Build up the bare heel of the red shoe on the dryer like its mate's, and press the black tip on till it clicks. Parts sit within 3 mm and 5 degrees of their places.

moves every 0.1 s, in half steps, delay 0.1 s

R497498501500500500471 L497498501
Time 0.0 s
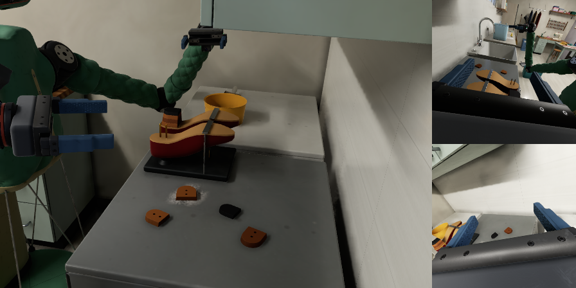C526 R465560394595507531531507405110e372674373 L496566560490507401401507510110e449654681

R501502513498502506500
R508512533495506513500
R513518553492510520500
R519526566489512526500
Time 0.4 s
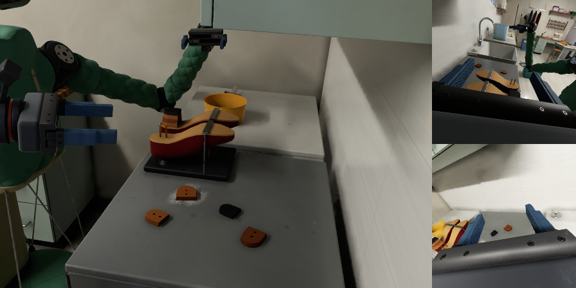C526 R467562398595514528528507404081e371672371 L496566560490507401401507510110e449654681

R520528573488514530500e510438461
R519530575488514530500e526432467
R518528572490512530500e537430472
R516528571492512531500e551430482
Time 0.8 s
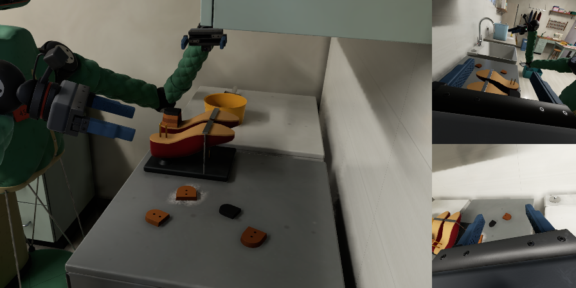C526 R471569413592535517517503401081e372659364 L496566560490507401401507510110e449654681

R513524559494512526500
R508518549494508519500
R504510532497504514500
hold
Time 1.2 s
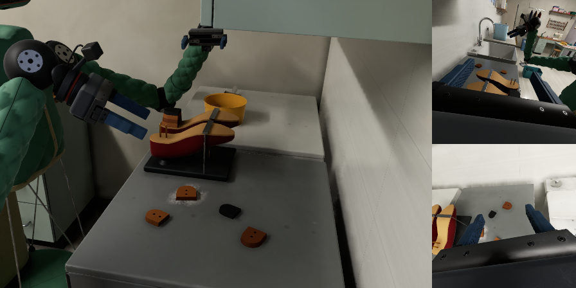C526 R474574425585551508509501400081e381647361 L496566560490507401401507510110e449654681

hold
hold
R498498499500500500500
hold
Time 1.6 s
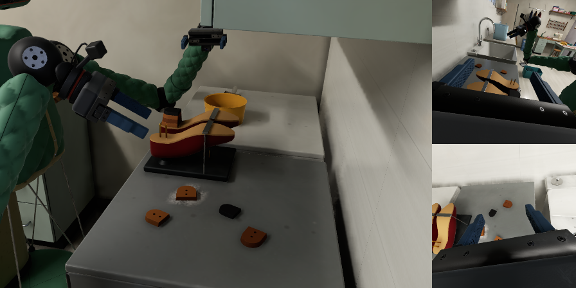C526 R474574425585553508509501400081e384645361 L496565560490507401401507510110e449654681

hold
Re479480483
R497496501e456458465
R496496500e447448461
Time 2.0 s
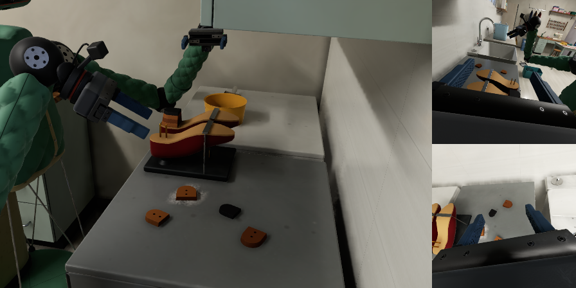C526 R475574426584553508509501400081e379640357 L496566560490507401401507510110e449654681

Re449448466
Re450448469
Re455450473
Re460448477
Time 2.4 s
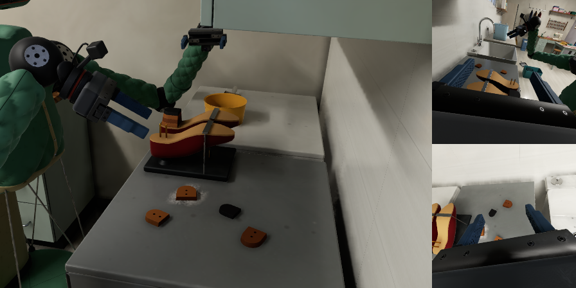C526 R475574426585553508509501400081e370631351 L496565560490507401401507510110e449654681

Re458450476
Re461452480
Re466452484
Re472454489
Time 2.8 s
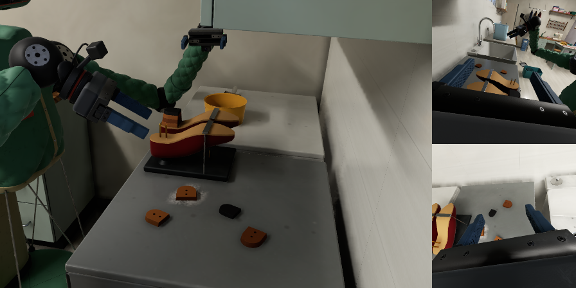C526 R475574426585553508509501400081e361619346 L496566560490507401401507510110e449654681

Re472458489
Re475456492
Re479460494
Re483464495
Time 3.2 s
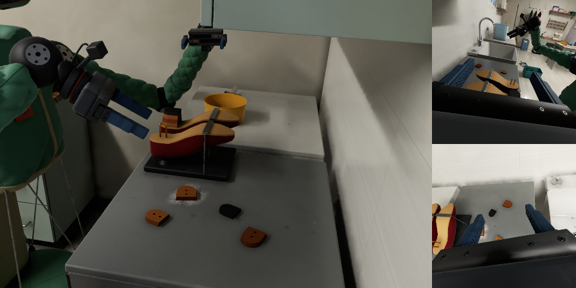C526 R475574426585553508509501400081e353609343 L496565560490507401401507510110e449654681

Re486470497
Re484470496
Re488472497
Re488472497
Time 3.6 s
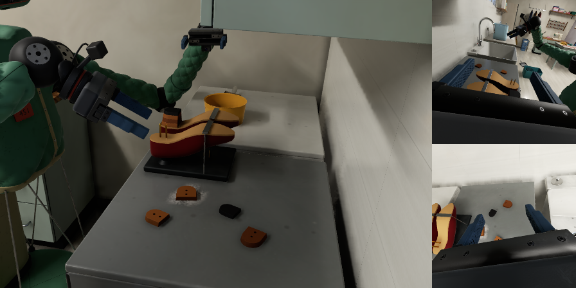C526 R475574426585553508509501400081e347599342 L496565560490507401401507510110e449654681

Re494476500
Re494478498
Re496480498
Re494482500 Le504506495
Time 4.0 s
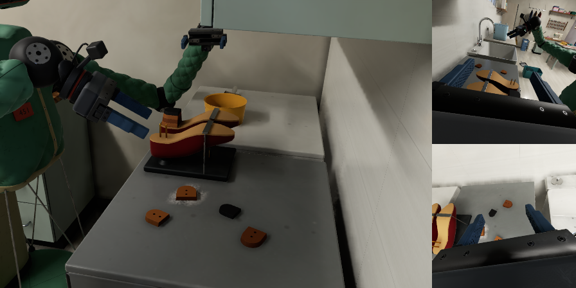C526 R475574426585553508509501400081e344595342 L496566560490507401401507510110e449654681

Re494480500
Re497482501
Re499480502
Re496480500
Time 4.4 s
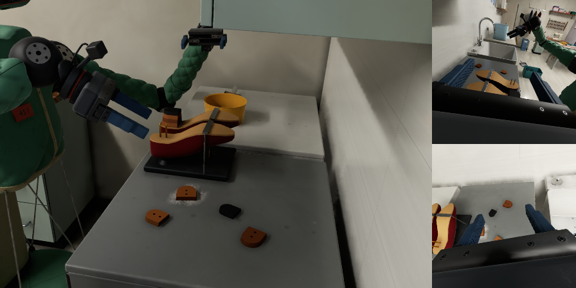C526 R475574426585553508509501400081e342591342 L496566560490507401401507510110e449654681

hold
Re499482502
hold
Re497480501
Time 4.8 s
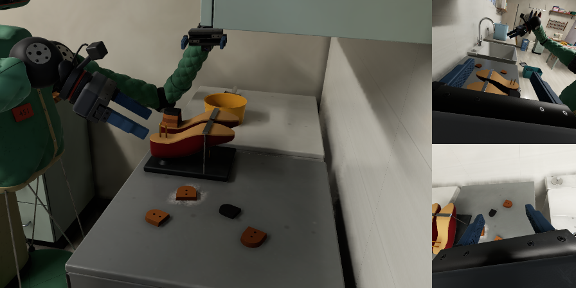C526 R475574425585553508509501400081e340587342 L496565560490507401401507510110e449654681

hold
Re497480501
hold
Re499482502
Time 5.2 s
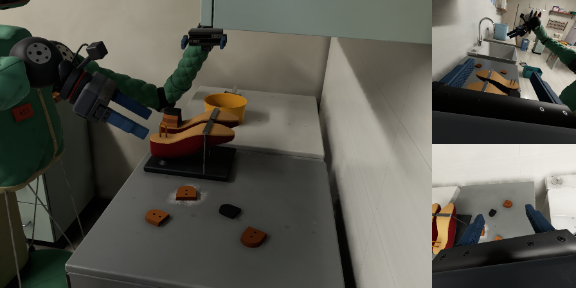C526 R475574426585553508509501400081e338583342 L496565560490507401401507510110e449654681

Re497480501
hold
Re502488501
hold
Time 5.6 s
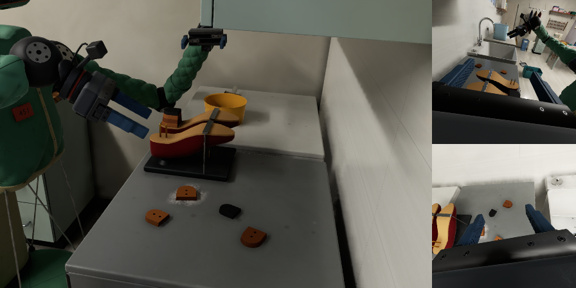C526 R475574426585553508509501400081e336579342 L496566560490507401401507510110e449654681

hold
hold
R520516510501502503500
R542538524500504504500
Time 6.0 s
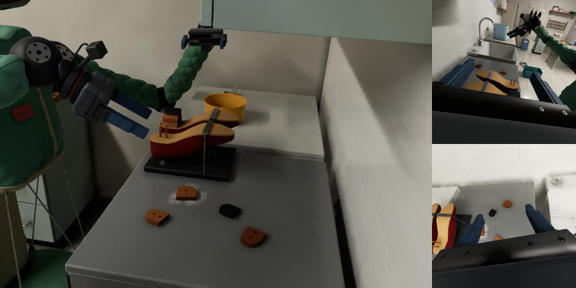C526 R476575426584553508508501400081e337579342 L496565560490507401401507510110e449654681

R558560539500504506500
R558570549498502506500e589484508
R548576558498502506500e589484510
R536578566e593490516
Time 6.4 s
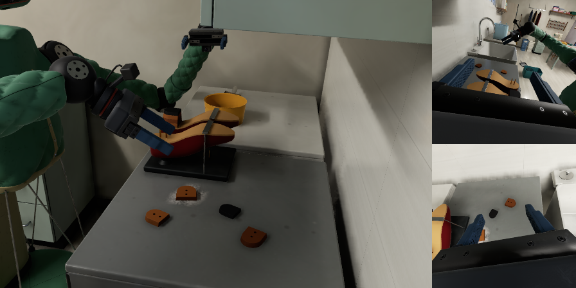C526 R487588434582557506507501400081e350576343 L496566560490507401401507510110e449654681

R523578572498500504500e589502515
R513580574e589506519
R503582577501500503500e588508523
R496580578501502503500
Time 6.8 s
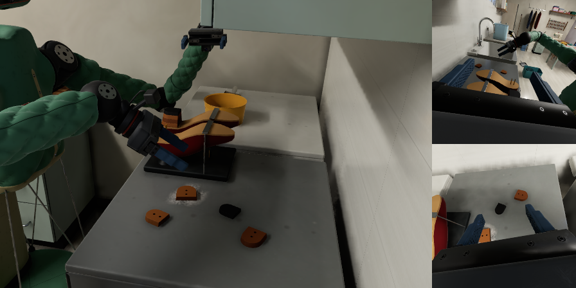C526 R491608451581559505506500400081e371576347 L496566560490507401401507510110e449654681

R491578576
R488578577
R488576573e585526530
R489574569e583526534
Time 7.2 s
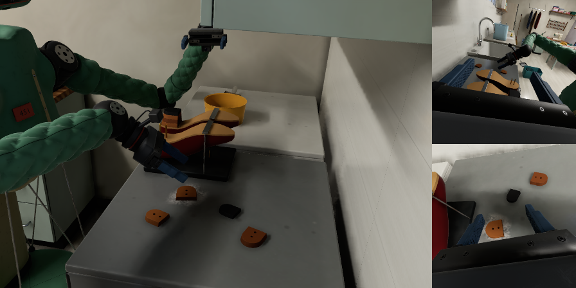C526 R490623465580560505505501400081e384579351 L496566560490507401401507510110e449654681

R495562554
R500546537
R500526522
R497508507
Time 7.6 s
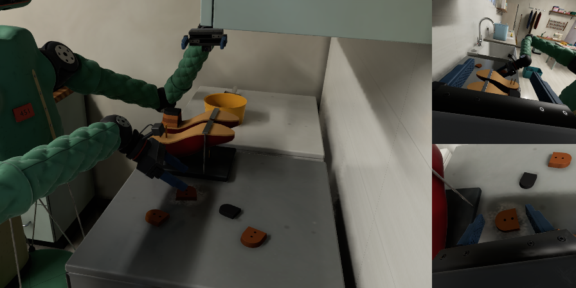C526 R490635476580560505505500400081e400586358 L496566561490507401401507510110e449654681

hold
hold
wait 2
R499496497
hold
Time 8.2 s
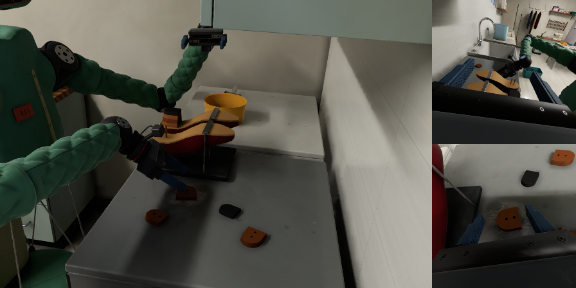C526 R490635476580560505505501400081e399586357 L496566561490507401401507510110e449654681

R497496497
hold
hold
hold
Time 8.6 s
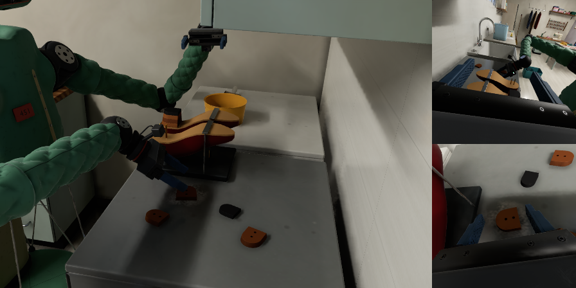C526 R489635476580560505505501400081e399586357 L496566561490507401401507510110e449654681

R503510499499500502500
R509524499
R509532499e513514505
R504528500
R502520501
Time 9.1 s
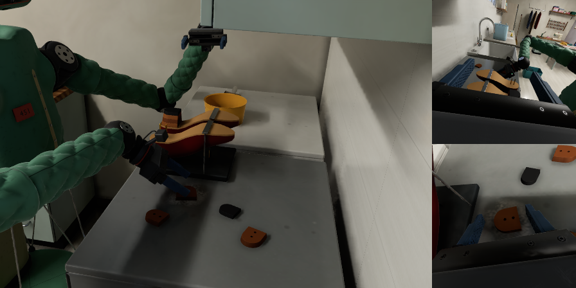C526 R491640476579561504505500400081e401587358 L496566561490507401401507510110e449654681

R500516500498500499500
R498508499
R498504499
hold
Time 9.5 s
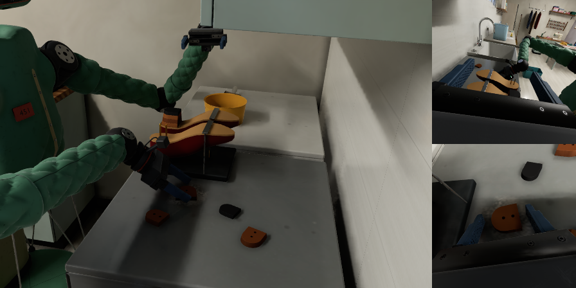C526 R492643476580560504505499400081e402589358 L496566561490507401401507510110e449654681

hold
R498498499500500500460
R498498499500500500460
R498498499500500500460
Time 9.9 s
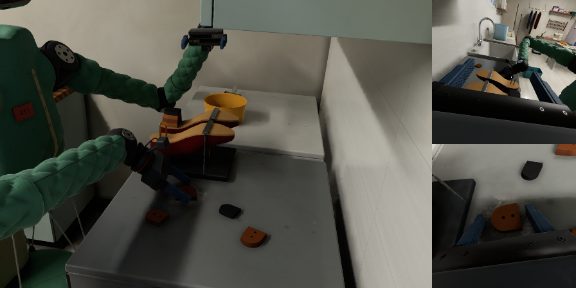C526 R492644476580560504505499400077e402590358 L496566561490507401401507510110e449654681

R496496498500500500460
R496494498500500500490
R498482499501500498490
R498466499501500498490
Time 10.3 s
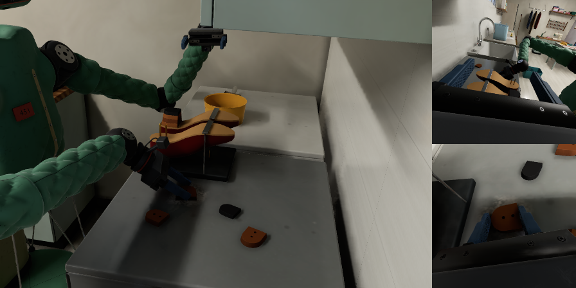C526 R492644476580560504505499400055e402590358 L496566561490507401401507510110e449654681

R498452499e499474502
R497448501e498468499
R497464501
R498482499
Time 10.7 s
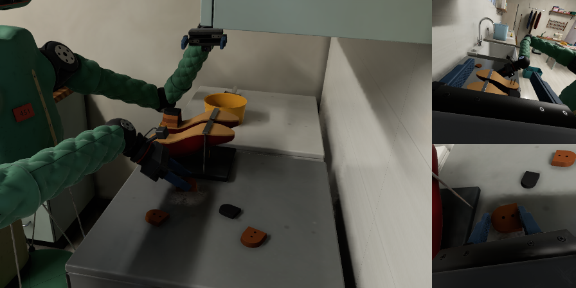C526 R492636476580560504505499400055e401585358 L496566560490507401401507510110e449654681

hold
hold
R493472508500490500500
R487446521500480500500
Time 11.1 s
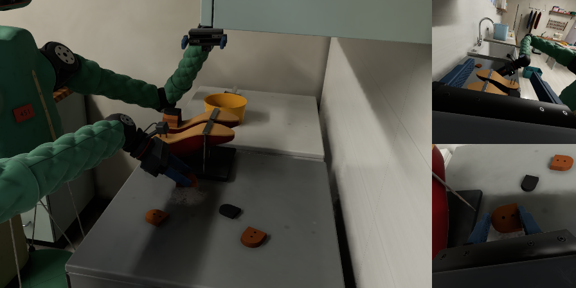C526 R492634476580560504505499400055e401584358 L496566561490507401401507510110e449654681

R483426530502470501500e474462489
R481422536502464501500e471458491
R479424537500462500500e474462494
R478434538500462500500e478466495
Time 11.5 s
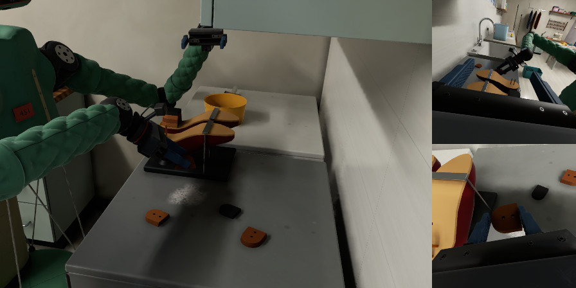C526 R489620482577560519525500403055e395576356 L496565561490507401401507510110e449654681

R479440537500462500500e479470494
R478448538502460501500e484474498
R476460538503462499500e488482497
R476466538501462498500
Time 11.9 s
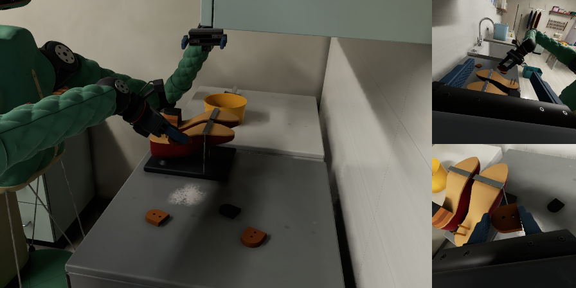C526 R485608490569561540550500414055e390569355 L496566561490507401401507510110e449654681

R474474537500460500500
R474482537500460500500
R474490537502462501500
R474494537502462501500
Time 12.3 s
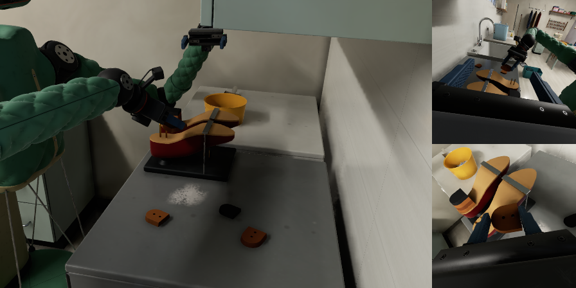C526 R480603498555560558573500431055e389566355 L496566561490507401401507510110e449654681

R474498537500460500500
R473502534500460500500e529520509
R473504534500460500500e534526512
R474504533500462500500e537534511
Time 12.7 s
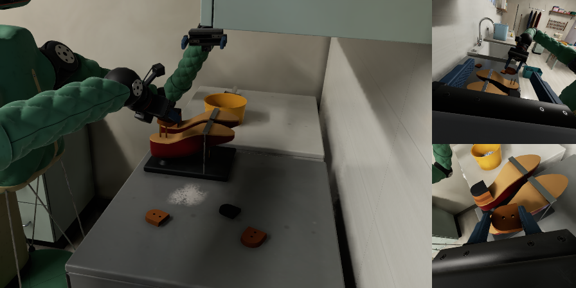C526 R475603505537560571589500454055e393568357 L496566560490507401401507510110e449654681

R475506529500468500500
R478508523503472499500
R482514517501478498500
R487514512500486500500
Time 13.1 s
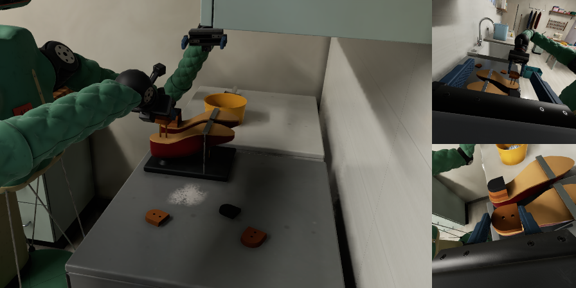C526 R471605512519560578597500476055e399574359 L496566561490507401401507510110e449654681

R491508505500492500500
hold
hold
hold
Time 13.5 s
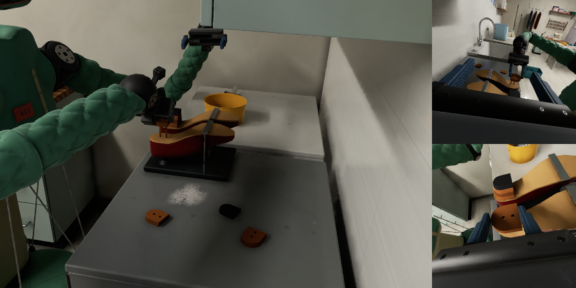C526 R469607513513560579599500484055e401577359 L496566561490507401401507510110e449654681

R500500500
R500502500499502502500
R500504500
R498506499
R496508498
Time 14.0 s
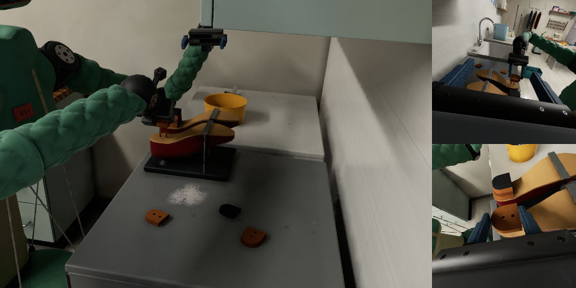C526 R469608514513560579598501483055e402577360 L496566561490507401401507510110e449654681

R496510498
R498516499
R498520499
R496522498
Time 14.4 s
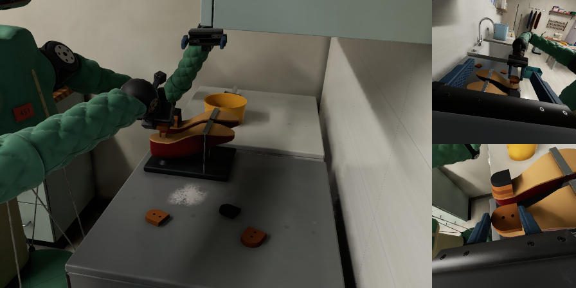C526 R469611514513560579598501483055e402579359 L496566561490507401401507510110e449654681

R496524498e506512502
R498524499e507514503
R498522499e507516503
R496516498e506514502
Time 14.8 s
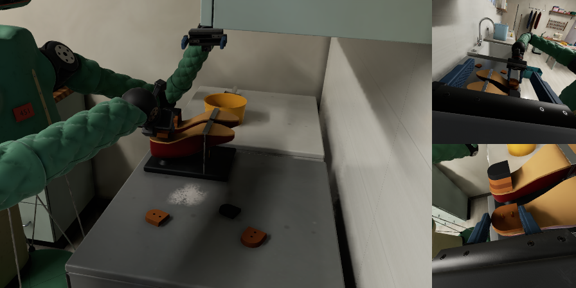C526 R469617514513560579598501483055e402581359 L496566561490507401401507510110e449654681

R496506498e504506502
Re503506499
hold
hold
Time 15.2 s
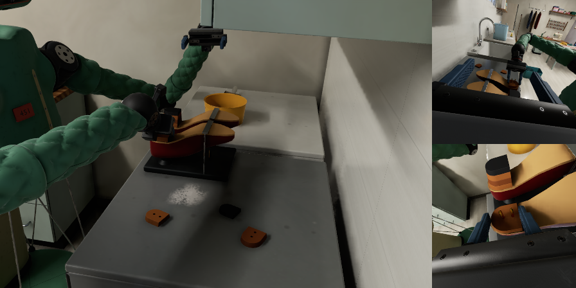C526 R469619514514560579598501483055e402581359 L496566561490507401401507510110e449654681

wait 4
R496500500
hold
hold
R496500500500500500510
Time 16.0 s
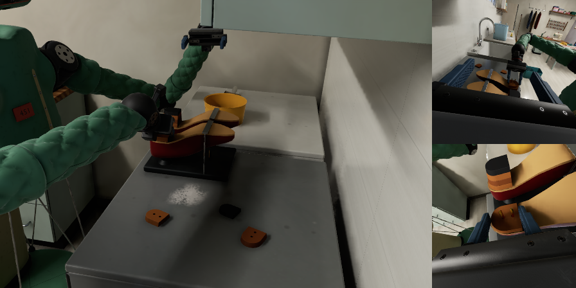C526 R469619514514560579598500482055e402581359 L496566561490507401401507510110e449654681

R496500500500500500506
hold
hold
R500488496
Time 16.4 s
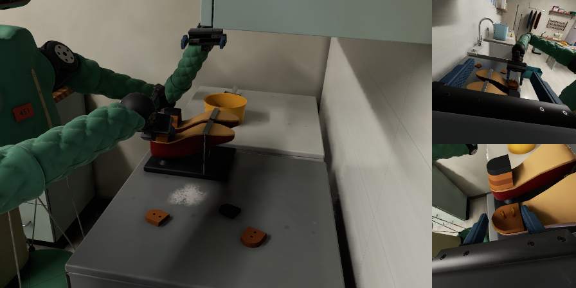C526 R469619514514560579598500482062e402581359 L496565561490507401401507510110e449654681

R497466490
R501446477500500500514
R510434461500502500500
R526454441499506502500
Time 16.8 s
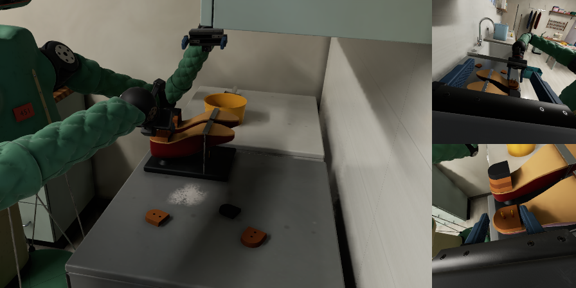C526 R469613511514560579598500482061e400580358 L496566561490507401401507510110e449654681

R547492426497508501500e470510483
R562522417497510501500e474522485
R567532415497512501500e477526486
R567534415498512499500e479528487
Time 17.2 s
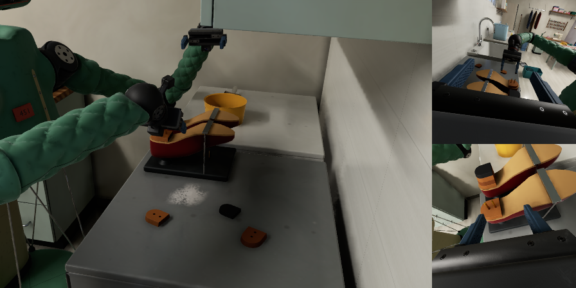C526 R478610497517561577597501477075e393581354 L496566561490507401401507510110e449654681

R564532418496512498500e486522492
R564532416496512500500e490518494
R565530414497512501500
R565530414497512501500
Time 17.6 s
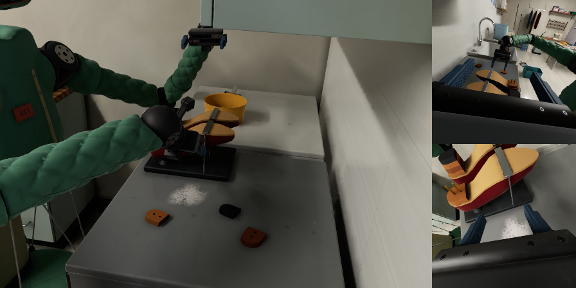C526 R493617480524563574595500469075e388585352 L496566560490507401401507510110e449654681

R564532416497512501500
R566532417496512500500
R566532417496512498500e513512505
R564532418497512501500
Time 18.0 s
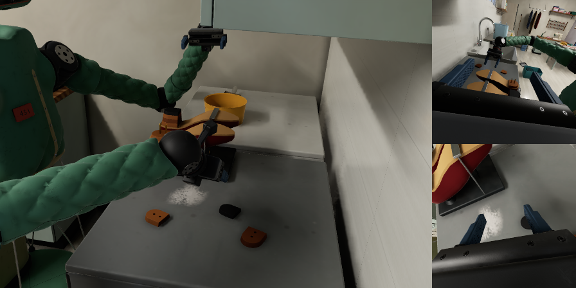C526 R507624462529564571592501461075e386589351 L496566560490507401401507510110e449654681

R563530420497512501500
R563528420497512501500
R563528420496512500500
R553526429497512501500
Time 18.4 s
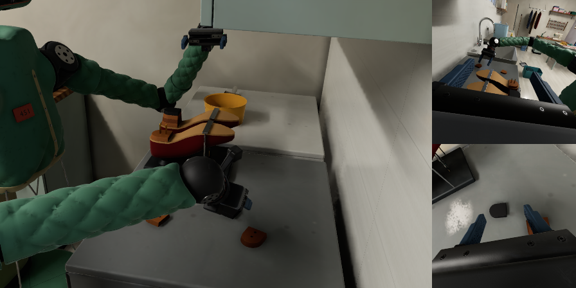C526 R521631445534566567589501454075e388592352 L496566560490507401401507510110e449654681

R542520444498510499500
R527510466498506499500
R510504485e517502507
Re513498505
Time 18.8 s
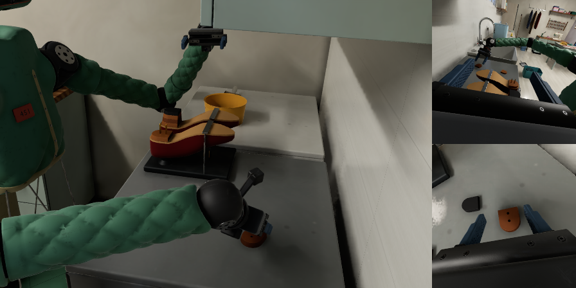C526 R531636432538567564586501448075e391594353 L496566560490507401401507510110e449654681

R497496501
hold
hold
hold
R499496502
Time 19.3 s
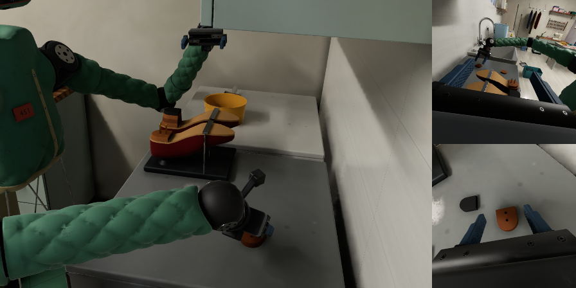C526 R531637432538567564586500448075e390593353 L496566560490507401401507510110e449654682

hold
hold
hold
R501508507
R504522510
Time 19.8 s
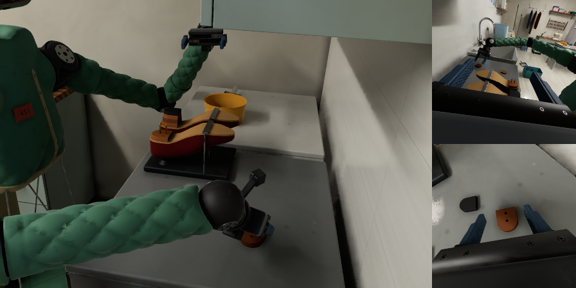C526 R531636432538567564586500448075e391593353 L496566560490507401401507510110e449654681

R506530511
R504526506
R500518504
R499512502
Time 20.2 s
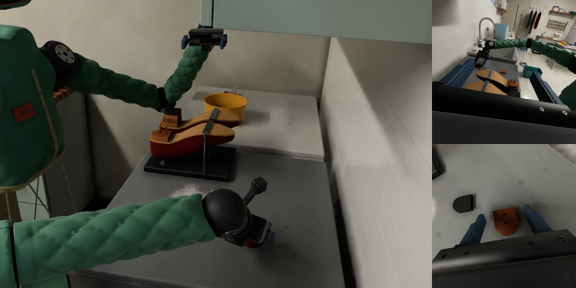C526 R532643434538567564586501448075e393596354 L496566560490507401401507510110e449654681

R497506501
R497502501
hold
R498498499501500498460
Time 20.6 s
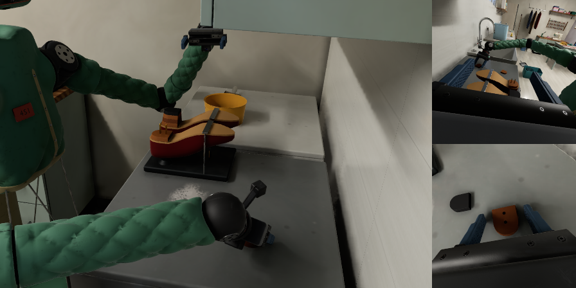C526 R532644434538567564586500448075e393596354 L496565560490507401401507510110e449654682

R498498499501500498460
R498498499500500500460
R499496502500500500460
R499494502500500500490
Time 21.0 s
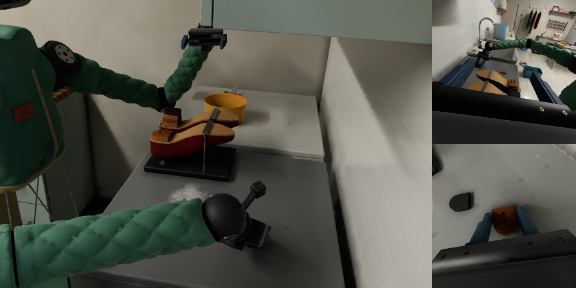C526 R532645434538567564586500448049e393597354 L496566560490507401401507510110e449654682

R497482501500500500490
R498466499498500499490
R498450499
R497446501500500500500e509482504
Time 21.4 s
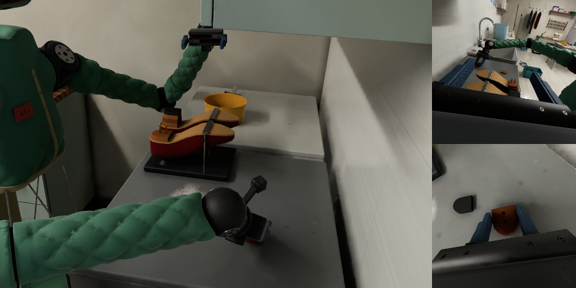C526 R532640434539567563586500448049e393596354 L496566560490507401401507510110e449654682

R497462501e511488505
Re512500507
hold
hold
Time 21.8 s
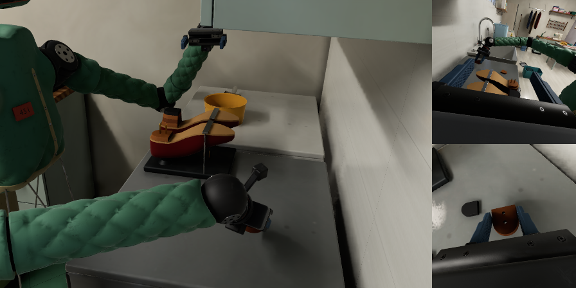C526 R532635434539567564586500448049e392593354 L496566560490507401401507510110e448654682

R484482519500508500500
R469466539500516500500
R458452556498524499500
R451448568500528500500
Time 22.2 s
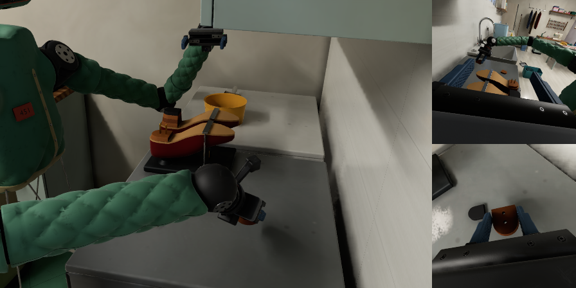C526 R527629441545567559580500440049e389588352 L496565560490507401401507510110e448654682

R446446573500532500500e487444499
R444446574500534500500e492438503
R444448574500532500500e501446507
R443448576500532500500e511450511
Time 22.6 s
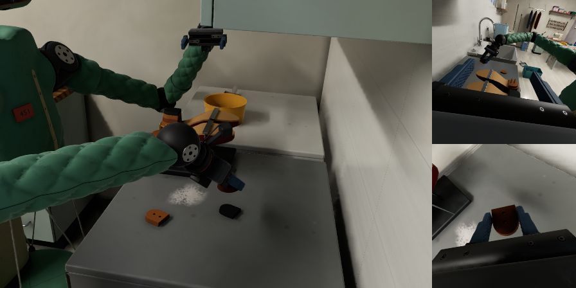C526 R517620455556567548566499424048e385578352 L496566560490507401401507510110e449654681

R441450575502534501500
R439452575502536501500
R439456577500536500500
R440460579500534500500e556462533
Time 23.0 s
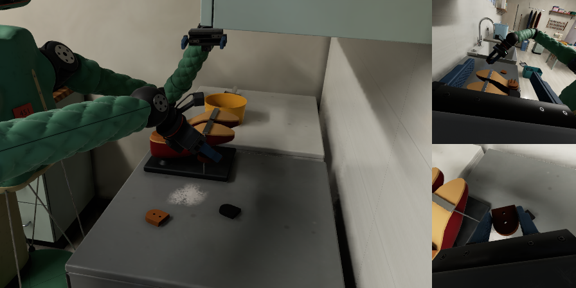C526 R504609472568567531542499409048e389567355 L496566560490507401401507510110e449654681

R437464580500536500500e566452544
R435470579500538500500e577448555
R433480581500538500500e588450566
R433488581502536501500e595450580
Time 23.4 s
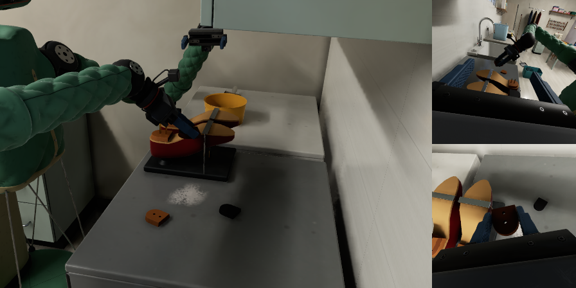C526 R490603489574567512517499401048e404556366 L496566561490507401401507510110e449654681

R433498579502536501500e599450590
R434504577500536500500e603452602
R443508565500532500500e593462600
R453514552499526502500e577474587
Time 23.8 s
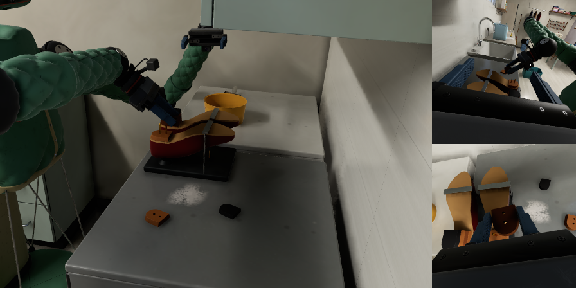C526 R479604504575566496494500400048e419547381 L496566561490507401401507510110e449654681

R466518536502518501500
R476518523500510500500
R487510510500504500500
R495502502500502500500
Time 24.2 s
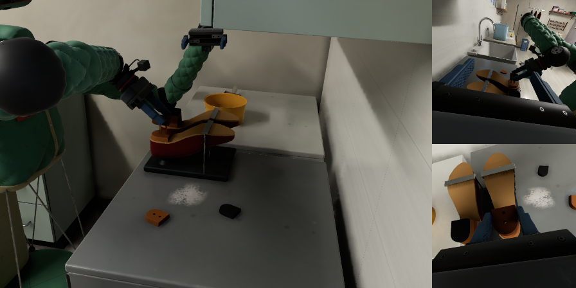C526 R473608511573567487483499401048e431543395 L496566560490507401401507510110e449654681

hold
hold
R496500498
R496504498
R496506498502500501500
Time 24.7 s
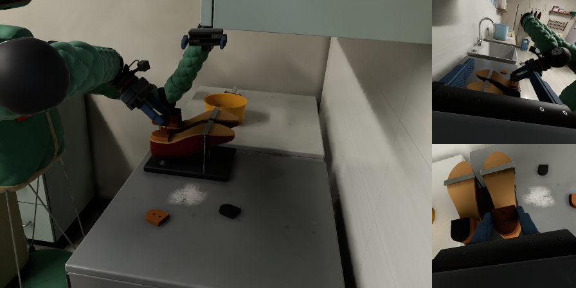C526 R473608511573567487482499402048e432543396 L496566561490507401401507510110e449654681

R498506499
R498506499
R496510498
R497516501
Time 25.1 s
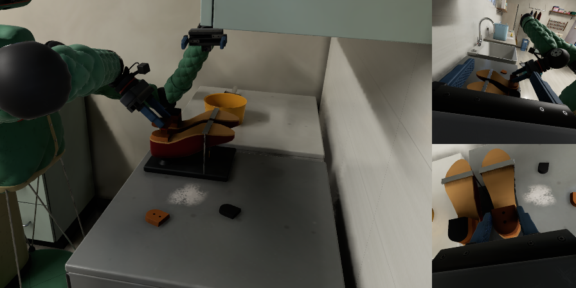C526 R473610511573567487482500402048e433544396 L496566561490507401401507510110e449654681

R498520499
R498522499e508514501
R498522499
R496514500
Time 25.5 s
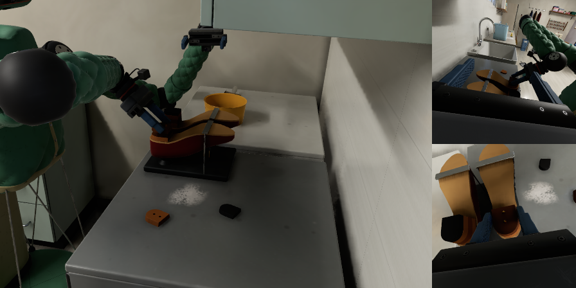C526 R473615511573567487482500402048e435547397 L496566561490507401401507510110e449654681

R496506500
hold
hold
R498498499500500500515
hold
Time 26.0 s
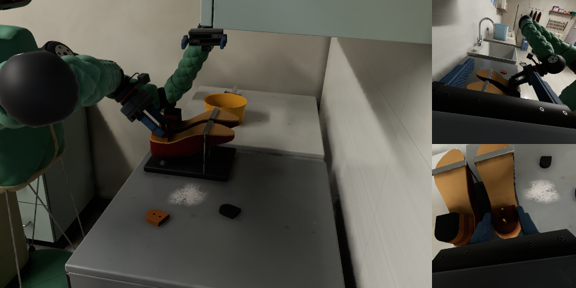C526 R473617511573567487482500402048e435548397 L496566561490507401401507510110e449654681

hold
hold
R496494498
R490476498
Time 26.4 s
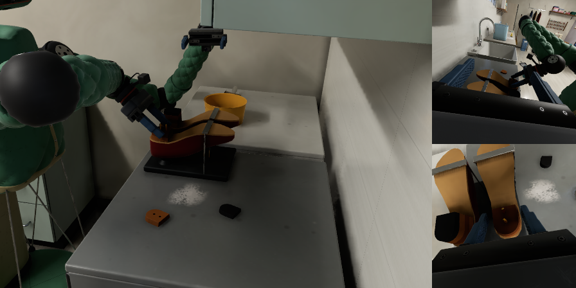C526 R473617511573567487483500402063e435548397 L496566561490507401401507510110e449654681

R484456496500500500507
R481440477500504500500e467474476
R484438455500508500500e450474458
R492446423500512500500e433488436
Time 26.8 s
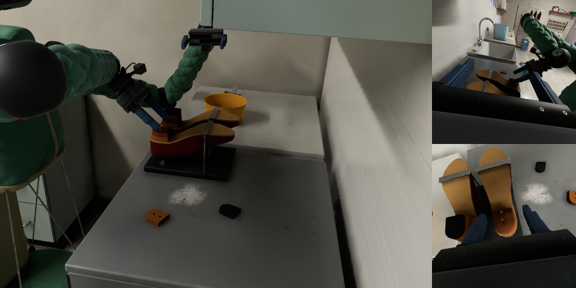C526 R470608509573567486481500402070e432544395 L496566561490507401401507510110e449654681

R501462401500516500500e426508422
R505472392500518500500e424518422
R506474390500518500500e421522425
R506472395500518500500e422522432
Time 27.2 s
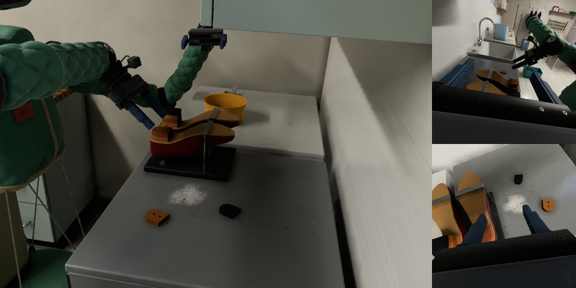C526 R471600485570567477468500405070e411543376 L496566560490507401401507510110e449654681

R504472396500518500500e421524435
R505474392500518500500e419526439
R505480392498518499500e425530446
R506500395498518499500e433538451
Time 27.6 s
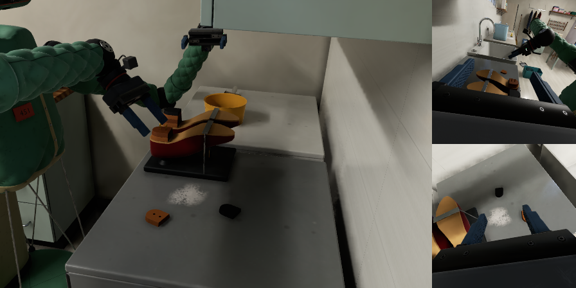C526 R472595466567567469458500409070e398547366 L496566561490507401401507510110e449654681

R504530406500516500500e446550457
R502562432500512500500e472554469
R501588461e497554481
R500600485e515552491
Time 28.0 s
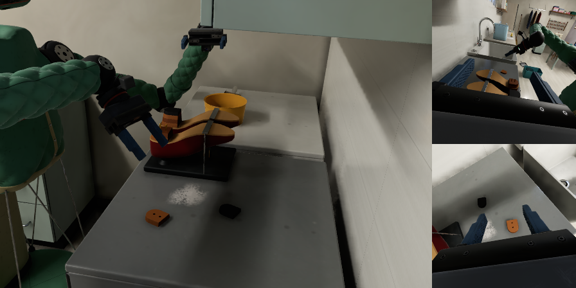C526 R474607448564567462449500414070e385558356 L496565560490507401401507510110e449654681

R497604497e525552497
R497598501e530550501
R497596501e528548501
R498574499501500498500e524540505
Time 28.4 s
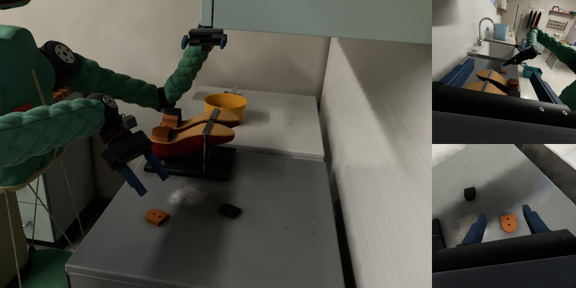C526 R474628448564567462449500414070e390568355 L496566560490507401401507510110e449654681

R496556500e518532503
R496530500
hold
hold
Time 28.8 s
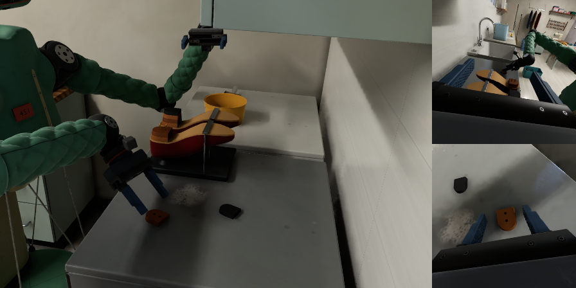C526 R473636448564567462449500414070e391572355 L496566560490507401401507510110e449654681

hold
R503510497
R509524493
R509530493
R504526495
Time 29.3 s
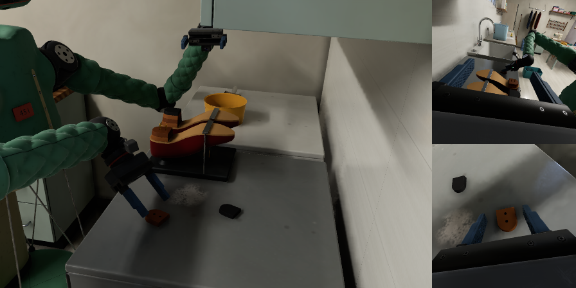C526 R475639447564567462449500414070e392574355 L496566561490507401401507510110e449654681

R501520498
R501514498500500500500
R498508499e507500503
R498504499
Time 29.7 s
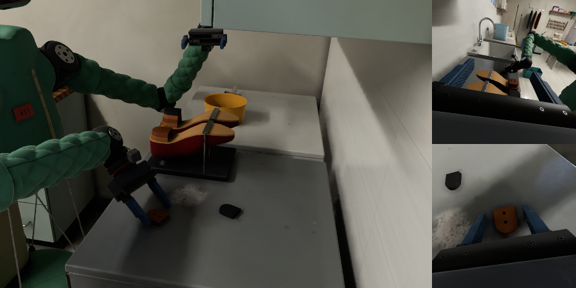C526 R476644447564567462449500414070e393577355 L496566560490507401401507510110e449654681

hold
hold
R498498499500500500460
R498498499500500500460
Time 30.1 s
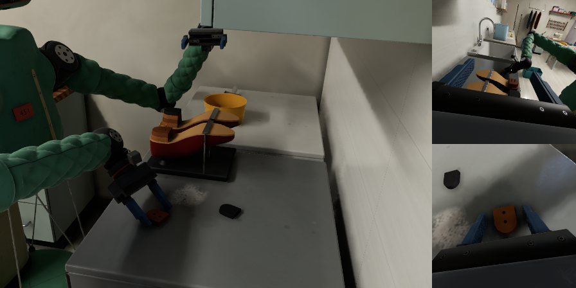C526 R476645447564567462449500414070e393576355 L496566561490507401401507510110e449654681

R498498499500500500460
R498496499500500500460
R498494499500500500490
R498482499500500500490
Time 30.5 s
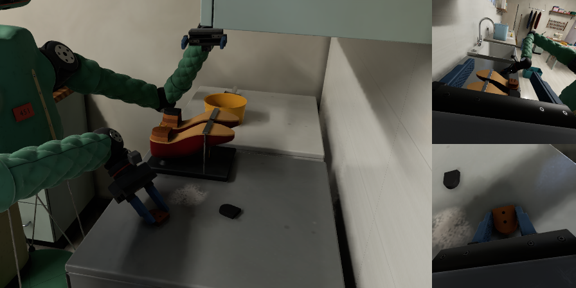C526 R476645447564567462449500414044e393576355 L496566560490507401401507510110e449654681

R498468499500500500490
R497452501
R497446501e495476502
R496464498
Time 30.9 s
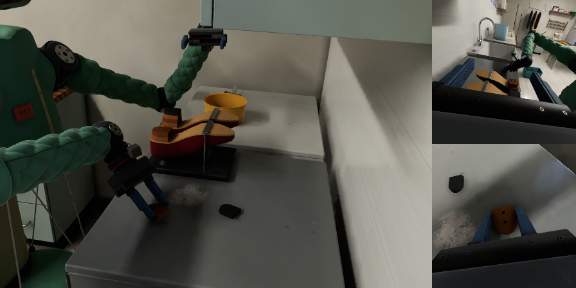C526 R476637447564567462449500414044e391572355 L496566560490507401401507510110e449654681

hold
hold
R500498500
hold
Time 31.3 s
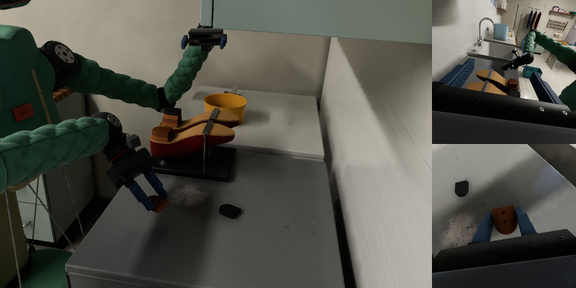C526 R476635447564567462449500414044e391571355 L496566561490507401401507510110e449654681

hold
R496478520500498500500
R495458543500494500500
R496442563500490500500e543460528
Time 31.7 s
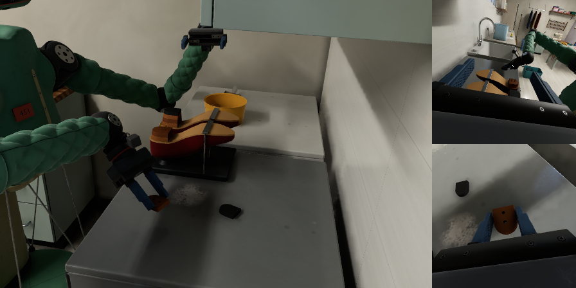C526 R476633448564567462450500414044e392571356 L496566560490507401401507510110e449654681

R496436574500488500500e550452537
R494428584500486500500e555450544
R492428588500486500500e557452547
R494432588500486500500e559452552
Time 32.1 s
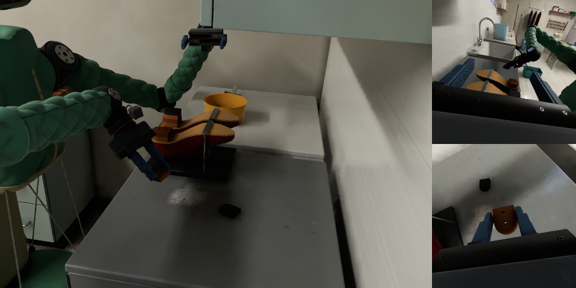C526 R475620463567567468457500410044e401561363 L496566561490507401401507510110e449654681

R494436588501486498500e555452555
R494442595501484498500e558454560
R493448601500484500500e562456564
R493468601500484500500e567470568
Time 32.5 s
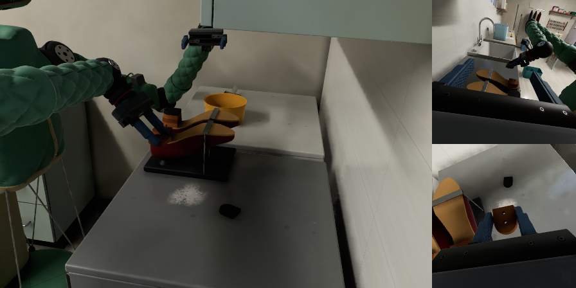C526 R474607483570567475467500406044e413549375 L496566561490507401401507510110e449654681

R494486599500484500500e568480571
R494502588500484500500e564494565
R494512573500486500500e555502555
R494520547503492499500e541512538
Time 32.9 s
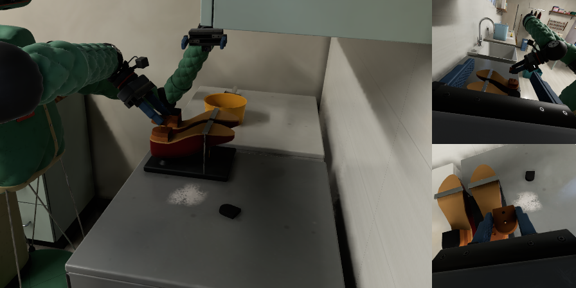C526 R473604504572567483478499403044e427543390 L496566561490507401401507510110e449654681

R494522530503496499500
R495512513
R497502503500498500500
hold
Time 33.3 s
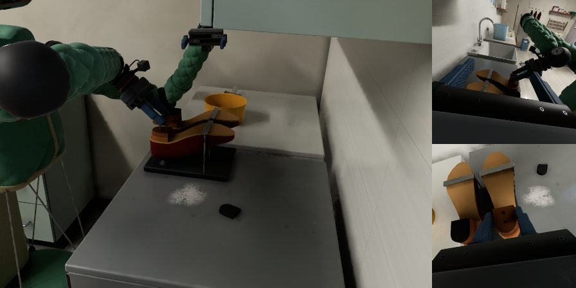C526 R473608511573567486481500402044e433544396 L496566561490507401401507510110e449654681

hold
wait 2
R497498497
hold
R497498497
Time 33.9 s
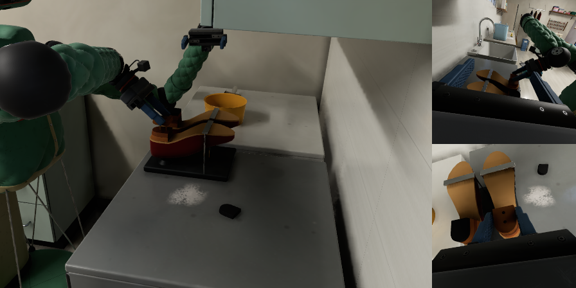C526 R473608511573567486482500402044e433544396 L496566561490507401401507510110e449654681

hold
hold
R496500498
R496502498
R496506498
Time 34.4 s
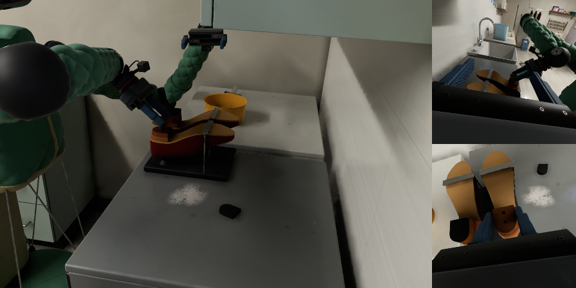C526 R473608511573567486482500402044e433544396 L496566561490507401401507510110e449654681

R496506498
R498508499
R498508499
R498514499
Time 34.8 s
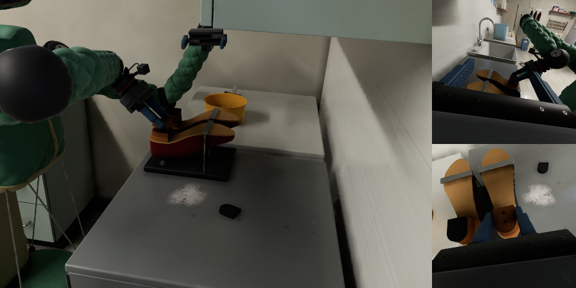C526 R473611511573567486482500402044e434546396 L496566561490507401401507510110e449654681

R496516498
R496512498
R498504499
R498500499
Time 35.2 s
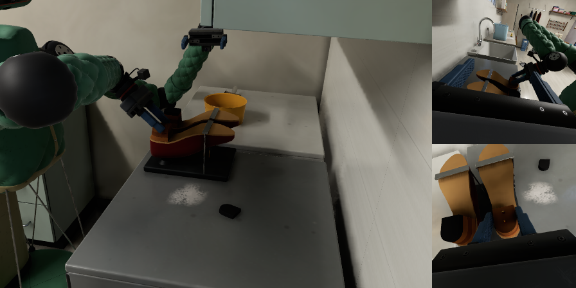C526 R473614511573567487482500402044e435548396 L496566561490507401401507510110e449654681

hold
hold
R496498498500498500514
hold
hold
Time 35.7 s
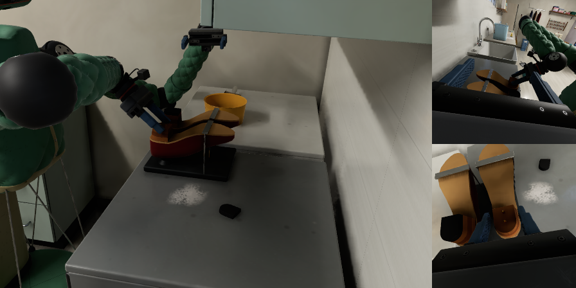C526 R472614511573567487483500401058e435548396 L496566561490507401401507510110e449654681

hold
R494486498e496494500
R486464498500502500500e489480500
R496450483501504498508e476478486
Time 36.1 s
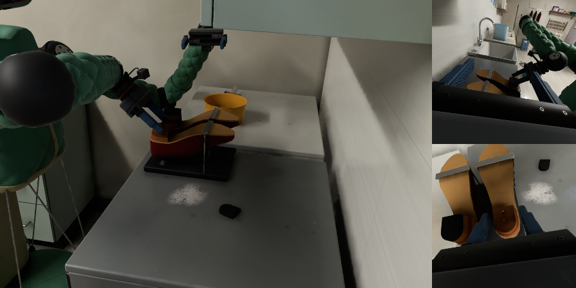C526 R472611511573567487482500402058e433545396 L496566561490507401401507510110e449654681

R522448457499510497500
R549458432500514496500
R565466419500516496500e458514448
R571474415500518496500e462514454
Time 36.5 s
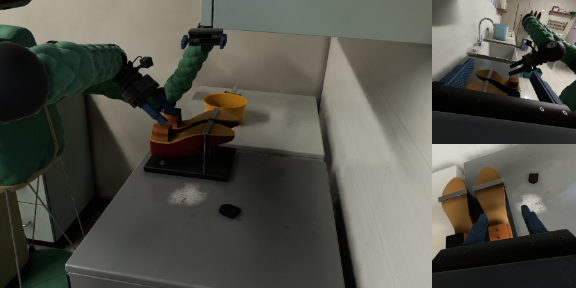C526 R481602499573565480474500403066e424544387 L496566560490507401401507510110e449654681

R571474416498518495500e468514463
R570474418498516495500e470516466
R571472416498516495500e475514472
R571472415499518493500e479512476
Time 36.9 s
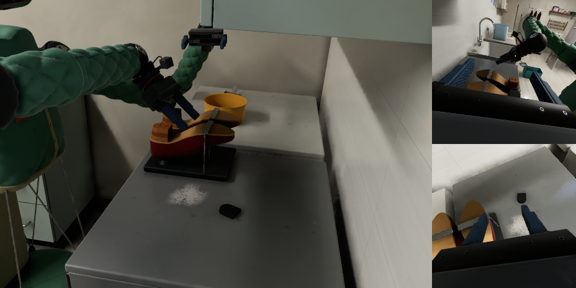C526 R494598484572563472464500407066e419546381 L496566561490507401401507510110e449654681

R571474415499518493500e483512482
R571486416498518495500e491516485
R567504419497516497500e500524489
R556534432498514495500e508534490
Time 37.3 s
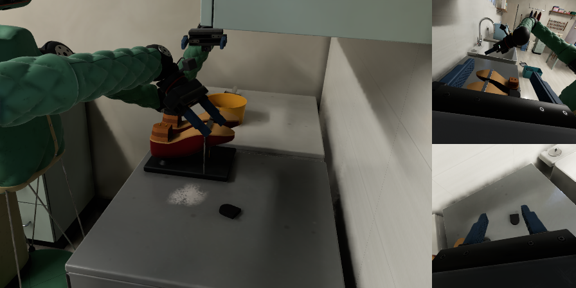C526 R510595466570560461452500412066e414547376 L496566561490507401401507510110e449654681

R539570451499510497500e519546495
R521594474499506497500e528554501
R507606488e528556501
R499608497e529558503
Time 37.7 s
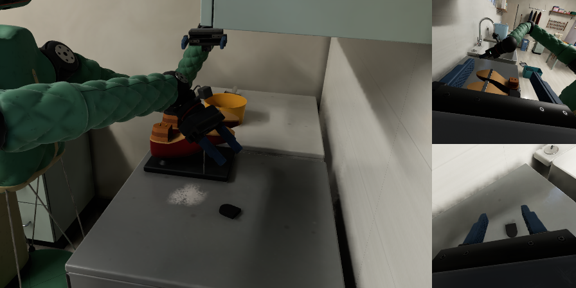C526 R518610457568559456446500416066e416555374 L496566561490507401401507510110e449654681

R496602500e528556505
R496588500e526550506
R498570499e521542506
R498548499
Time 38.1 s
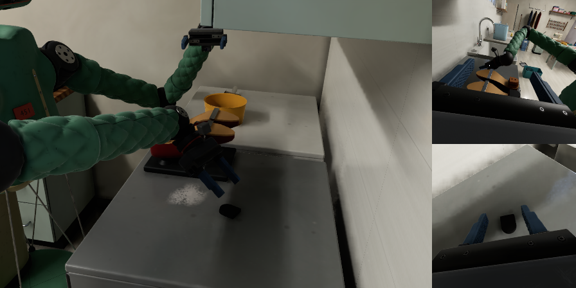C526 R518631457568558456446500416066e420565375 L496566561490507401401507510110e449654681

R496520498
hold
hold
hold
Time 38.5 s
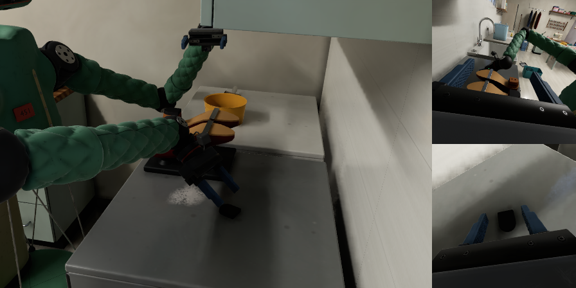C526 R518636457569558456446500416066e421569375 L496566561490507401401507510110e449654681

R503510497
R509524493
R509530493
R505526493
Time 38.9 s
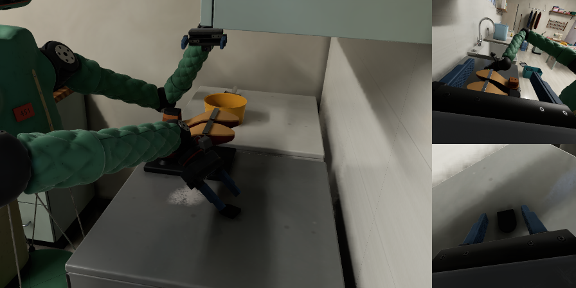C526 R519640456568558456446500416066e422572375 L496566561490507401401507510110e449654681

R502520496e510512506
R499514497
R498508499
hold
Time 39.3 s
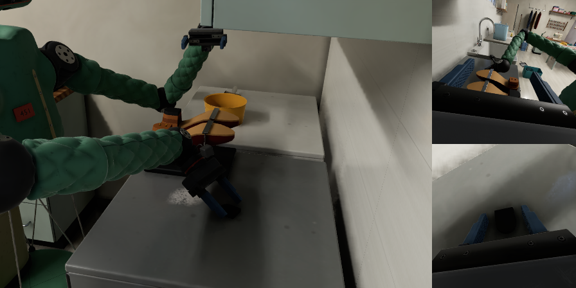C526 R520644456568558456446500416066e423573375 L496566561490507401401507510110e449654681

R498500499
R498498499500500500460
R498498499500500500460
R498498499500500500460
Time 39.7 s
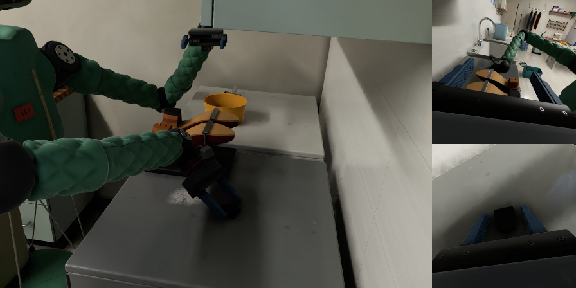C526 R520644456568558456446500416060e423573375 L496566561490507401401507510110e449654681

R496498498500500500460
R496498498500500500490
R498496499500500500490
R498494499500500500490
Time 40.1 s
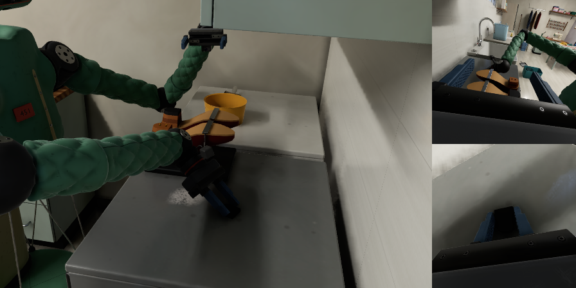C526 R520644456568558456446500416038e423573375 L496566561490507401401507510110e449654681

R498482499
R496466498
R496452498
R498448499e496474500
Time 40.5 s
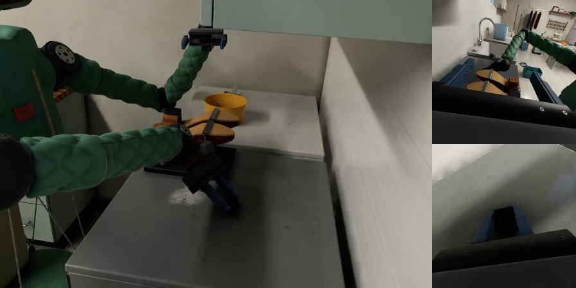C526 R520640456568558456446500416038e422572375 L496566561490507401401507510110e449654681

R498464499
R498484499
hold
hold
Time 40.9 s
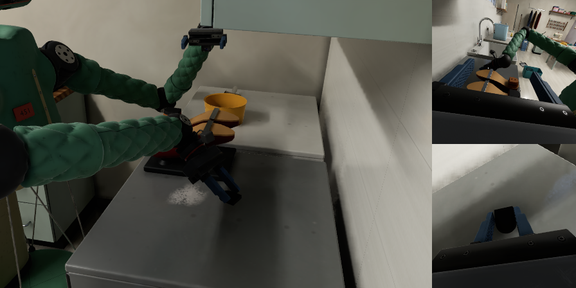C526 R520634456568558456446500416038e421568375 L496566561490507401401507510110e449654681

R496468498
R496436498
R496412498e490466503
R496402500e488454504
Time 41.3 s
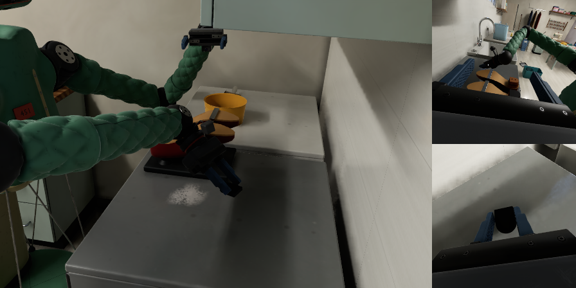C526 R520626456568558456446500416038e420565374 L496566561490507401401507510110e449654681

R487394512500496500500e487454505
R474398526500494500500e487454505
R454418548500490500500e495462511
R438444568500486500500e505472515
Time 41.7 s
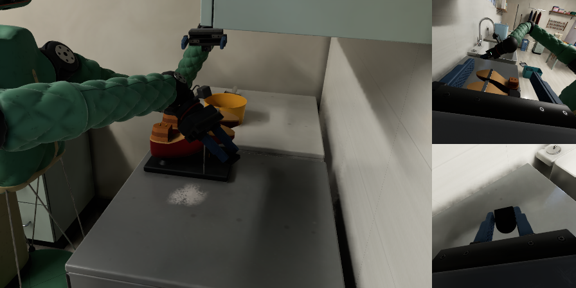C526 R516605460570558458449500414038e416555375 L496566561490507401401507510110e449654681

R428470581500484500500e514480519
R426488582500482500500e518486520
R424498586500482500500e526490526
R422500585502482501500e529492529
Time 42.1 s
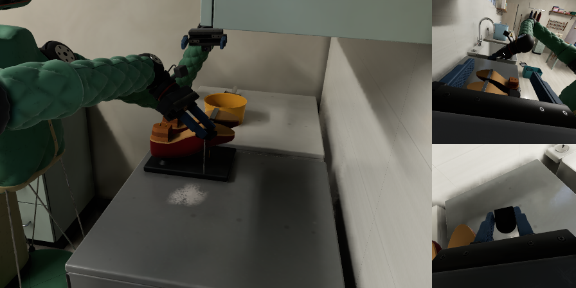C526 R500600479575558468461500408038e418548379 L496566561490507401401507510110e449654681

R422502585502482501500e531488534
R424502586500482500500e536488538
R425506584500484500500e542488545
R429510579500484500500e544492546
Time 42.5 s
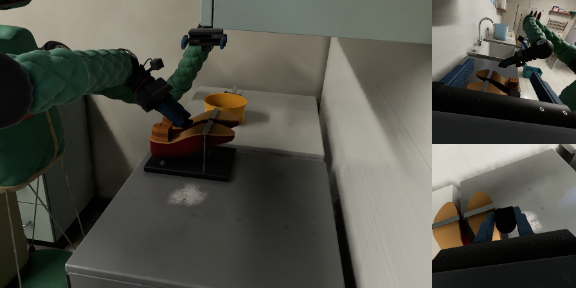C526 R484601497578558478473500404038e424544387 L496566561490507401401507510110e449654681

R437514569500486500500e544498546
R448520554502488501500e536504538
R463524537502492501500
R476524521500494500500
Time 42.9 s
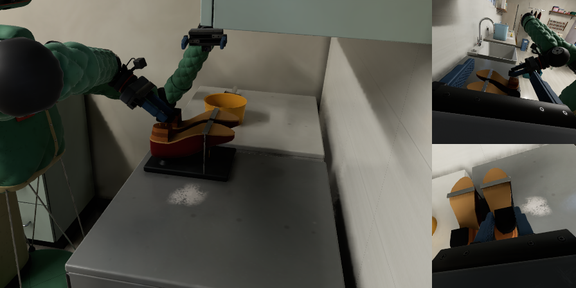C526 R474605509580558485481500402038e430543394 L496566561490507401401507510110e449654681

R490514509
hold
hold
R496498498
hold
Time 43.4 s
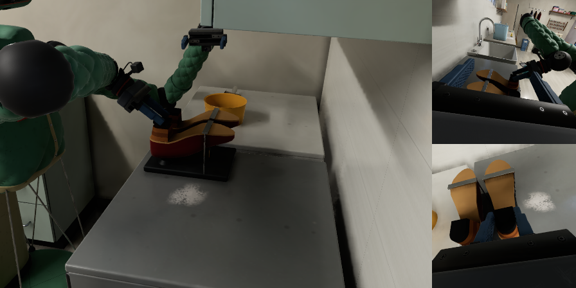C526 R472608511580558486483500402038e434544397 L496566561490507401401507510110e449654681

R498500499
R498502499
R497504501
R496506498
R496506498
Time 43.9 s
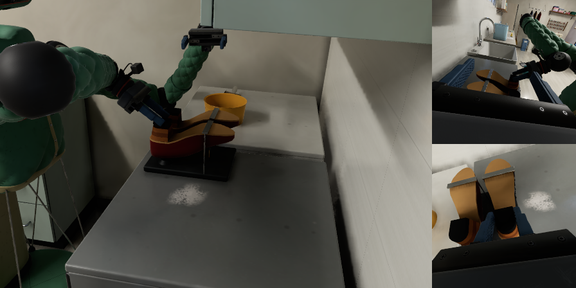C526 R472608511580558486483500402038e434545398 L496566561490507401401507510110e449654681

R496504498
R498508499
R499508497502500501500
R499510497
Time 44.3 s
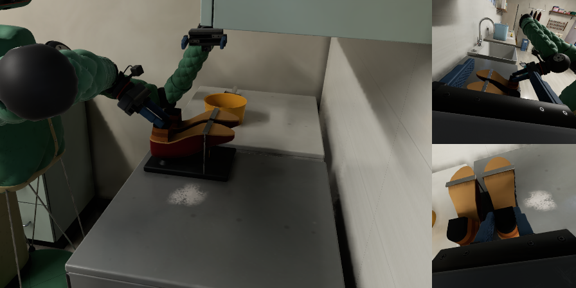C526 R473610511580558486482500402038e435546398 L496566561490507401401507510110e449654681

R501514498
R501518498
R501520498
R502522496
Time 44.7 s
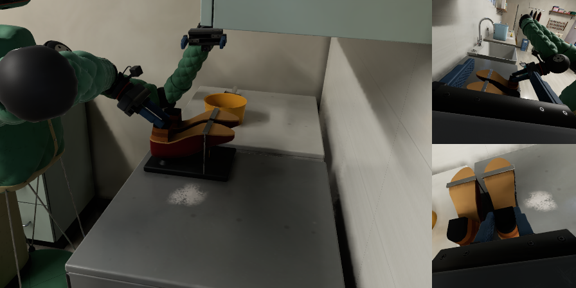C526 R473610511581557486482501402038e435546398 L496566561490507401401507510110e449654681

R502520496
hold
hold
R499510497e499502497
R497502497e497500497
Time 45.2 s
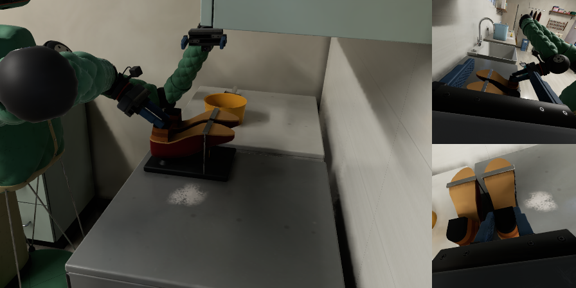C526 R473610511581556486482500402038e435547398 L496566561490507401401507510110e449654681

R497496497
R497494497
hold
hold
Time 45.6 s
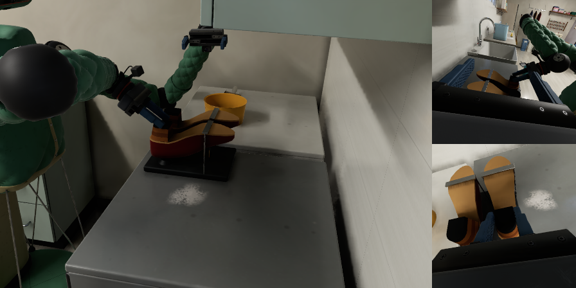C526 R473610511580559486483500402038e435545397 L496566561490507401401506510110e449654681

hold
hold
R496494498501500498515
hold
hold
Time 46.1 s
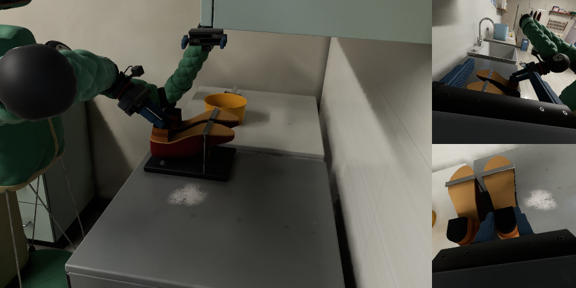C526 R473610511580559486482501402038e435545397 L496566561490507401401507510110e449654681

hold
R496494498
R487482501
R472466504500500500527
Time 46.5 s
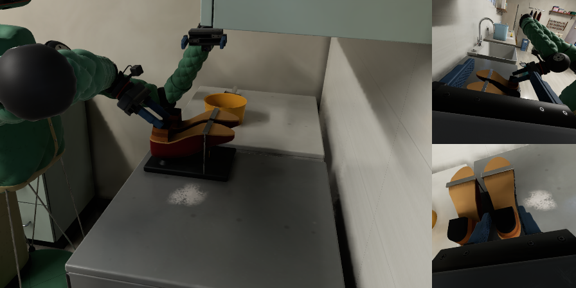C526 R472609511580558486482501402053e434545397 L496566561490507401401507510110e449654681

R458448507e486466507
R465454507
R481476503
R496494498
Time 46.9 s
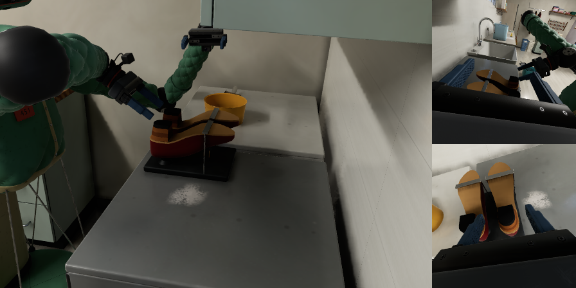C526 R466601512580558486483501402080e432539399 L496565561490507401401507510110e449654681

hold
hold
R496474498
R496448500
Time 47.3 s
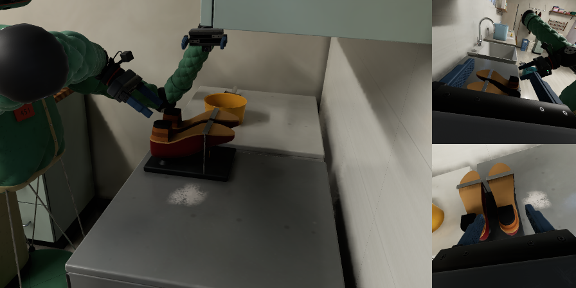C526 R466601512580558486483501402080e432538398 L496566560490507401401507510110e449654681

R496430500
R496430498e471470491
R498442499
R498456499
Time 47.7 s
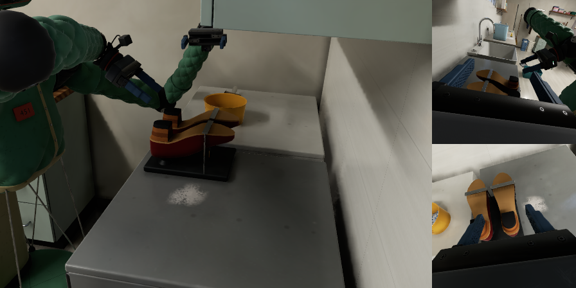C526 R466589512580558486483501402080e427533397 L496566561490507401401507510110e449654681

R498476499
hold
hold
hold
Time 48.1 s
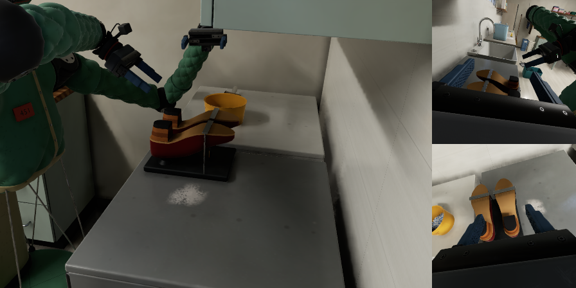C526 R466583512580559486483501402080e424530396 L496566561490507401401507510110e449654681

hold
hold
hold
hold
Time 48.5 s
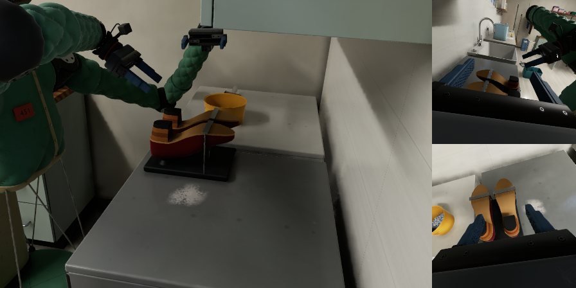C526 R466583512580558486483501402080e424530396 L496566561490507401401507510110e449654681

hold
hold
hold
hold
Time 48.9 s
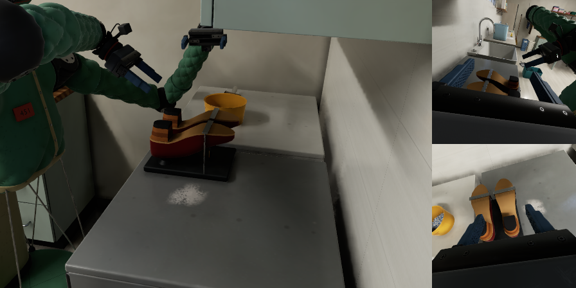C526 R466583512580558486483501402080e424530396 L496566561490507401401507510110e449654681

done
